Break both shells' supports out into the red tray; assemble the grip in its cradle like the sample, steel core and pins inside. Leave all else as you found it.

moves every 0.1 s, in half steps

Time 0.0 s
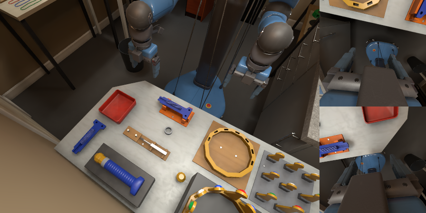C560 R485631368500600500415500553094e514587441 L576630342500600500415500553094e614595409

hold
B502500500
B507501500
B513503500
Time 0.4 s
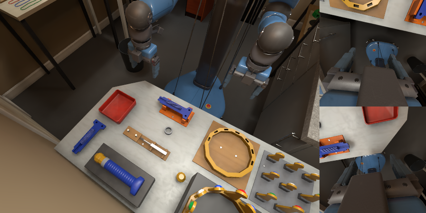C560 R484630367500600500415500553094e514587440 L575630341500600500415500553094e613595407

B519504499
B524504499
B529505499
B531506499
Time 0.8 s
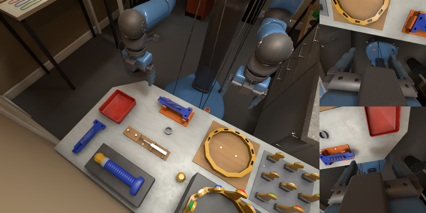C560 R480631356500600500415500553094e510587430 L570630330500600500415500553094e609595398

B532506499
B532506499
B531506499
B528505499
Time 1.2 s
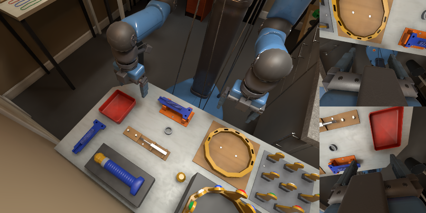C560 R474631343500600500416500554094e504587417 L565630316500600500416500554094e604595384

B525504499
B520504499
B515503500
B508501500
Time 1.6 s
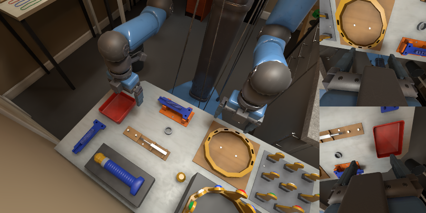C560 R471631335500600500416500554094e501587408 L561631309500600500416500554094e600595375

hold
hold
hold
hold
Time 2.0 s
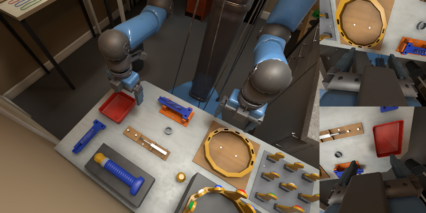C560 R471630336500600500416500554094e501587408 L561630310500600500416500554094e600595375

hold
hold
R512496497500484500460 L481502508489502509486
R526488497500466500460 L458502523476504521500
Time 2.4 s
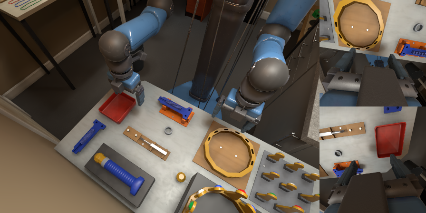C560 R472630335500600500411500546094e501588408 L558631310495600494416499555094e601596377

R540482497500450500460 L438502538463506531500
R550480498500438500500 L423502548454508540500
R556482495500432500460 L413500551447508545500
R555486491500430500460 L410498551445508545500
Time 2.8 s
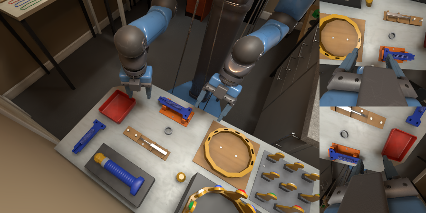C560 R482627334500600500400500507056e504588408 L543631319470589466420496559080e615595395

R551492490500432500473 L413496549447508543500
R547498488500436500500 L419496546448508540500
R543504491500442498500 L429494543454508536500
R539508493500446498500 L439494542459506531500
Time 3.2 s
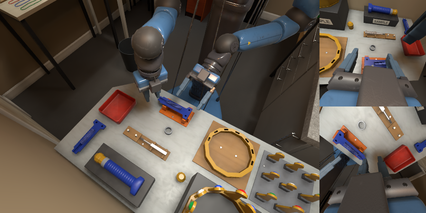C560 R494626332500600500411500454029e508588408 L524630330445555437424498565080e630592397

R538510495500450500500 L444496537465504528500
R542510497500444500500 L452496534471504524500
R548514498500438500500 L463494527476504519500
R551512506500450500500 L478494517485502512500
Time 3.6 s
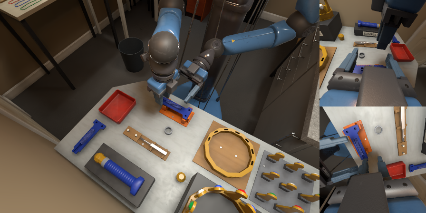C560 R504629331500600500439500421029e511589408 L514630337436531430426500567080e629593390

R553508518500470500500
R552504528500488500500 L500500500498500500500
R546500533
R529498523500500498500 L500498500
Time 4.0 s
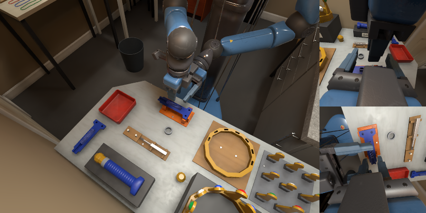C560 R514630337499600500447500416029e515591414 L514629337436529429426500567080e629593389

R509500511
hold
hold
hold
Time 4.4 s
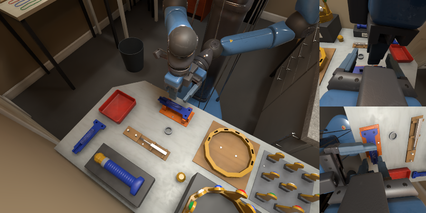C560 R515630338500600500447500416029e515591415 L514629337436529429426500567080e629593389

R500506500e500508498 L500508500e500508500
R500522500e500522498 L500522500e500524500
R500538500e500536500 L500536500e500536500
R500544500e500540500 L500544500e500540500
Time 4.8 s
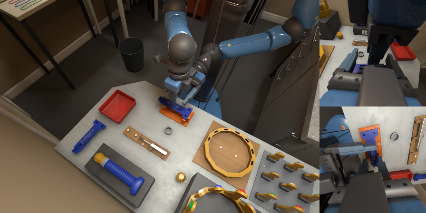C560 R515636338500600500446500416029e515596415 L514636337436529429426500567080e628598389

R500544500e500540500 L500544500e500540500
R500536500e500540498 L500536500e502540500
R500518500e500528498 L500518502e502528500
hold
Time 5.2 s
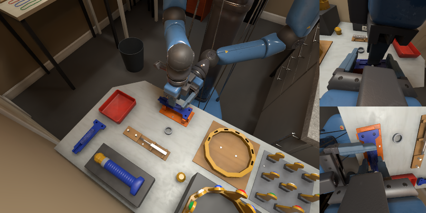C560 R515642337500600500446500416029e515604415 L514642337436529429426500567080e629606389

hold
L500502500
hold
hold
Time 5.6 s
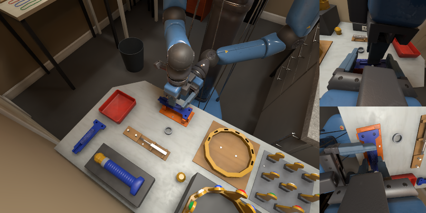C560 R515642338500600500446500416029e515604415 L514642337436529429426500567080e629606389

R500506500 L500504500
R500514502 L500510500
R500518502 L500514500
R500520502 L500516502
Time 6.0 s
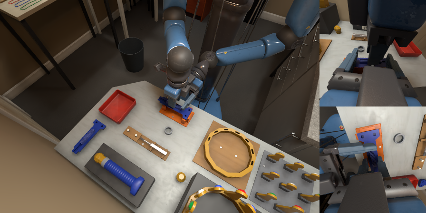C560 R515645338500600500446500416029e515604415 L514644337436529429426500567080e628606389

R500520500 L500516502
R500520500 L500516500
R500518500 L500516500500502500500
R500518502 L500516500
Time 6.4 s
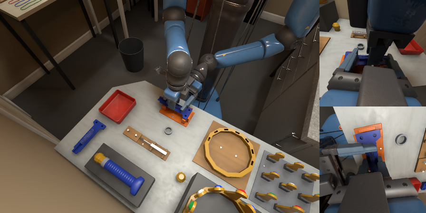C560 R515649338500600500446500416029e515604416 L514647337435529430426500568080e627606389

R500512502 L500512500
R500504500
hold
R500500498500500500472
hold
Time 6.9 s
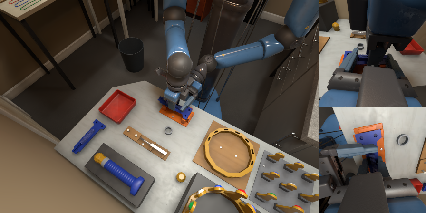C560 R515651338500600500446500416029e515605417 L514648337435528430427500568080e627606389

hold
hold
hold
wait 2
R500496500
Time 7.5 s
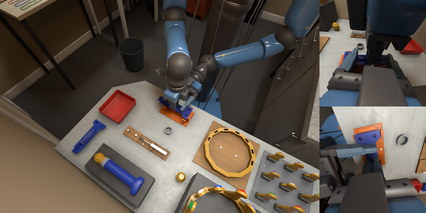C560 R515651338500600500447500415011e515605417 L514648337435528430427500568080e627606389

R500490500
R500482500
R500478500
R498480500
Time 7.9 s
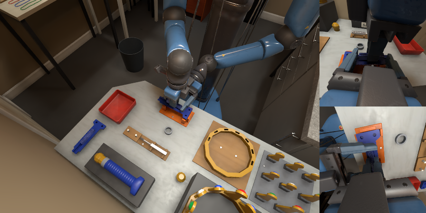C560 R515647338500600500446500416011e515604416 L514648337435528430427500568080e627606389

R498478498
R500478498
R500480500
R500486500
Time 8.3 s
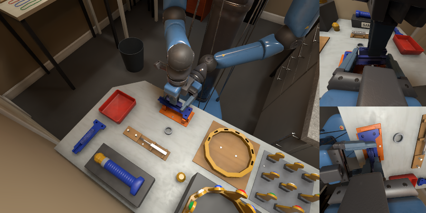C560 R515643338500600500446500416011e515604415 L514648337435528430427500568080e627606389

hold
hold
R495500495 L502504500
R477498481 L502484500
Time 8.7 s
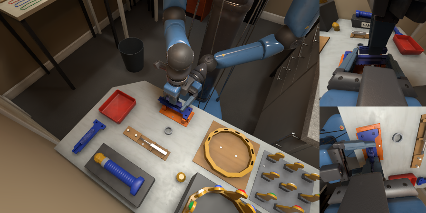C560 R514642337500600500447500415011e515604415 L514648337435529430427500568080e627606389

R456498467 L502462498502500498474
R434498468 L497454494506500497500
R417502482500502502500 L497460490514498496500
R410506507 L497476488525498491500
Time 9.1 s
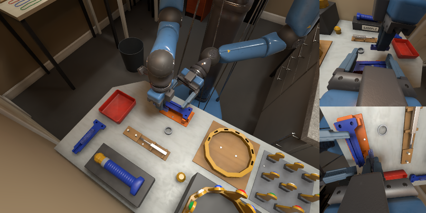C560 R501642332500600501446501416011e511602409 L514640336436534431426498567080e629606390

R410510525 L497490492537498485500
R408512535498502500500 L497498494544496481500
R396514539500504500500 L497502492554494477500
R392516539 L495502491559492473500
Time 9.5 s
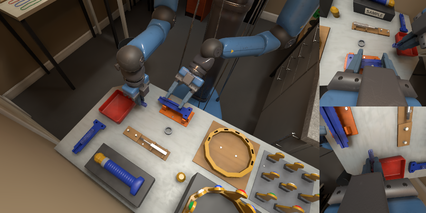C560 R479645339500600500445500417011e504602413 L513639334445563445423486562054e621607391

R396514537500502502500 L495500491561492470500
R409512533500502502500 L497498490559490471500
R434510524 L499498490553488469500
R461506515 L501498492543488473500
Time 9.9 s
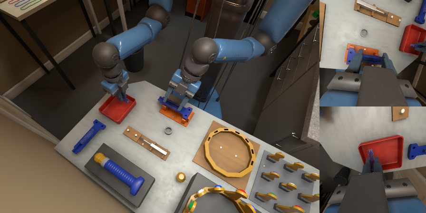C560 R458648346500600500444500417011e498602414 L512638331467592479414480547054e600609383

R485500506 L503496494532490478500
R498498502 L504496498518494486500
L502498500507498493500
R502500500500502500500
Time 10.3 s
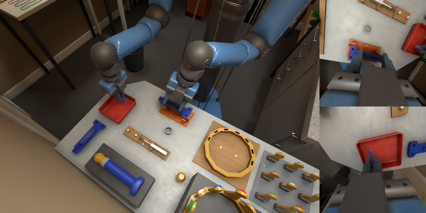C560 R457648346500600500443500418011e498602414 L513638330476597490411482541054e591607376

R500500500
hold
hold
R500522500500498500500
R500544498500494500500
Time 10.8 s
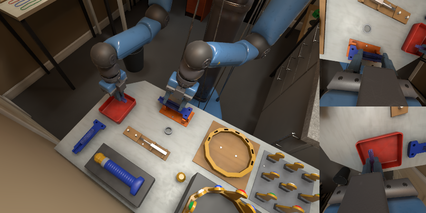C560 R457650346500600500443500418011e498602414 L513638330476597490411482541054e591607376

R500552498500494500500
R500546498498496500512
R500526500
R500508500
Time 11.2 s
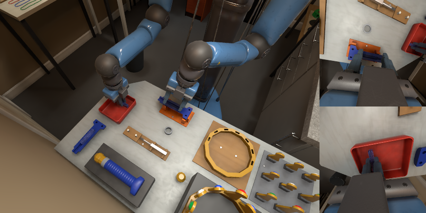C560 R457659346500600500446500416011e498602415 L513638330476597490411482541054e591607376

R500500500
hold
hold
hold
hold
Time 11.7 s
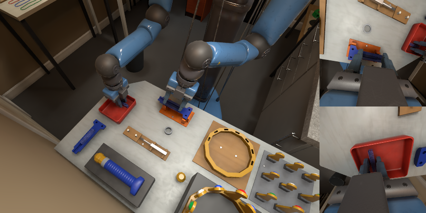C560 R457659346500600500446500416023e498602415 L513638330476597490411482541054e591607376

R500470500 L496492498510502513500
R498442498500502500508 L489484495519506526500
R490436485496516502500 L485476492529512539500
R480446470493532505500 L481470490536514548500
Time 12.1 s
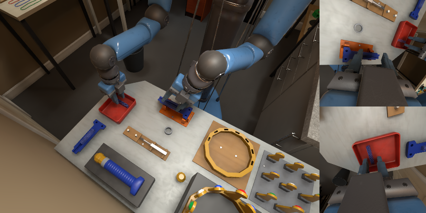C560 R455648344498600497439497421031e497602414 L510634329455589508420456541054e593607375

R468462455489550505500 L480466488541514553500
R459476445484562504500 L480464486541516555500
R456482439480568502500 L480468486541516557500
R456488439478570503500 L482472488541516557500
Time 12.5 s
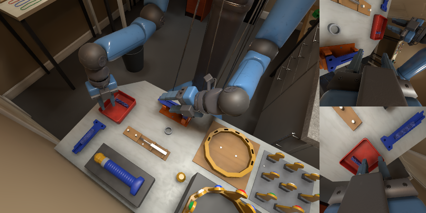C560 R447643331492599487410487459031e493598407 L506627326426555539453417528054e594606369

R457494441476568501500 L486480488541514555500
R457498441476566499500 L488484485541514555500
R459504443475564495500 L490488485539514552500
R459510445475562493500 L492490487536514546500
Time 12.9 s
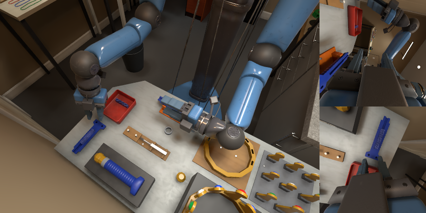C560 R437643318485596475401487510031e489594401 L503624323418508557493400503054e591603359

R459514447473560493500 L495492489529510537500
R460514448473558493500 L497496490521508528500
R469512459477548493500 L500498496512504515500
R478508470483534494500 L500498500
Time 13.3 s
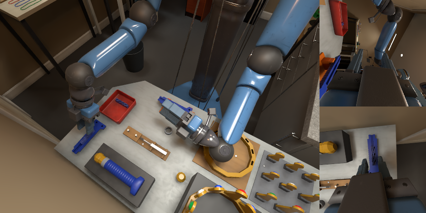C560 R430647308478591466413497549031e485589396 L503623321422486560510401490054e585598349

R488504485491518495500 L500500502500500500500
R498498496496506498500
hold
hold
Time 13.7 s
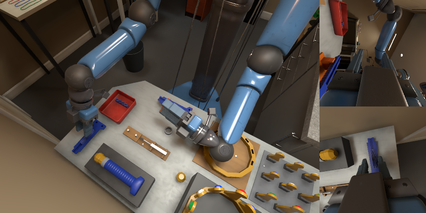C560 R429647307477591464416500554031e484588395 L503623321422486560510401490054e585598349

R500500500
hold
R500504500 L500498500502498504500
R498516498 L500494496505492509500
R495526495500502500500 L493492495506488513500
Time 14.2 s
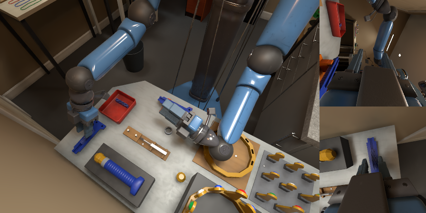C560 R428649306477591464416500554031e484587395 L502622320420481557515402488054e585598349

R495528495 L484490502506488513500
R495528495 L475488511505492509500
R495528495 L472488516503496506500
R496522497 L476490515
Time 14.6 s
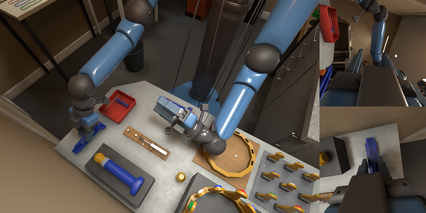C560 R427656305477591465416500554031e482585392 L497620322419474552522403486054e584599351

R498510498 L487496510
R500502500500502500470
hold
hold
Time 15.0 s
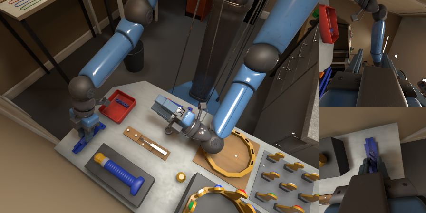C560 R427657305477591465416500555018e482584391 L496619323419474552522403486054e583599352

hold
hold
hold
R500490502
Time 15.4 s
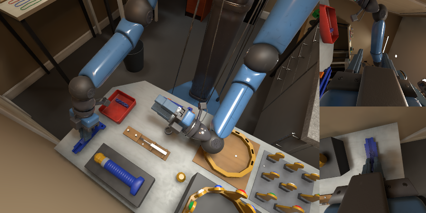C560 R427656305477591465416500555010e482584391 L496619323419474552522403486054e583599352

R502468504
R507448507 L500498500
R515438510498500498500
R530442513491500491500
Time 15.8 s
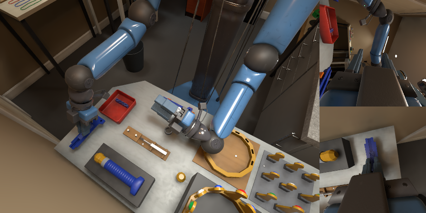C560 R430645306478590463417502555010e484588395 L496619323419474552522403486054e583599352

R552450516475502475500
R575456523461502460500
R590456527456502453500
R598454530458500449500
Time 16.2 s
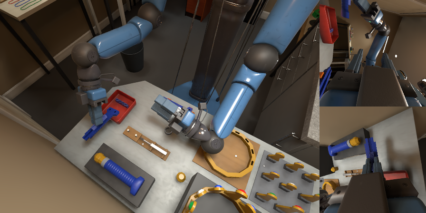C560 R447635312503580439424541551010e491598409 L496619323419474552522403486054e583599352

R603452532459498445500
R601452532461498442500
R599452532463496442500
R597452533465492444500
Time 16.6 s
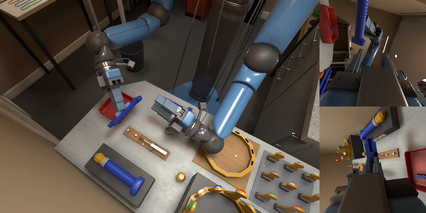C560 R469625319533552421449580532010e499605425 L496619323419474552522403486054e583599352

R589454534469490445500
R574462529476490453500
R553472522484492466500
R532482512489496477500
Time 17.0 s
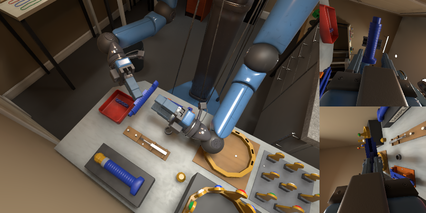C560 R483617325550526417475596515010e506608433 L496619323419474552522403486054e583599352

R515492504495498489500
R504498502
hold
hold
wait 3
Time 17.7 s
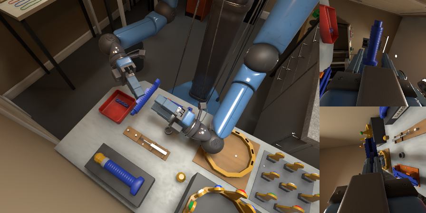C560 R484616325551524417478597514010e507608434 L496619323419474552522403486054e583599352

L500498502
R500498502
hold
hold
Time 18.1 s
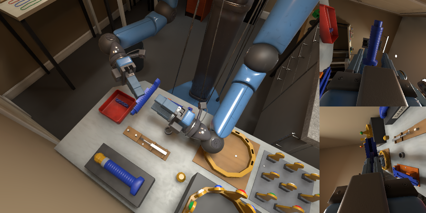C560 R484616325551524417478597514010e507608434 L496619323419474552522403486054e584599352

L485496512
L468490522
R500500500 L463486525500498500500
L466488522
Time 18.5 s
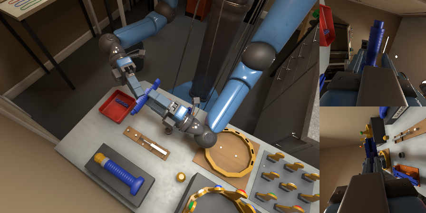C560 R484616325551524417478597514010e507608434 L489617328418474552522403486054e582600355

L480494515
hold
hold
L502500498500500500460
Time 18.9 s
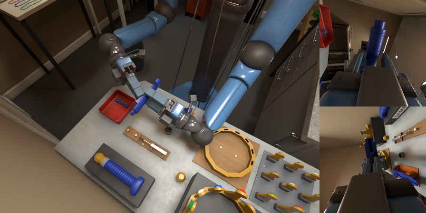C560 R484616325551524417478597514010e507608434 L488616329418474551522403486054e582600356

L500500500500500500460
L500500500500500500460
hold
L500498500500500500460
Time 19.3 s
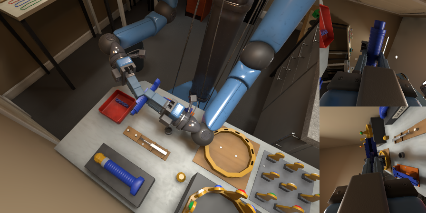C560 R484616325551524417478597514010e507608434 L488617329418474551522403486033e581600355

hold
hold
R496498502
R491496507
R485494510
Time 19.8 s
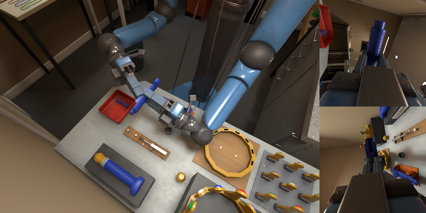C560 R484616326551523417478597514010e506608434 L487616329418474552522403486033e581600356

R481492512
R480492515
R479494513
R481494512
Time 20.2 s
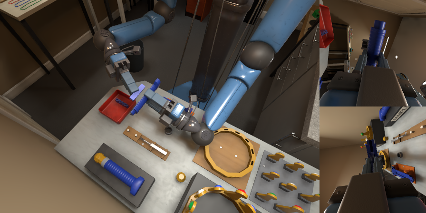C560 R479615329551524417478597514010e505608434 L488617328418474551522403486033e582600355

R483494512
R491496507
hold
hold
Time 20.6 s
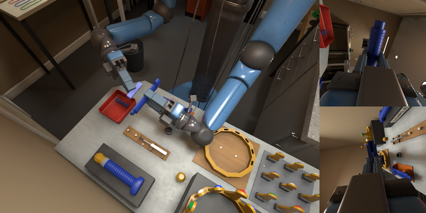C560 R477614330551523417478597514010e504608434 L488617329418474551522403486033e582600355

R494508501514504502500 L513504494485498496500
R486516500529512507500 L527508487469496490500
R480522500544520511500 L538512479454496485500
R474528503554526512500 L549516476442498483500
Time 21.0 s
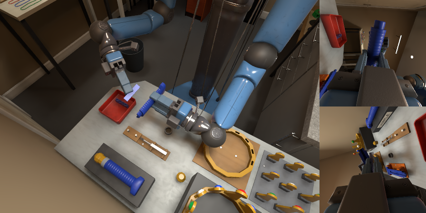C560 R474617330543542420476591535010e504607433 L493618326416491553515402508033e586602358

R468532504558530515500 L557516471435502482500
R466532504558532517500 L559518469433506480500
R465534506556536517500 L558522467433510478500
R465536508555540520500 L558524467435516478500
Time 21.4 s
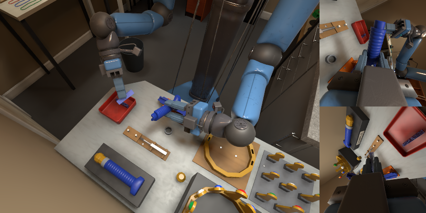C560 R466626331514581443483559579010e502606427 L507623318421536550501420560033e591603359

R461542509553542524500 L560524466435522476500
R459550511551544524500 L560524466437526475500
R461554513550544526500 L564528466440530473500
R463554513548542530500 L566532464442532473500
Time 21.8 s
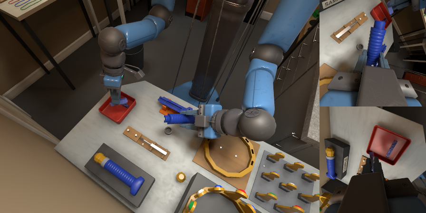C560 R457637334483596478505523597010e501603417 L522629310441571538505457590033e592603358

R465550512542542531500 L566534464444536471500
R469542510536538530500 L566536464448540468500
R475532509527528525500 L568536464452544466500
R485520508518520518500 L566536464455544463500
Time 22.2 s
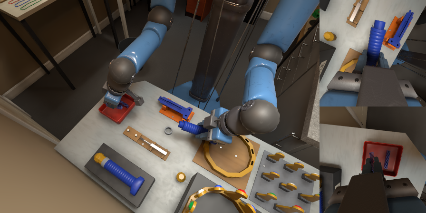C560 R451646336462592509528502596010e501599406 L537637302470594519528490596033e591603358

R493510505509510511500 L562534466461544462500
L557528471467540464500
L545522476476532471500
L528514484485522480500
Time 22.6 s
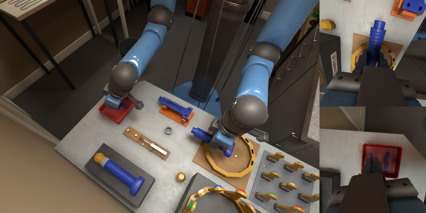C560 R450646336459590513530500595010e501598404 L548642296495600503549500587033e591604360

L513508492493512489500
hold
hold
L500500502
R500502500
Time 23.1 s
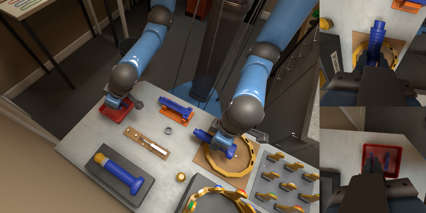C560 R450646336459590513530500595010e501598404 L549644295500600500554500584033e591604361

R500522500
R500544500500502498500
R500552500
R500546500500500500512
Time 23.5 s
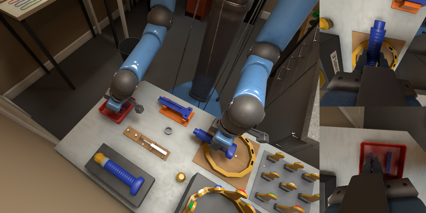C560 R450654336460591513531500595010e501598403 L549644295500600500554500584033e591604361

R502528500
hold
hold
hold
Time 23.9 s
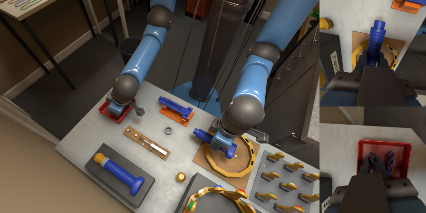C560 R451658336460591513531500595022e501598403 L549644295500600500554500584033e591604361

hold
hold
R500472500
R502444500502498500506
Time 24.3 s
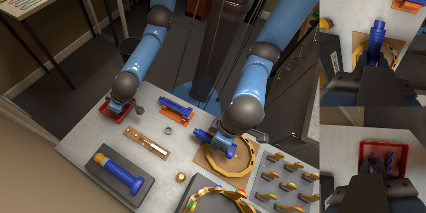C560 R451654336460591513530500595022e501598403 L549644295500600500554500584033e591604361

R509442493503486496500
R516456484509472491500
R525476477514456486500
R533492470516442484500
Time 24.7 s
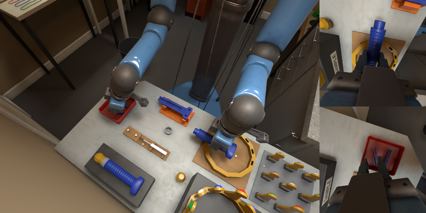C560 R455646332464593510504490599028e501597402 L549644295500600500554500584033e591604361

R536502467516436482500
R538502465514434482500
R538502465514434482500
R538504467514434484500
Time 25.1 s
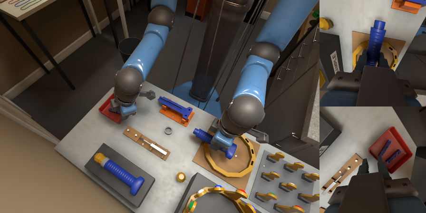C560 R463647324473596505454482587028e502595398 L549644295500600500554500584033e591604361

R538502465510432485500
R540502465508432485500
R538502465508432485500
R538502465506432485500
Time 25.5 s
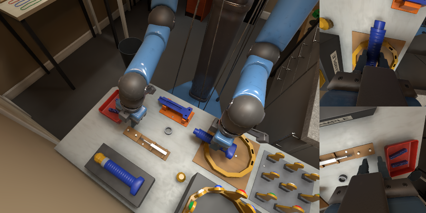C560 R472647316483598500415485550028e502592394 L549644295500600500554500584033e591604361

R540502467504432485500
R540500465503432488500
R540500465503432488500
R540502465501430488500
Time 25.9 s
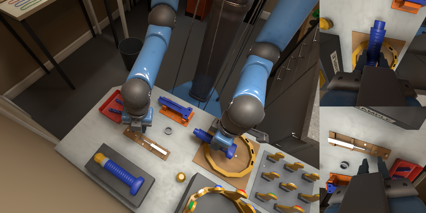C560 R480648309492600497401492507028e503589389 L549644295500600500554500584033e591604361

R540502465499430490500
R540500467497432490500
R540500465495432489500
R540500465493432489500
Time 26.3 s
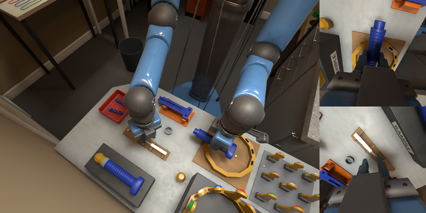C560 R490648300504600493414500449028e503584383 L549644295500600500554500584033e591604361

R540500467491434491500
R537502469491438493500
R529500474491452493500
R520498481493466495500
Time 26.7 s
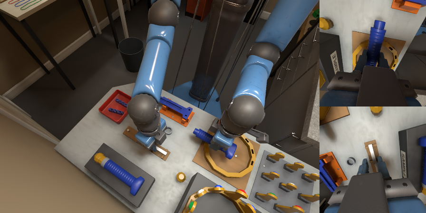C560 R497649295513599491440501420028e504579378 L549644295500600500554500584033e591604361

R509500493496482498500
hold
R500500502
hold
R500502500
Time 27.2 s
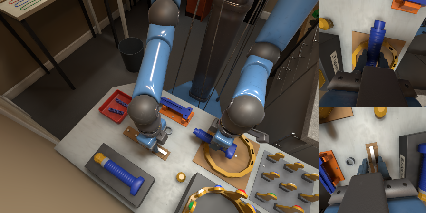C560 R498649294514599490446499416028e504578377 L549644295500600500554500584033e591604361

R500514500
R500528500
R498534500
R498532500500502498500
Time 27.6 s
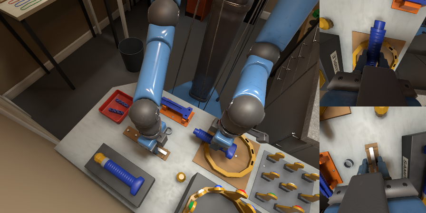C560 R498654293514599491446500416028e503576375 L549644295500600500554500584033e591604361

R498518500
R500504502500500500472
R500498500
hold
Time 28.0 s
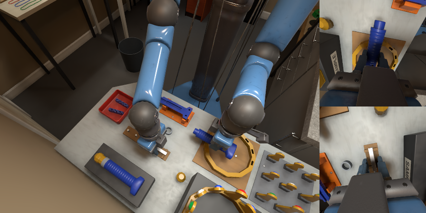C560 R498656293515598490446500416024e503575374 L549644295500600500554500584033e591604361

hold
hold
hold
R500496500
R500474500
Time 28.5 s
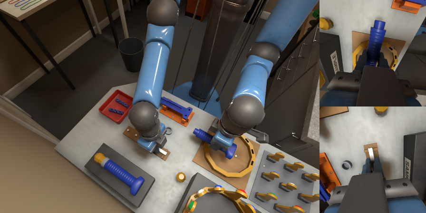C560 R498656293515598490446500416011e503575374 L549644295500600500554500584033e591604361

R502452504
R509448525
R518454550
R529472577
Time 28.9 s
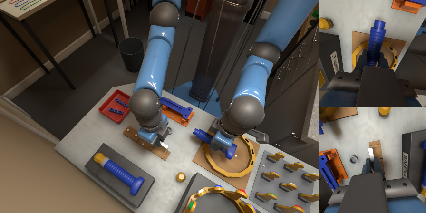C560 R500646299514598490445499416011e505585383 L549644295500600500554500584033e591604361

R536490596
R539498606
R541498608502498500500
R539498602
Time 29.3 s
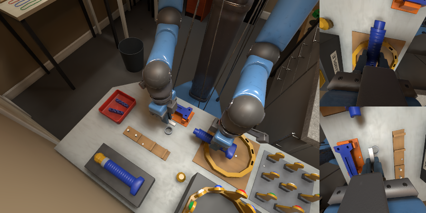C560 R507644318514598490446499416011e510600405 L549644295500600500554500584033e591604361

R535498592
R527498573
R518500552
R511500527
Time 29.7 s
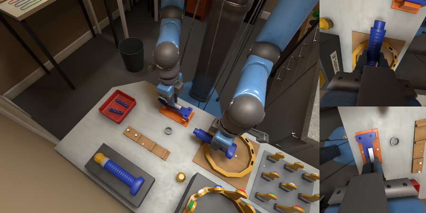C560 R513644337514599490446500416011e513605420 L549644295500600500554500584033e591604361

hold
hold
R500500500
hold
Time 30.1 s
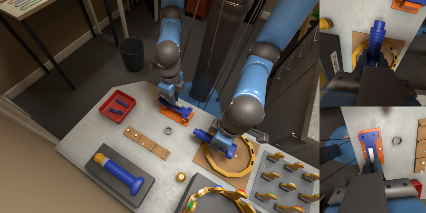C560 R514644338515599491446500416011e513606421 L549644295500600500554500584033e591604361

R500508502510500497500
R500516502521500491500
R498518500525500489500
R498520498525500491500
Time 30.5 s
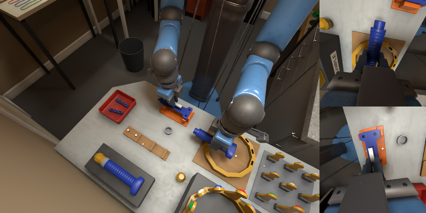C560 R514647338520598503447514417011e512604414 L549644295500600500554500584033e591604361

R502512498516500496500
R506502497504500498500
R506500499497500494500
R502502500493500491500
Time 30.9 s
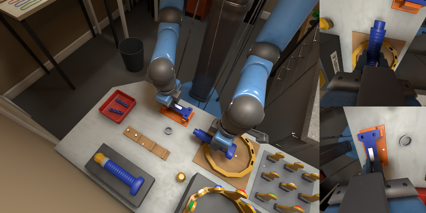C560 R514649338523597510447521418011e511602411 L549644295500600500554500584033e591604361

R500502498493500493500
R497500494
R499502494491500505500
R502502498479500513500
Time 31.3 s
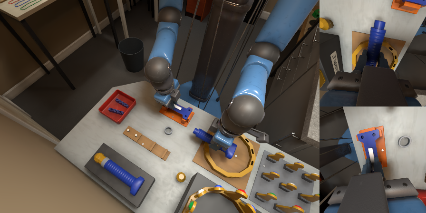C560 R514649337526596506448519417011e511603413 L549644295500600500554500584033e591604361

R502500504476500515500
R502500504477500513500
R502502502487500508500
R502504502
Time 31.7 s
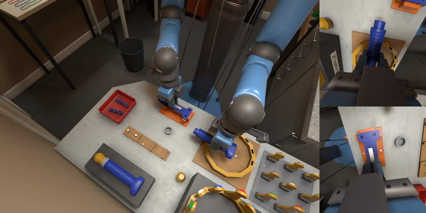C560 R514650338516598490446500416011e513606422 L550644295500600500554500584033e591604361

hold
hold
hold
hold
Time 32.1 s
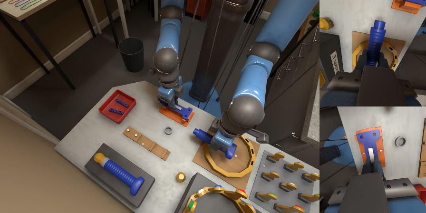C560 R514650338516598490446500416011e513606422 L549644295500600500554500584033e591604361

R500500500500500500511
hold
hold
hold
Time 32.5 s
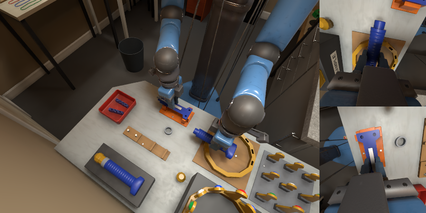C560 R514650338516598490446500416022e513606422 L549644295500600500554500584033e591604361

hold
hold
R500488500
R498468500
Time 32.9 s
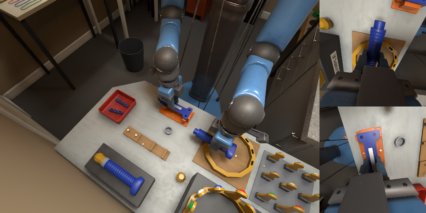C560 R514649338516598490446500416022e513606422 L549644295500600500554500584033e591604361

R484462488
R462480466502500504500
R439502447505500507500
R426514434507500511500
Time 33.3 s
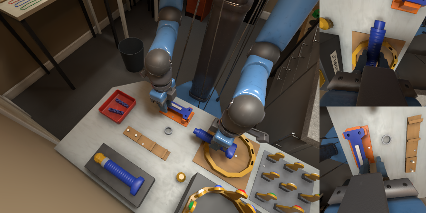C560 R506645331513599492447500415022e511603413 L550644295500600500554500584033e591604361

R419518429507500511500
R417520429505500511500
R419518433505500511500
R428516438505502509500
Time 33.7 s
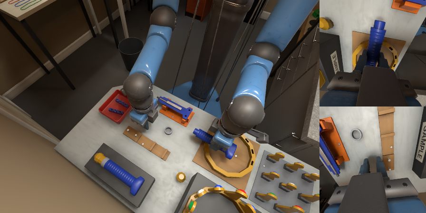C560 R486650314504600498447501415022e504593395 L549644295500600500554500584033e591604361

R439514449503502508500
R453510461503500508500
R473506475
R489502491
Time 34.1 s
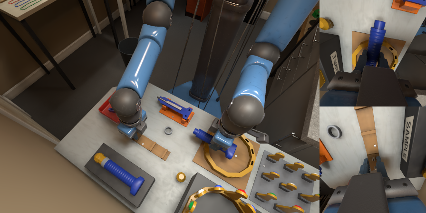C560 R478652306501600501446501416022e499583383 L549644295500600500554500584033e591604361

R498500500
hold
hold
R500512500
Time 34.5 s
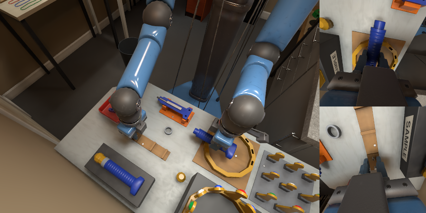C560 R478652307500600500446500416022e499583383 L549644295500600500554500584033e591604361

R500526498
R502530498
R502528500
R500516502
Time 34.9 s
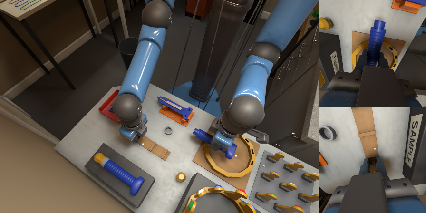C560 R478659306500600500446501416022e498581381 L549644295500600500554500584033e591604361

R500504502500500502478
hold
hold
hold
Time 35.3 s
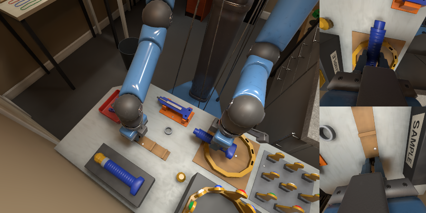C560 R478659306500600500446500416008e498581381 L549644295500600500554500584033e591604361

hold
hold
R500494500
R500472500
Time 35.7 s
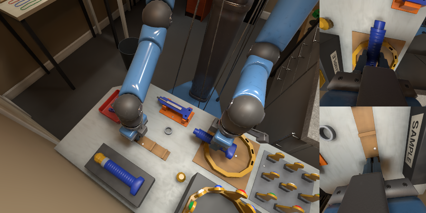C560 R478657306500600500446500416007e498581381 L549644295500600500554500584033e591604361

R506448503
R532446512
R563456523
R593474533
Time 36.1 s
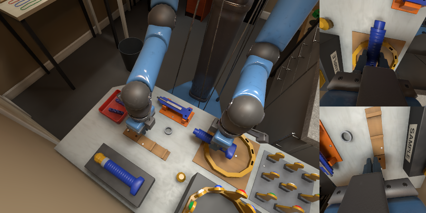C560 R485648309499600500446500416007e503587387 L549644295500600500554500584033e591604361

R612486541
R618492542500500498500
R616494542
R610494541
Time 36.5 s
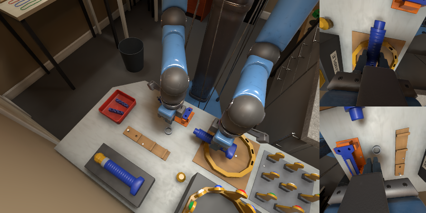C560 R509645318500600499446499416007e513596397 L550644295500600500554500584033e591604361

R601494538
R580496529
R555498520
R527498509
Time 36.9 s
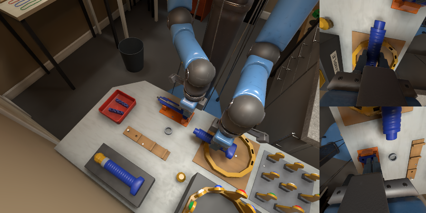C560 R528644325500600500446500416007e519599403 L550644295500600500554500584033e591604361

hold
R500500500
hold
R500502500
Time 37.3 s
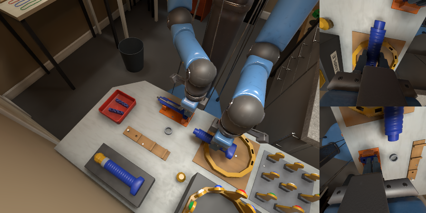C560 R528644324500600500446500416007e520599403 L549644295500600500554500584033e591604361

R500510500
R500518498
R498518500
R498514500
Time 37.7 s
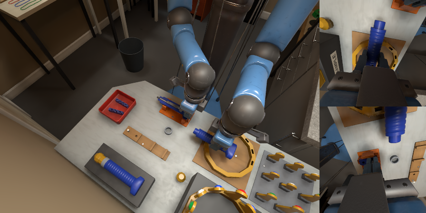C560 R528648324500600500446500416007e520599403 L549644295500600500554500584033e591604361

R500512500
R500510500
R500506500
hold
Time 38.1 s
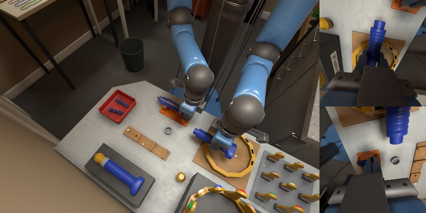C560 R528650324500600500446500416007e520599403 L549644295500600500554500584033e591604361

hold
R500502500
R500506500500500500511
hold
hold
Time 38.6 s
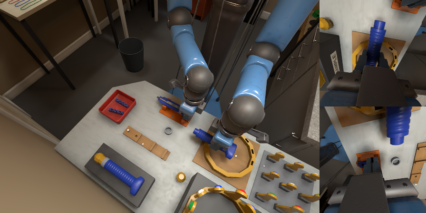C560 R528651324500600500446500416007e520599403 L549644295500600500554500584033e591604361

hold
hold
hold
R500496500
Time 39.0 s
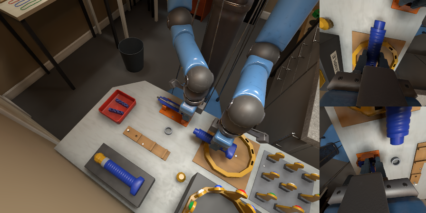C560 R528651324500600500446500416018e520599404 L549644295500600500554500584033e591604361

R498476500
R492458499500500500504
R463470492
R430490486
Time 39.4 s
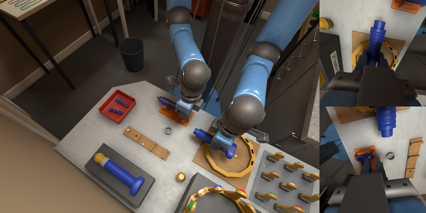C560 R522644323500600500446500416018e518599402 L550644295500600500554500584033e591604361

R409506483
R397514478
R392516477
R393514479
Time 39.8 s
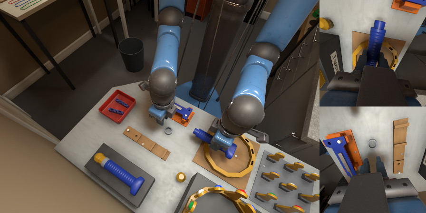C560 R499647318501600500446500416022e510596398 L549644295500600500554500584033e591604361

R395514479
R397514478
R403514480
R415512482
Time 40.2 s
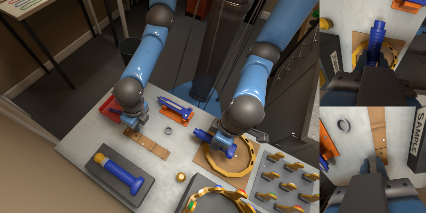C560 R479650314501600500446501416022e501590391 L549644295500600500554500584033e591604361

R436508488
R459504491
R479502496
hold
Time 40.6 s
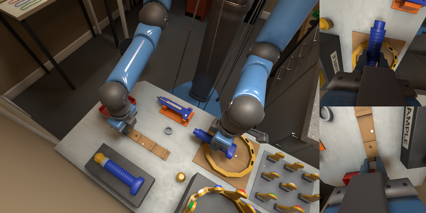C560 R469652312500600500446500416022e495586387 L549644295500600500554500584033e591604361

hold
hold
R502514500
R502526500
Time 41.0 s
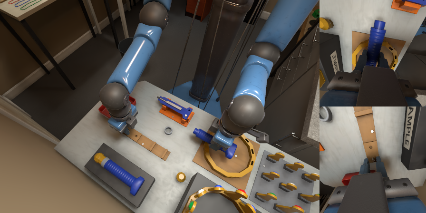C560 R469654312500600500446500416022e495586387 L549644295500600500554500584033e591604361

R500530500
R500528500
R500516502
R502504500500500500478
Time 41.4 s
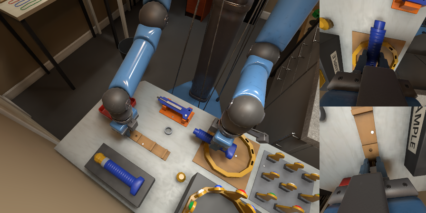C560 R469659312500600500446500416022e495585386 L549644295500600500554500584033e591604361

R500498500
R500498500
hold
hold
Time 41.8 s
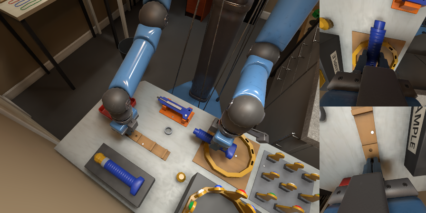C560 R469659312500600500446500416007e495585386 L549644295500600500554500584033e591604361

hold
R500494500
R500472500
R506448503
R529442511
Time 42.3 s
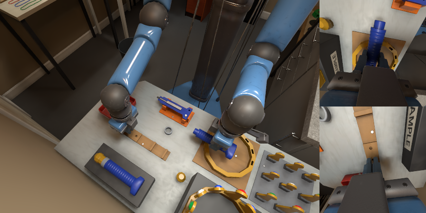C560 R470653312500600500446500416007e496586387 L549644295500600500554500584033e591604361

R556446517
R586456526
R607468533
R617480536
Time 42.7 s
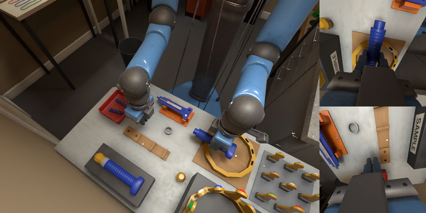C560 R487643317500600500446500416007e504594395 L549644295500600500554500584033e591604361

R619486536
R619496536
R617504536
R613510535
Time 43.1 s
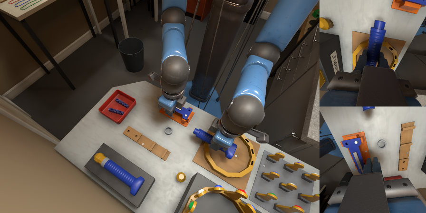C560 R510641324500600500446500416007e515599403 L549644295500600500554500584033e591604361

R605514532
R582512526
R556508517
R529504509
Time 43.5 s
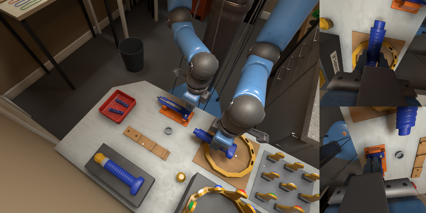C560 R530644330500600500446500416007e520601408 L550644295500600500554500584033e591604361

R508502503
hold
hold
R500510500
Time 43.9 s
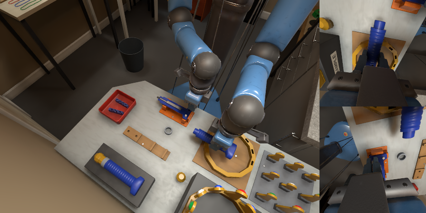C560 R532644331500600500446500416007e521601409 L549644295500600500554500584033e591604361

R500520500
R500520500
R500514500
R500512500
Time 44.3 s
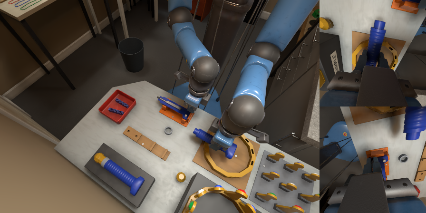C560 R532648331500600500446500416007e521602409 L549644295500600500554500584033e591604361

R500510500
R500506500
hold
hold
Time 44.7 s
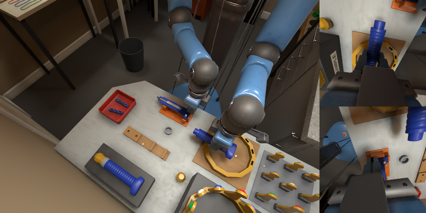C560 R532650331500600500446500416007e521602409 L549644295500600500554500584033e591604361

R500502500
R500504500500500500511
R500504500
hold
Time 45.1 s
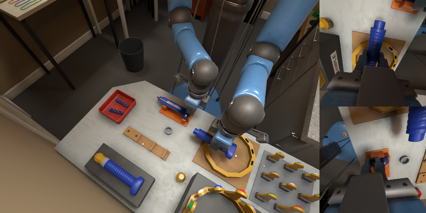C560 R532651331500600500446500416016e521602409 L549644295500600500554500584033e591604361

hold
R500494502500500500534
R498472504
R491454511500498498500
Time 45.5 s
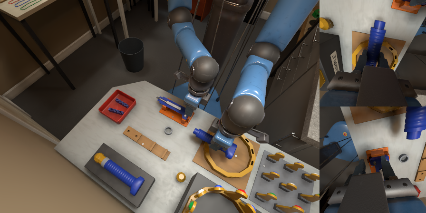C560 R532647331500600500446500416051e520602409 L549644295500600500554500584033e591604361

R472462536497490488500
R451482564495482476500 L496498502
R433496581492478467500 L478498517
R419502578489476463500 L455498532
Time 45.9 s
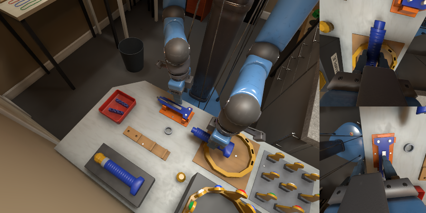C560 R522643343517599497457505410052e515606422 L548644296500600500554500584033e590604361

R406508556490476467500 L431500549
R396514527488478471500 L414500559
R389520497489482473500 L405500564
R388524477491484475500 L403500566502502500500
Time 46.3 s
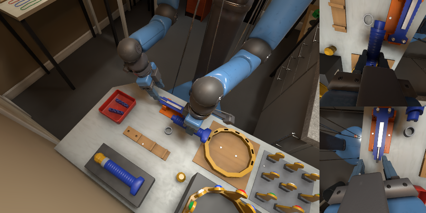C560 R497646349543590493475504403052e507607426 L527644310500600500554500584033e584603364

R394524473489484479500 L407500564
R402520476490488483500 L414500559
R425514481492492487500 L433498546500500502500
R450510486493494491500 L456498534
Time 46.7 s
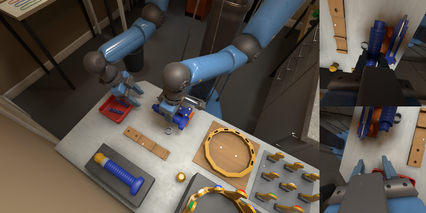C560 R478651344556582491484501401052e494601415 L510644322500600500555500584033e576601365

R475504493496496497500 L480498517
R494500497 L497498504
hold
hold
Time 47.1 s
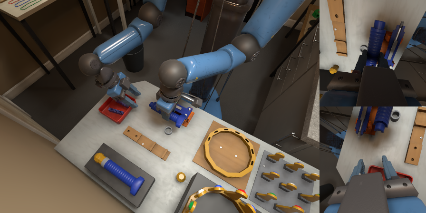C560 R476651344557582491485499401052e491600412 L509644323500600500555500584033e574601366

L512502517
L522504534502498502500
L527506541502498504500
L529506541502498504500
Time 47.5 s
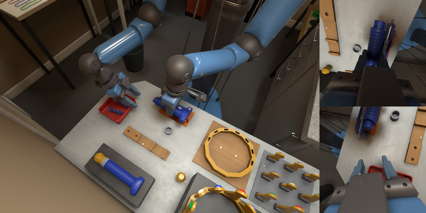C560 R476651344557582491485499401052e491600412 L513645330498600501554500584033e580603370

L529508539502498504500
L524508535502498502500
L515512522
L505518509502500500500
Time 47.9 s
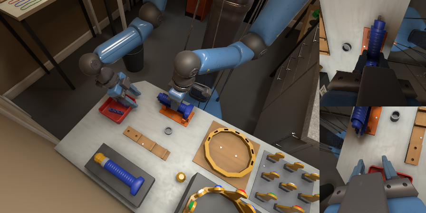C560 R476651344556582491485499401052e491600413 L517647336497600502553500585033e586606374

L500518502
L500512498
L500506500
hold
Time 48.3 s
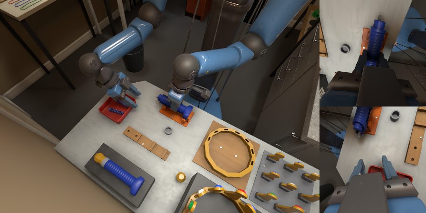C560 R476651344557582491485499401052e491600413 L517649336497600502553500585033e587606375

hold
hold
L500486500
L498472496
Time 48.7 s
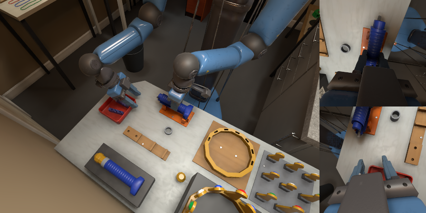C560 R476651344557582491485499401052e491600413 L517647336497600503553499585033e587606375

L488472481
L480482468498500498500
L475490461498500496500
L473496459498500496500
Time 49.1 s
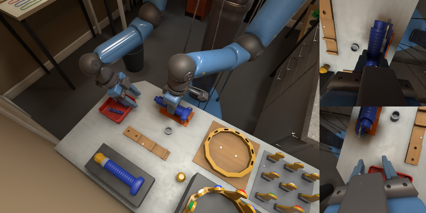C560 R476651344556582491485499401052e491600413 L513644329498600502553499585033e581604370

L473496459498500496500
L478496464498500496500
L488498481
L498498496
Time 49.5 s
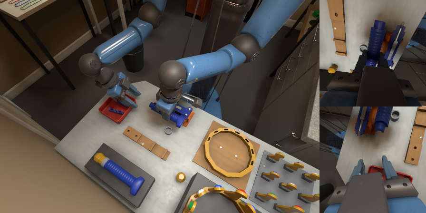C560 R476651344557582491485499401052e491600413 L509644323501600501553499585033e574600365

hold
hold
L510502517500500502500
L522506534500498504500
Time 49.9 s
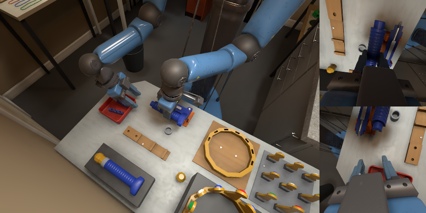C560 R476651344557582491485499401052e491600413 L510644324500600501553500585033e576601366

L527506541500498504500
L527506543500500504500
L527508541502500504500
L522508536
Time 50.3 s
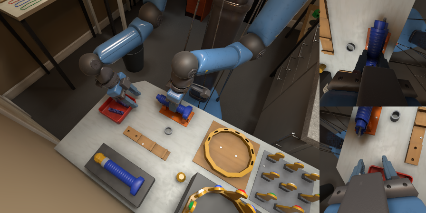C560 R476651344557582491485499401052e491600413 L516646335496600501552501585033e584605373

L513512521
L505518507
L500518502
L500512500
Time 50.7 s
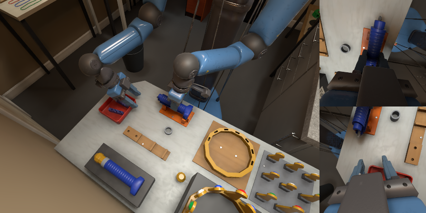C560 R476651344557582491485499401052e491600413 L517649336496600502552500585033e587606375

L500506500
hold
hold
hold
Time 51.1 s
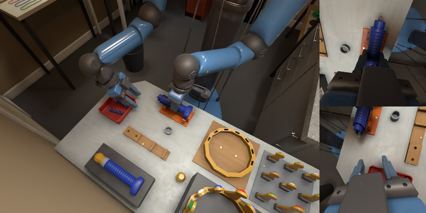C560 R476651344556582491485499401052e491600413 L517650336496600502552500585033e587606375

hold
L502500502
hold
L500502502
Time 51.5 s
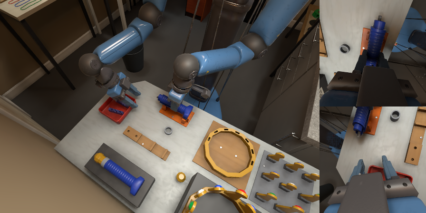C560 R476651344557582491485499401052e491600413 L517650337496600502552500585033e587606375

L500504500
L500502496
L498500496
L498502500
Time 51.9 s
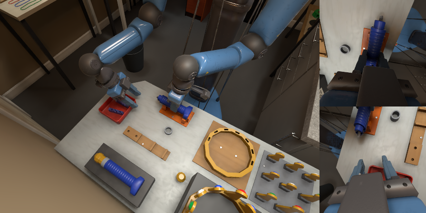C560 R476651344556582491485499401052e491600413 L517650336496600502552500585033e587606375

L498502504
L500502504498500496500
L502502502495500495500
L502502500495500495500
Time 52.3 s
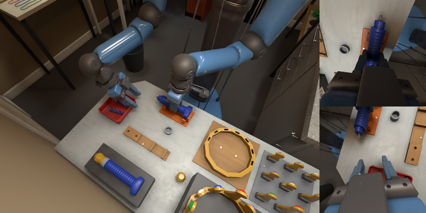C560 R476651344557582491485499401052e491600413 L517651336499600500552501585033e587606375

hold
L500498500500500500500
hold
hold
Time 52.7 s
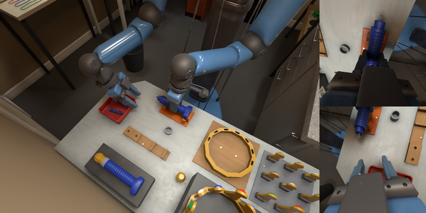C560 R476651344557582491485499401052e491600413 L517651336500600499552501585033e586606375

hold
hold
R516492484 L500500502500500500513
R536484467
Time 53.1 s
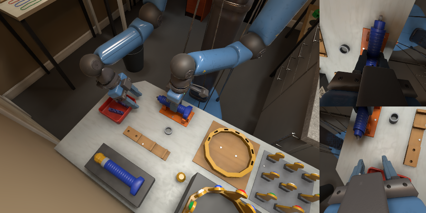C560 R478650341557582491485499401052e491600412 L517651337500600499552501585033e586606375

R554478449
R567476437
R574482431
R578494428
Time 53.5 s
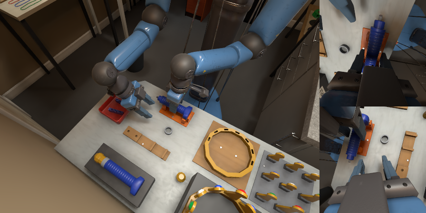C560 R493646327556582491485500401052e495598405 L517651337500600499552501585046e586606375

R574506429
R567516437 L500496500
R553516451 L500478500
R536512465 L500460500498500500504
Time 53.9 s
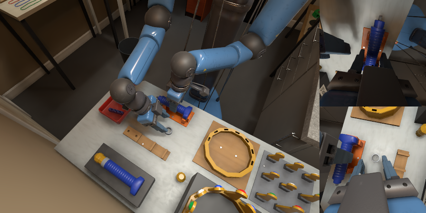C560 R507649315556582491485500401052e499593396 L517648336499600499552501585046e586606375

R518506482 L502462502493500505500
L504474503485500510500
R498498502 L507488505479500513500
L507498505479500513500
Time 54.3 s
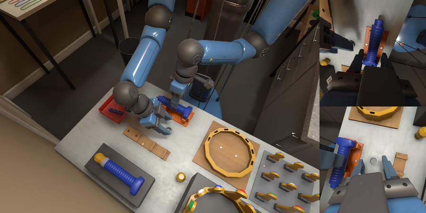C560 R508649313557582491485499401052e499592394 L518643337492599487552515584050e590607378

L504502503487502508500
hold
L500500500500500500500
hold
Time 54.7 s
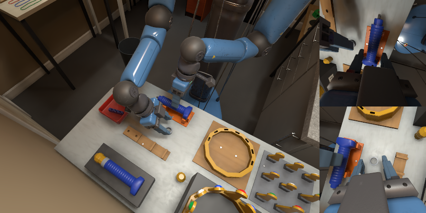C560 R508649313556582491485499401052e499592394 L519643337490598483552520583050e594608380

hold
hold
R504512500
R508528499
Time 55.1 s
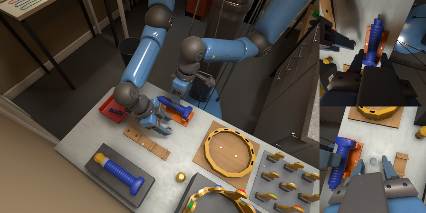C560 R509651313557582491485499401052e499592394 L519643338490598483552520583050e594608380

R510532499
R508532497
R508532497
R508528499
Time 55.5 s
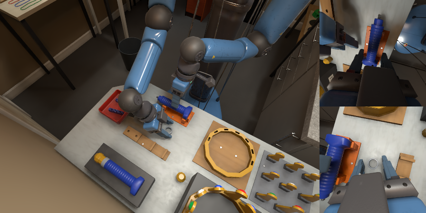C560 R510659313557582491485499401052e500591393 L518643337490598483552520583050e594608380

R506516501
R502504502502500500460
R500498500502500500460
R500498500500500500460
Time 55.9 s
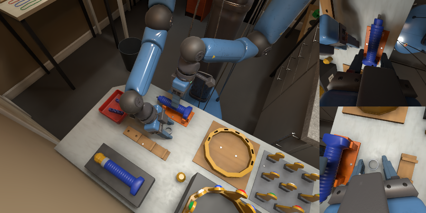C560 R511660313557582492485500401052e500590392 L519643338490598483552520583050e594608380

hold
hold
R500500500500500500461
hold
hold
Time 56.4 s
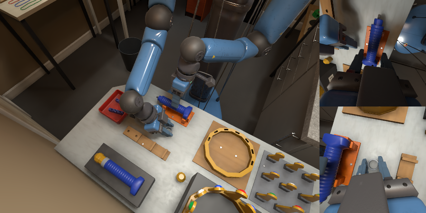C560 R511660313557582492485500401031e500590392 L519643338490598483552520583050e594608380

R500494500
R498472502
R498448504502502500500
R493448509510516497500
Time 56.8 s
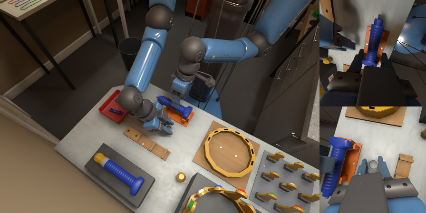C560 R511654313556582492484501401031e500592394 L518644337490598483552519583050e594608380

R486458514519534492500
R481470523529548488500
R477478525535556486500
R475484527536558484500
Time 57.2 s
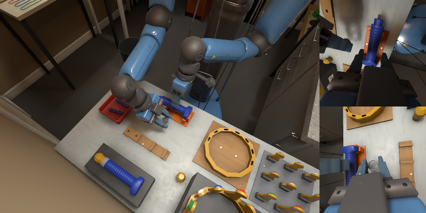C560 R507647317559580489458518411031e499596400 L519643338490598483552520583050e594608380

R475486527538558483500
R477490529540558483500
R479492529538556483500
R482494530538556481500
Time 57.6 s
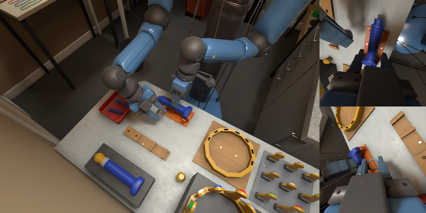C560 R501644324563576483427550452031e498599406 L518643338490598483552520583050e594608380

R480494531540558481500
R481494528540556481500
R484498530542556479500
R484500530542554477500
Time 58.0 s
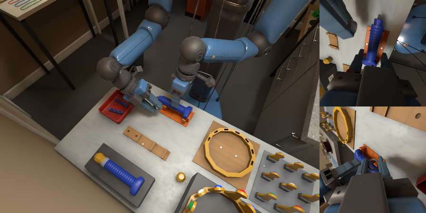C560 R497643330565572478427568504031e498601413 L518643338490598483552520583050e594608380

R484500530542554477500
R486500530542554477500
R487502530542554477500
R487504530541552475500
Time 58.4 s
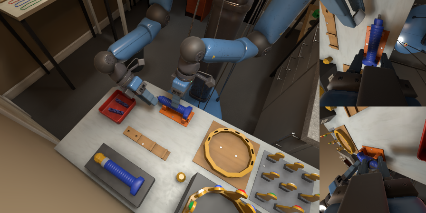C560 R494644337568568472451570553031e499604420 L518643338490598483552520583050e594608380

R488504532541552475500
R490506531541550473500
R491508529541550473500
R491512529543550471500
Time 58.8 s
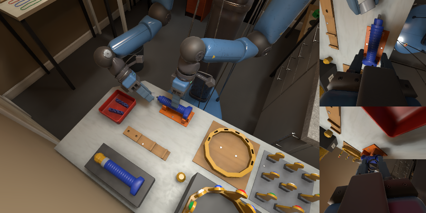C560 R491645344569564466492553584031e501606426 L518643338490598483552520583050e594608380

R493512529543550471500
R494516531543548471500
R493518529541548469500
R497518525537544471500
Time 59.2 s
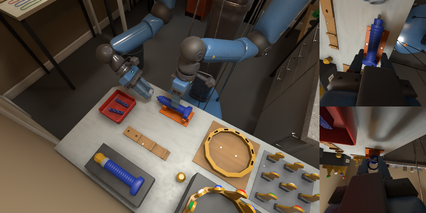C560 R490648350570560461530525592031e503607432 L518643338490598483552520583050e594608380

R502518518531536476500
R512520503520520483500
R523522491509508493500
R517514492
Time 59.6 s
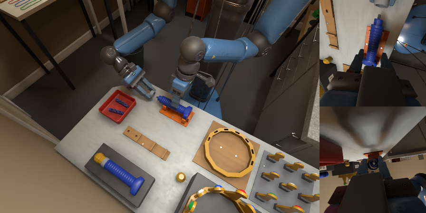C560 R491653352570557457552500585031e506608434 L519643338490598483552520583050e594608380

hold
hold
hold
R509500495
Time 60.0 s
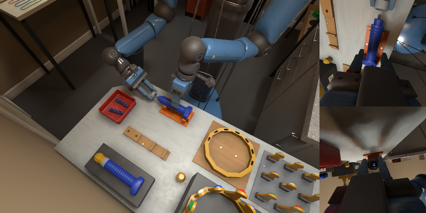C560 R493654351570558457553500585031e506608434 L518643338490598483552520583050e594608380

R519500488500500502500
R519498488
R515498490
R511500493
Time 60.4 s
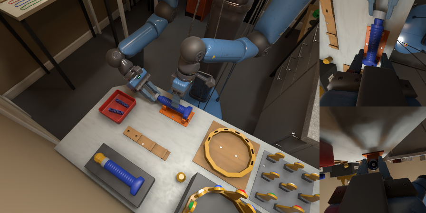C560 R496654349569558457553500585031e507608434 L519643337490598483552520583050e594608380

R509500495
R508500497
hold
hold
hold
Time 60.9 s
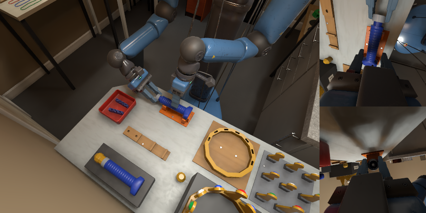C560 R498654348569558457553500585031e507608435 L518643338490598483552520583050e594608380

R506500497
R511500493
hold
R504500498500500500514
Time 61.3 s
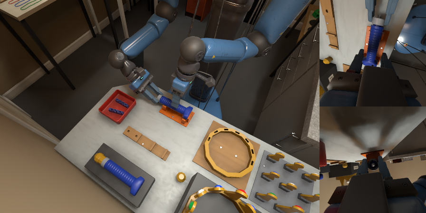C560 R499654347569558457553500585031e508608434 L518643338490598483552520583050e594608380

hold
hold
hold
hold
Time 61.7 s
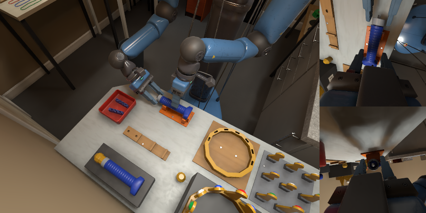C560 R499654347569558457553500585045e508608435 L519643338490598483552520583050e594608380

hold
R498496502
R493476505
R487454506 L500496502
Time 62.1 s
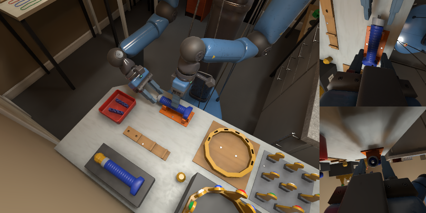C560 R499652348569558457553500585045e508608435 L519643337490598483552520583050e594608380

R488446499493494507497 L507478509493500505500
R494446487483486512500 L515454520485500510500
R506448465472474521500 L522430534479500513500
R514450446463464531500 L527414541476500515500
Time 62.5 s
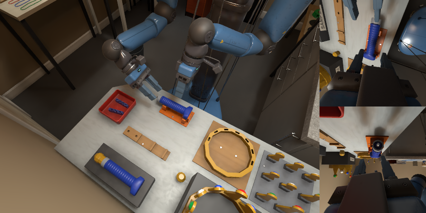C560 R497640344568560457542516589045e506608432 L521634342484595474550531581050e600609384

R517452438460460533500 L527410543474500517500
R516456436460460533500 L527414541474500517500
R517462438458458533500 L522430532480500515500
R517464438457458531500 L515450522485500510500
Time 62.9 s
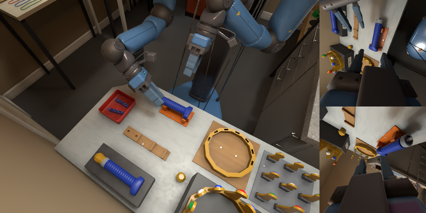C560 R501630330565564459505550586042e503605422 L527615351472586457545552573050e609609387

R515468438459458531500 L507476511
R515470438460458533500 L500494504498500500500
R515472438460458533500
R515474440460456533500 L500500500
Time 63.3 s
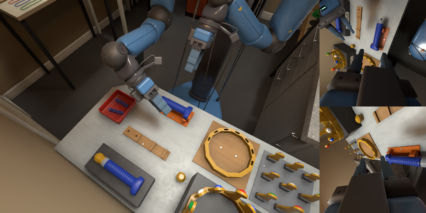C560 R505623314562568460459571557042e500601411 L528612352471584454544555571050e610609387

R515478440459456531500
R517478440459456531500
R517480440460454533500
R515484440462454533500
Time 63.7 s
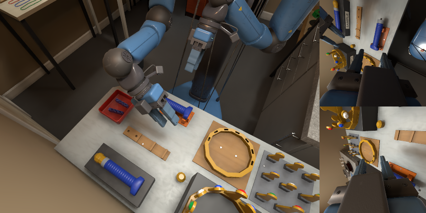C560 R509619301559570460429569515042e500596400 L528612352471584454544555571050e610609387

R515486438461454531500
R515488440461454531500
R515490440462454533500
R515492440462454533500
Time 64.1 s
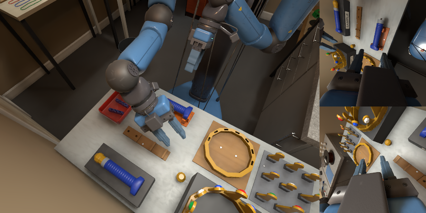C560 R512616287556573460417547469042e500588388 L528612352471584454544555571050e610609387

R515496440461454531500
R515500442461454531500
R515502444463456531500
R514504448467460528500
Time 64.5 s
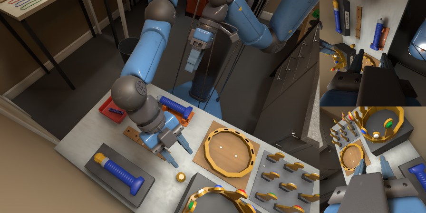C560 R515616276554574459426519436042e501578378 L528612352471584454544555571050e610609387

R509504461475468523500
R507502473482476516500
R504500485491488507500
hold
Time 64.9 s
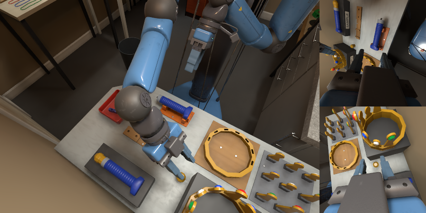C560 R517617269553574459438500422042e501571372 L528612352471584454544555571050e610609387

hold
hold
R500500500 L500500500
R500508500e500508500 L500508500e500508500
R500520500e500522500 L500520500e500520500
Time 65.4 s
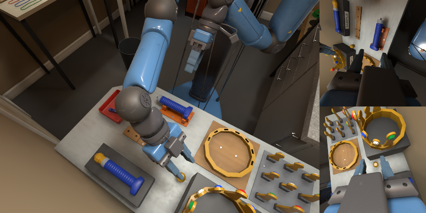C560 R517618269552574458438500422042e501572372 L528613352471584454544555571050e610609387

R500534500e500534500 L500534500e500534500
R500544500e500540500 L500546500e504540500
R500550500e500542500 L500550500e508540501
R500546500e500540500 L500544500e504540502
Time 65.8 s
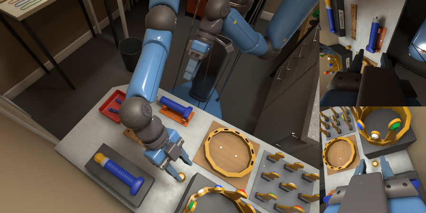C560 R517629269552574458438500422042e501580372 L528624352471584454544555571050e611617387

R500542500e500540500 L500540500e502540500
R500538500e500540500 L500538500e500540500
R500536502e500542500 L500538500e500540500
R500538500e500542500 L500538500e500540500
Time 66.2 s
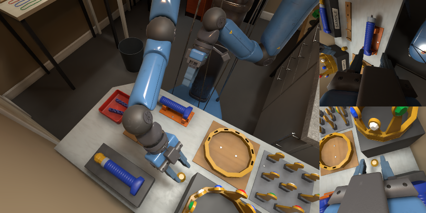C560 R517638269552574458438500422042e501589372 L528633352471584454544555571050e612626387

R500540500e500540500 L500540502e500540500
R500538500e500540500 L500538502e500540500
R500534500e500540500 L500534500e498540500
R500526500e500542502 L500526500e492540499
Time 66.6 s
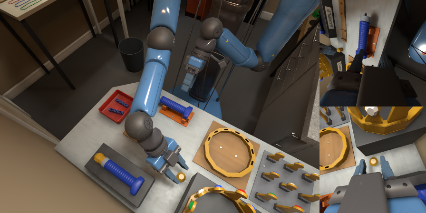C560 R517646269552574458438500422042e501598372 L528641352471584454544555571050e611635387

R500514500e500528502 L500514500e492526499
hold
hold
hold
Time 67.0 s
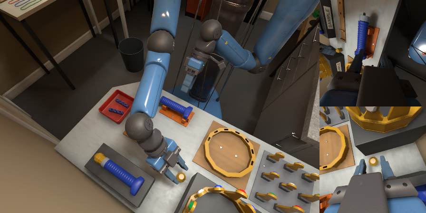C560 R517647269552574458438500422042e501601372 L528642352471584454544555571050e610639387

hold
R504514498
R507528495
R511532495500500502500
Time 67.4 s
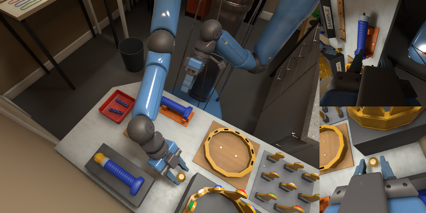C560 R518651268552574458438500422042e502600371 L528642352471584454544555571050e610639387

R509530495
R509530495
R510526497
R506516499
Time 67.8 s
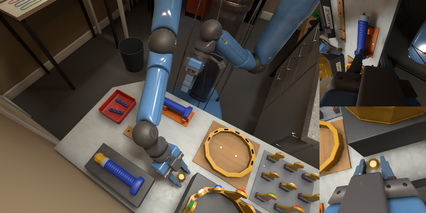C560 R520657267552575458438500422042e503598369 L528642352471584454544555571050e610639387

hold
hold
R500500500500500500460
R500500500500500500460
R500498500500500500460
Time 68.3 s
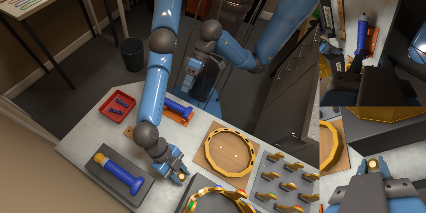C560 R520657267552575458438500422032e503597369 L528642352471584454544555571050e610639387

R500500500500500500467
hold
hold
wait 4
R500496500 L500496500
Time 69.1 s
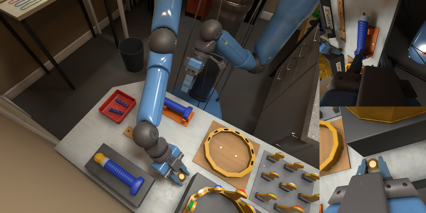C560 R520657267552575458438500422032e503597369 L528642352471584454544555571050e610639387

R500486500e500486500 L500486500e502486500
R500470500e500468500 L500472500e502470500
R500458502e500462500 L500458502e500460500
R500448502e500464504 L502450502e494458499
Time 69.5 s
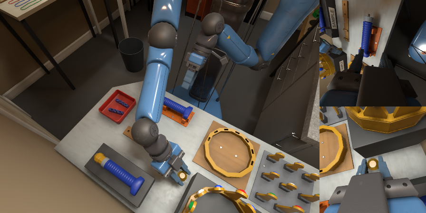C560 R520652267552575458438500422032e503592369 L528636352471584454544555571050e610633387

R500450502e500464502 L500450500e494460499
R500458500e500460500 L500458500e498460500
R500462500e500460500 L500462500e502460500
R500460500e500460500 L500460500e500460500
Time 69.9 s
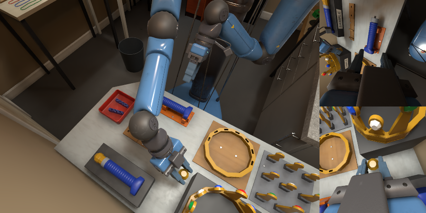C560 R520640267552575458438500422032e503583369 L528625352471584454544555571050e609624387

R500460502e500460500 L500460500e500460500
R500458502e500460500 L500458502e500460500
R500458500e500460500 L500458502e500460500
R500462500e500460500 L500462500e502460500
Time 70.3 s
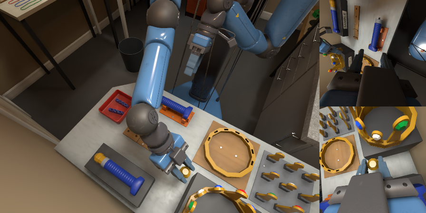C560 R520631267552575458438500422032e503574369 L528616352471584454544555571050e609615387

R500468500e500458498 L500468500e506460501
R500478500e500460496 L500480500e510464501
L500492500
hold
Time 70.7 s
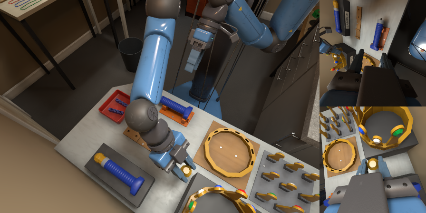C560 R520627267552575458438500422032e503567369 L528612352471584454544555571050e610608387

hold
hold
hold
R488500520503512494500 L493520491505500495500
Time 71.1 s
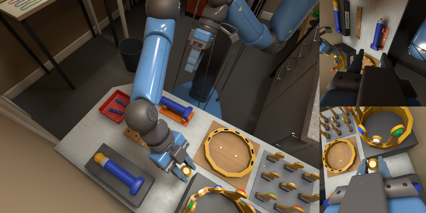C560 R520627267552574458437500423032e503567369 L528613352471584454544554571050e610609387

R473504544508524487500 L485546480513500492500
R458510568512534480500 L478566468521500487500
R447508581513542476500 L473578463524500485500
R443510592516548470500 L473584461526500483500
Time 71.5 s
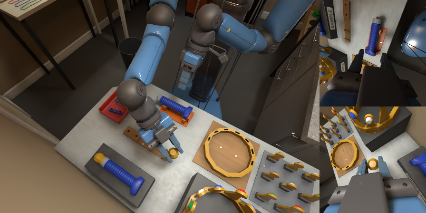C560 R510629283550571450419518444032e501587386 L523629344480593469549537579050e604609386

R439512598518550466500 L475584461526500483500
R438512602518550464500 L480570466521500487500
R436512604518552462500 L485550478515500490500
R440514604517552458500 L493526489507500495500
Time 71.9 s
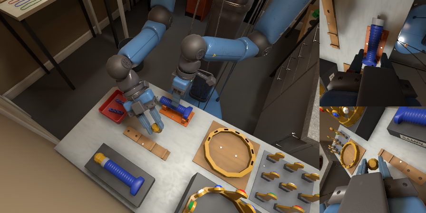C560 R498631302547565441413543478032e501601410 L519642338489598482551521583050e594608381

R444518605517550456500
R455522598517550456500 L500498500500500500500
R468524586517548454500
R479526577516548450500
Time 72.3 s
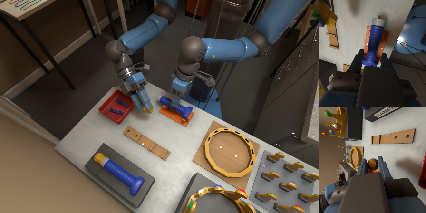C560 R487637326544557430436574520032e506607430 L518643338490598484552519583050e594608380

R486526568514548448500
R492528563514546448500
R496528565514544448500
R498530567514542446500
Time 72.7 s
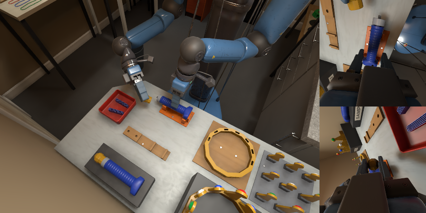C560 R485643340539548421481588544032e515609444 L518643337490598483552519583050e594608380

R498532565511540444500
R499530559510536446500
R502526548506530453500
R513526525504520469500
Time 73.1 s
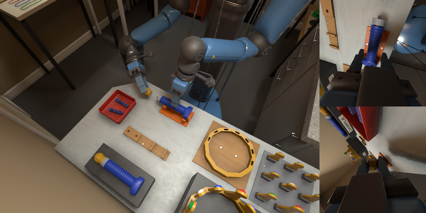C560 R485649352534539414527583549032e524608452 L518643337490598483552520583050e594608380

R524526501503508488500
R519518494
hold
R502500500500500500500
hold
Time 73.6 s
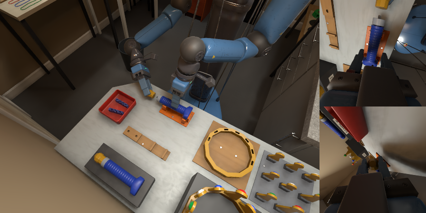C560 R489653352534539414530582549032e526608454 L518643337490598483552519583050e594608380

L500500502
L500510500
L498524496
L495532495
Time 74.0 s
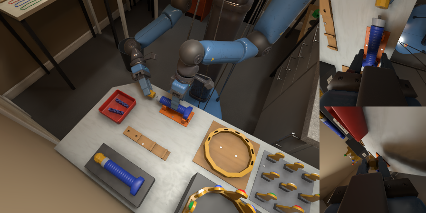C560 R489652352534539414530582549032e526608454 L518647337490598483552519583050e594608380

L495532495
L496530497
L498528496
L498518498
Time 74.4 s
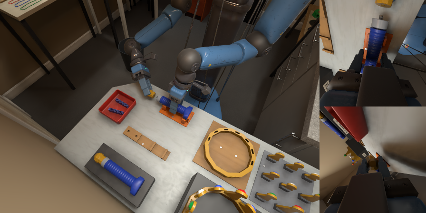C560 R489652352534539414530582549032e526608454 L517653336490598483552519583050e594608380

hold
L500500500
L500500500500500500460
L500500500500500500460
L500498500500500500460
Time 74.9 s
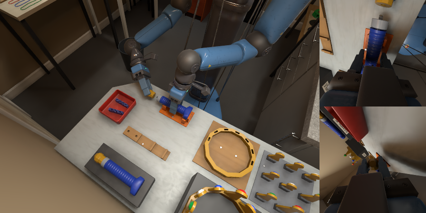C560 R489652352534539414530582549032e526608454 L517654336490598483552519583040e594608380

L500498500500500500460
L500500500500500500467
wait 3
L500502500
hold
hold
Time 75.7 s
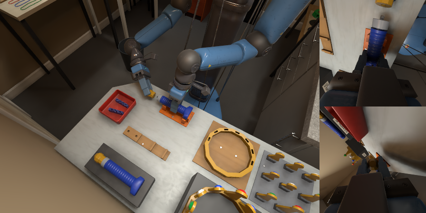C560 R489652352534539414530582549032e526608454 L517654336490598483552520583033e594608380

R510502497
R519502492
R519500490
R513500492
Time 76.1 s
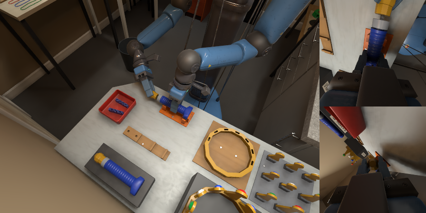C560 R492653350534539414530582549032e526607455 L517654336490598483552520583033e594608380

R507500495
hold
hold
R502500498
R504500498504500498500
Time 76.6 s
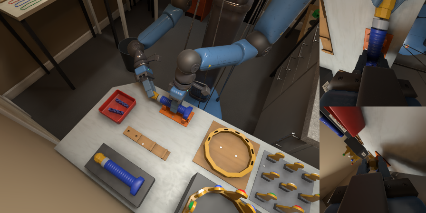C560 R493653350534539414531582549032e526607455 L517654336490598483552520583033e594608380

R506502497524500485500 L500504500
R506504499545500472500
R506504499554500465500
R506504499556500465500
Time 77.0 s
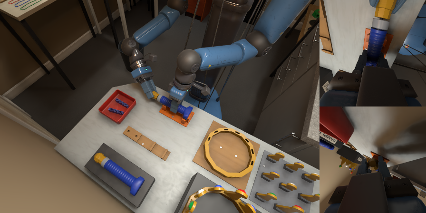C560 R493653350543557430545554571032e522608451 L517654336490598483552520583033e594608380

R508504501554498465500
R508504501554500465500
R508502501556500465500
R508502501556500465500
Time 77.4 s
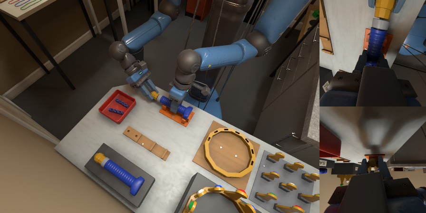C560 R494654351560567456553508584032e511609439 L517654336490598483552520583033e594608380

R508500503556500465500
R508500503556500465500
R508500501556498465500
R506498501552498467500
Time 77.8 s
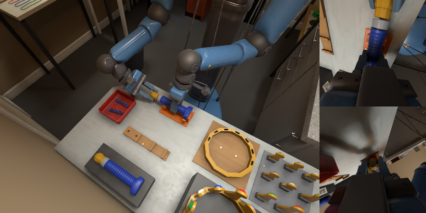C560 R494653352577561484548460578032e500605425 L517654336490598483552520583033e594608380

R500498504532500480500
R495500507511500493500
R495500507
hold
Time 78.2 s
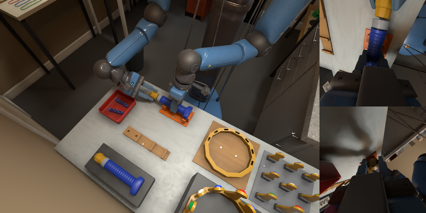C560 R494653352581558489546450574032e496603420 L517654336490598483552520583033e594608380

hold
L502504498500498500500
L504504498
hold
R500500500
R504500500502500500510
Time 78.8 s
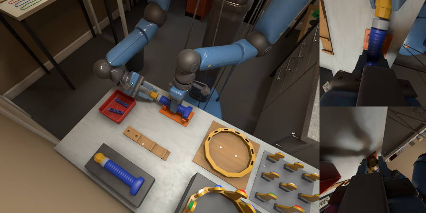C560 R494653352581558489546450574032e496603420 L517654336490598483552520583033e594608380

R504500500502500500508
hold
hold
R500500498496500500500
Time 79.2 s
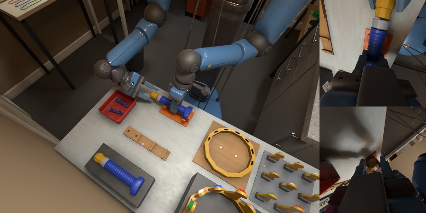C560 R494653352581558489546450573040e496603420 L517654336490598483551520584033e594608380

R502506496485500506500
R505510493475502509500
R505510493469502510500
R505512493467502512500
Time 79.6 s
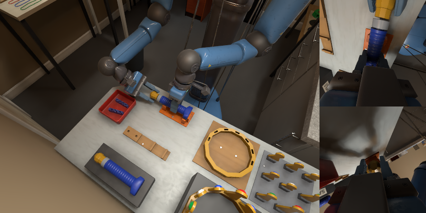C560 R495656351577560477549469581040e499605425 L517654336490598483551520584033e594608380

R505512493467504512500
R505510493467504510500
R505510493467502510500
R505510491469502512500
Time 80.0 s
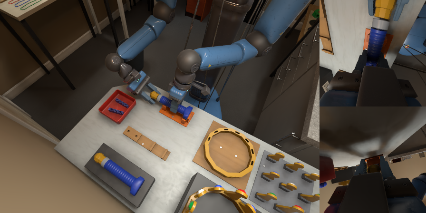C560 R496658350572558462552491585040e505607432 L517654336490598483551520584033e594608380

R499506488481502506500
R492494485
R493460489
R498428496 L502504502
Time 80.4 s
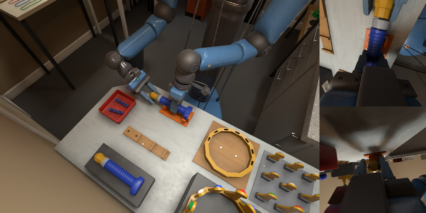C560 R496653348570557456553500585040e506608433 L517654336490598483550520584033e594608380

R510446513
R517486526
R513538521
R503570506
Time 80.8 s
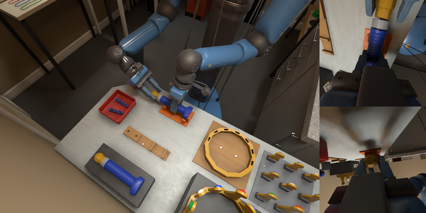C560 R498651351569557456553501584041e509608437 L517654336489598483553520583033e594608380

R493556489
R485514478
R488462481
R497428494
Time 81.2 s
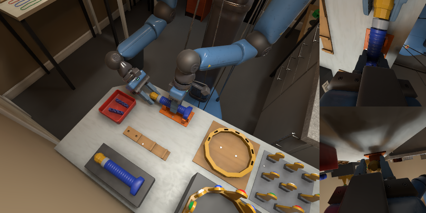C560 R496655348570557456553500585040e506608433 L517654336490598483550520584033e594608380

R510446513
R517486526
R513538521
R505570505
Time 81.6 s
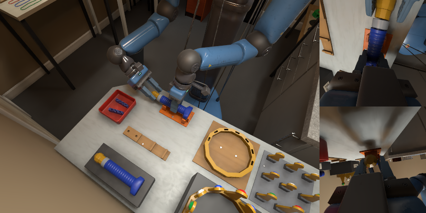C560 R498651351569557456554501584041e509608437 L517654336489598483553520583033e594608380

R495556489
R485516478
R488464481
R495428495
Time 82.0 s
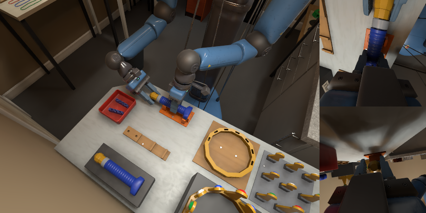C560 R496653348570557456553500585040e506608433 L517654336490598483550520584033e594608380

R508444513
R517486526
R515538520500500500500
R505570505
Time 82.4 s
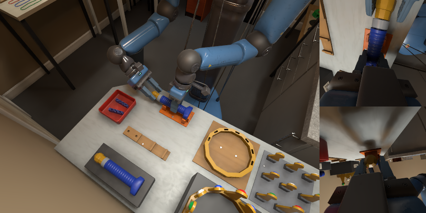C560 R498653351569557455554501584041e509608437 L517654336489598483553520583033e594608380

R495556489
R485516478
R488464481
R495428495
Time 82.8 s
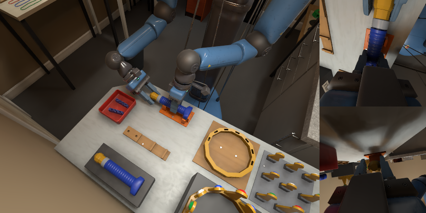C560 R496653348570557456553500585040e506608433 L517654336490598483550520584033e594608380

R510444513
R517486526
R513538521
R505572505
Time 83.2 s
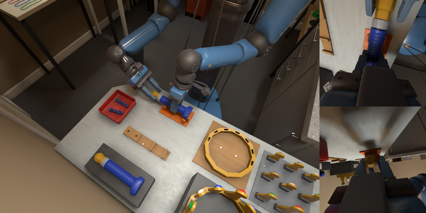C560 R498653351569557456554501584041e509608437 L517654336489598483553520583033e594608380

R495556489
R485514478
R488462481
R495430495
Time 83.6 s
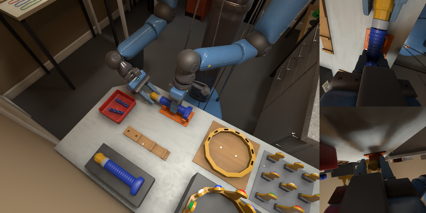C560 R496653348570557456553500585040e506608433 L517654336490598483550520584033e594608380

R508446513
R517486526
R515538520
R507572509
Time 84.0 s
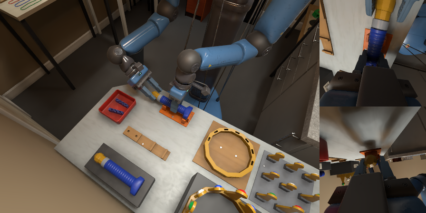C560 R498653351569557455554501584041e509608437 L517654336489598483553520583033e594608380

R505556505
R503522506
hold
hold
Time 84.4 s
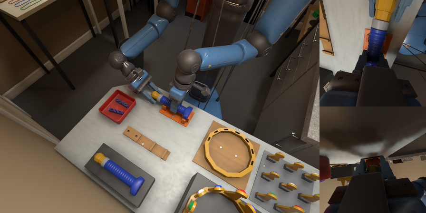C560 R497658350569557456553500584042e508608436 L517654336489598484553520582033e594608380

R495502491
R487496477
R488460481
R495428493
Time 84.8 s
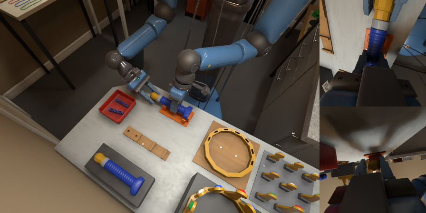C560 R496653348570557456553500585040e506608433 L517654336490598483550520584033e594608380

R508446513
R517486526
R515538520
R505572505
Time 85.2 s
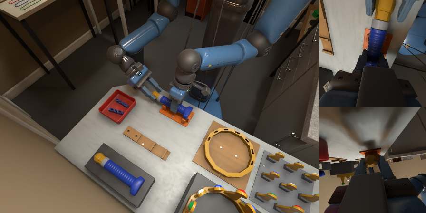C560 R498651351569557456554501584041e509608437 L517654336489598483553520583033e594608380

R495556489
R485514478
R488462481
R497430494
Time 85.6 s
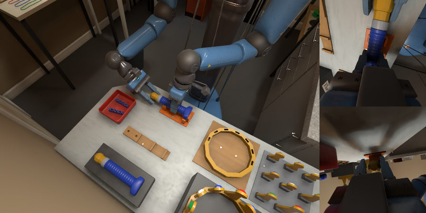C560 R496653348570557456553500585040e506608433 L517654336490598483550520584033e594608380

R510446513
R517486526
R513538521
R503572506
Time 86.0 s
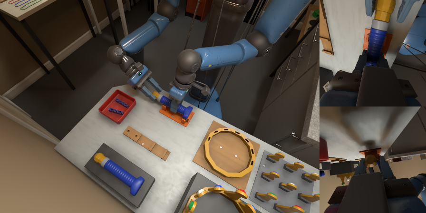C560 R498653351569557456554501584041e509608437 L517654336489598483553520583033e594608380

R493556489
R485514478
R488464481
R497430494
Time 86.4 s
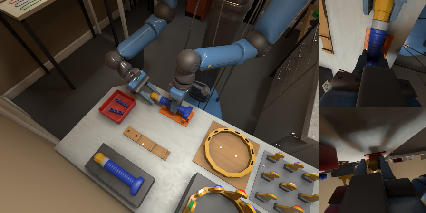C560 R496655348570557456553500585040e506608433 L517654336490598483550520584033e594608380

R510446513
R517484526
R513538521
R505568507
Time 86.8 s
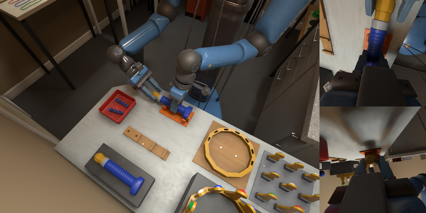C560 R498653351569557455554501584041e509608437 L517654336490598483553520583033e594608380

R496540498
R489496495500498502500
R487486495481500512500
R490492497461500525500
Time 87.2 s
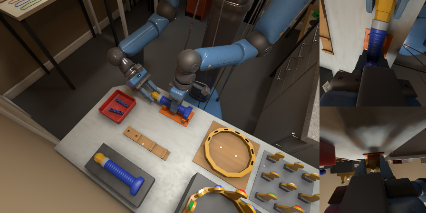C560 R495654350566557450553513584040e509608437 L517654336490598483551520583033e594608380

R494498497453500530500
R495498495451500530500
R497498494453502530500
R498496496453502530500
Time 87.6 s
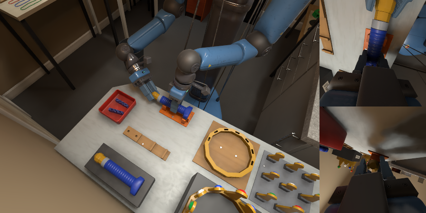C560 R495654349553549431545553572040e516609445 L517654336490598483551520583033e594608380

R498496496451500530500
R498498496455500528500
R498498498474500517500
R500498500491500507460
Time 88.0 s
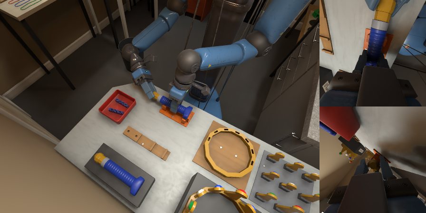C560 R494653348546537419534577555040e521608450 L517654336490598483551520583033e594608380

R500500500
hold
hold
R500500500504500498500
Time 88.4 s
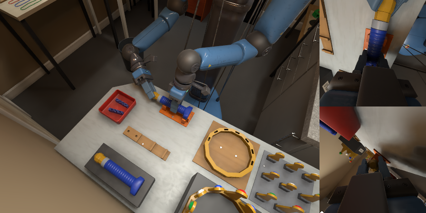C560 R494653349546537419534577555032e521608450 L517654336490598483551520583033e594608380

R502502500520500485500
R502504502539500475500
R502504504547500470500
R502502504549500470500
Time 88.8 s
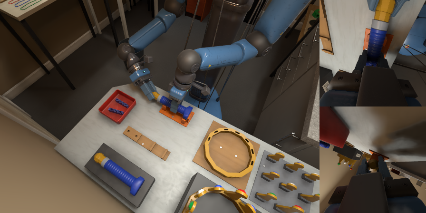C560 R494654349553548430544555571032e518609446 L517654336490598483551520583033e594608380

R502502504549500470500
R502502504549500470500
R504502503549500470500
R504502503547500470500
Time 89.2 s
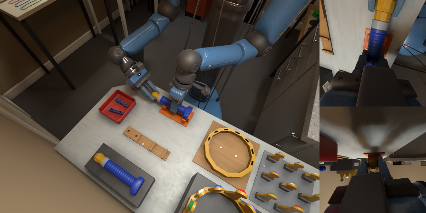C560 R495654350565557450552514584032e510608438 L517654336490598483551520583033e594608380

R504500503547500470500
R503500506549500470500
R503500506549500470500
R502500504545500472500
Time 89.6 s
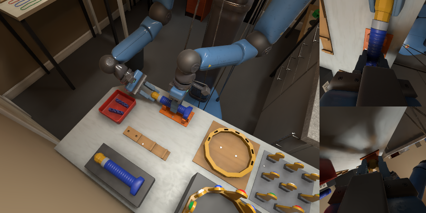C560 R496654351580554473550466580032e501606427 L517654336490598483552520583033e594608380

R502500502526500483500
R502500500509500495500
hold
R500500500
R500500500500500500510
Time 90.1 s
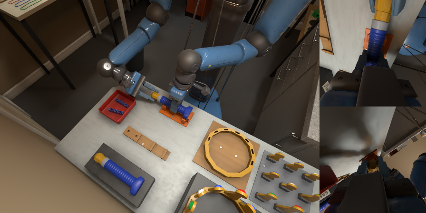C560 R496654351583552477548457577032e498605424 L517654336490598483552520583033e594608380

R500500500500500500508
hold
hold
R500500500498500502500
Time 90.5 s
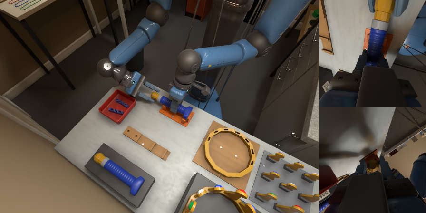C560 R496654351582552477548457577040e498605424 L517654336490598483551520583033e594608380

R502504498489500507500
R502508496479500513500
R502510496476500515500
R502510496476500515500
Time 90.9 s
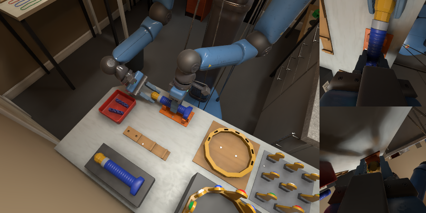C560 R496656351577555469551474582040e501606427 L517654336490598483551520583033e594608380

R502510496476500515500
R501510494476500515500
R501510494477502513500
R502510496479500513500
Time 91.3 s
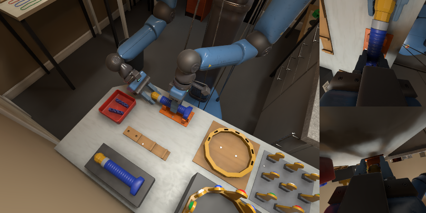C560 R497658349571557459553495585040e505607432 L517654336490598483551520583033e594608380

R497506490487500510500
R492494485
R493458489
R497426494
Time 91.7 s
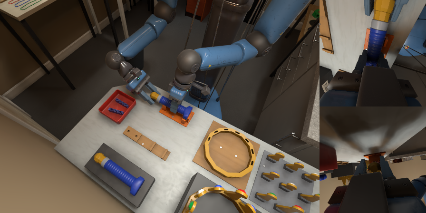C560 R496655348569558457553500585040e506608433 L517654336489598483550520584033e594608380

R507444511
R517486526500500498500
R515538520
R505570505
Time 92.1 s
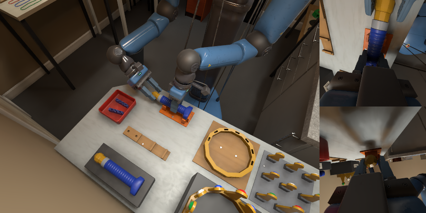C560 R497653351569557455554501584041e509608437 L517654336490598483553520583033e594608380

R495556491
R487518477
R490466481
R495430493
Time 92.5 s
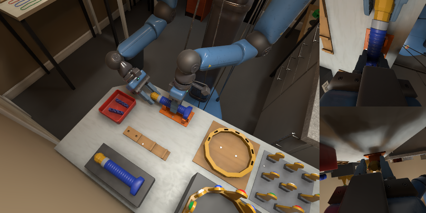C560 R496655348570557456553500585040e506608433 L517654336489598483550520584033e594608380

R508444513
R517484526
R515536520
R505568507
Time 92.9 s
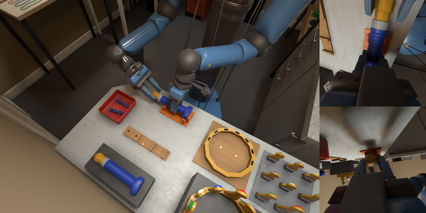C560 R497651351569557455554501584041e509608437 L517654336490598483553520583033e594608380

R498544500
R491498495500498502500
R487486495482500514500
R488492497463500525500
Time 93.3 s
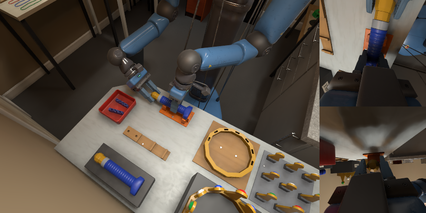C560 R495654350565557450553513584040e509608437 L517654336489598484551520584032e594608380

R494498497453500528500
R497496494451500530500
R498498496453500530500
R496498497453500530500
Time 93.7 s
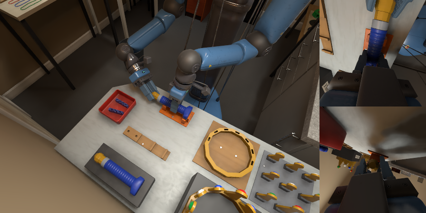C560 R495654349554548431545553572040e516609445 L517654336489598483551520584032e594608380

R495496495451502530500
R498496496455502528500
R500498498474500517500
R500500500491500507460
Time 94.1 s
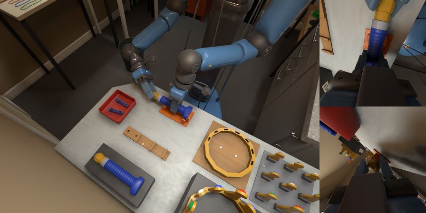C560 R494653348546537419534577555040e521608450 L517654336489598483551520584032e594608380

hold
hold
hold
hold
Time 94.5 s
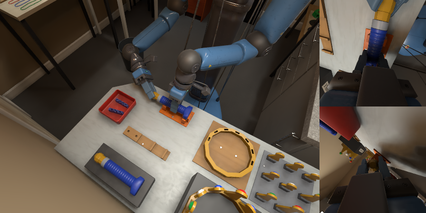C560 R494653349546537419534577554032e521608450 L517654336489598483551520584032e594608380

hold
R500500500504500498500
R500502500520500485500
R502504502539500475500
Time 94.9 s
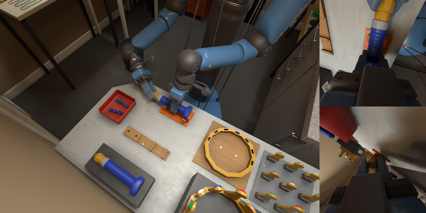C560 R494653349548540422537572559032e520608449 L517654336489598484551519584032e594608380

R502504504547500470500
R502504504548500468500
R502504504550500468500
R504502503550500468500
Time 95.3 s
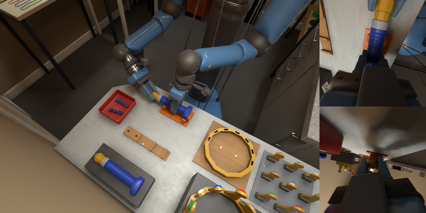C560 R495654349558553439549537579032e514609443 L517654336490598484551519584033e594608380

R505502505550500468500
R505500505550500468500
R505500505550500468500
R505498505552500467500
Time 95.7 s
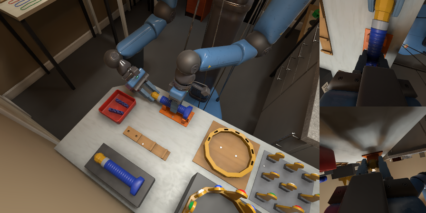C560 R495654350573557462553489584033e506608433 L517654336490598485552518584032e594608380

R505498505552500467500
R502498504547500470500
R502500504530500480500
hold
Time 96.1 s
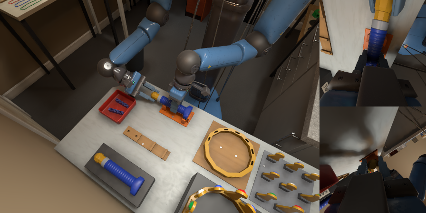C560 R496654351582552476548459578032e498605424 L517654336490598485552518584032e594608380

hold
R500498502504500500516
hold
hold
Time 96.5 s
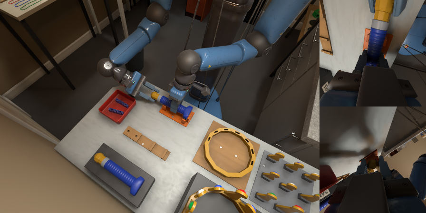C560 R496654351582552477548458577043e498605424 L517654336490598484552519584032e594608380

R500498500502500498500
R498498500
R482488504
R467478508
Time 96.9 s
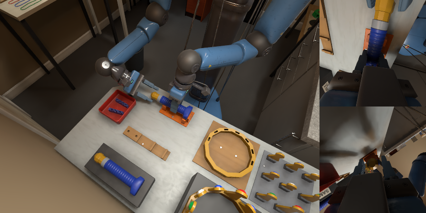C560 R493652352582552477548458577048e497605424 L517654336489598483551520583032e594608380

R469468508
R482464504 L502502500500500498518
R492476503
hold
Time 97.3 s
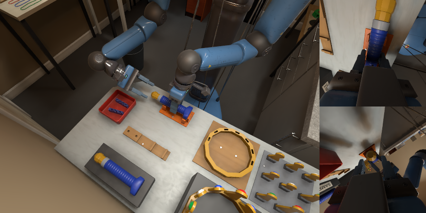C560 R490646353582552477548458577048e496604424 L517654336490598483552519583046e594608380

R502498500
L500496502
L503476506
L505454507
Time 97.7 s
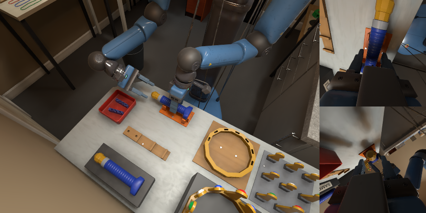C560 R490646353582552477548458577048e496604424 L517652336490598483552519583050e594608380

L512442503
R500500500 L521440493
L535444476
L546448462
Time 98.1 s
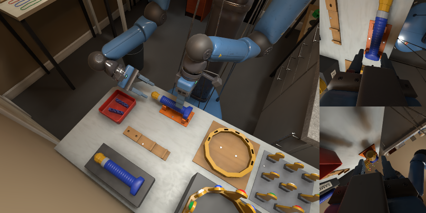C560 R490646353583552477548458577048e496604424 L522639334490598483552520583050e595608380

L544456462
L537466469
L520480483
hold
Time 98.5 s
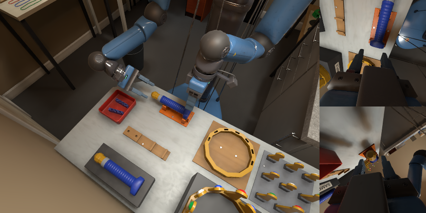C560 R490646353582552477548458577048e496604424 L530632328490598484552519583050e595608379

hold
hold
hold
hold
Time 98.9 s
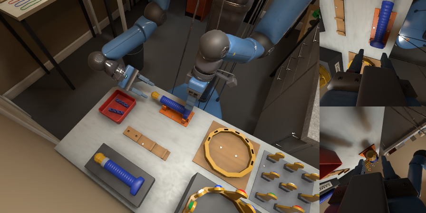C560 R490646353582552477548458577048e496604424 L530632328490598483552519583050e595608379

hold
hold
hold
L500500500
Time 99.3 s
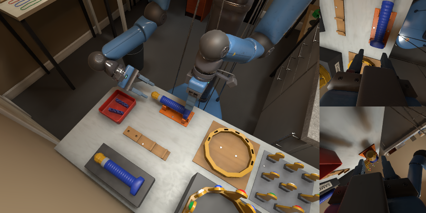C560 R490646353582552477548458577048e496604424 L530632328490598483552519583050e595608379

hold
hold
hold
hold
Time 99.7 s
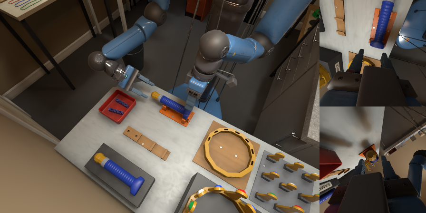C560 R490646353582552477548458577048e496604424 L530632328490598483552519583050e595608379

done
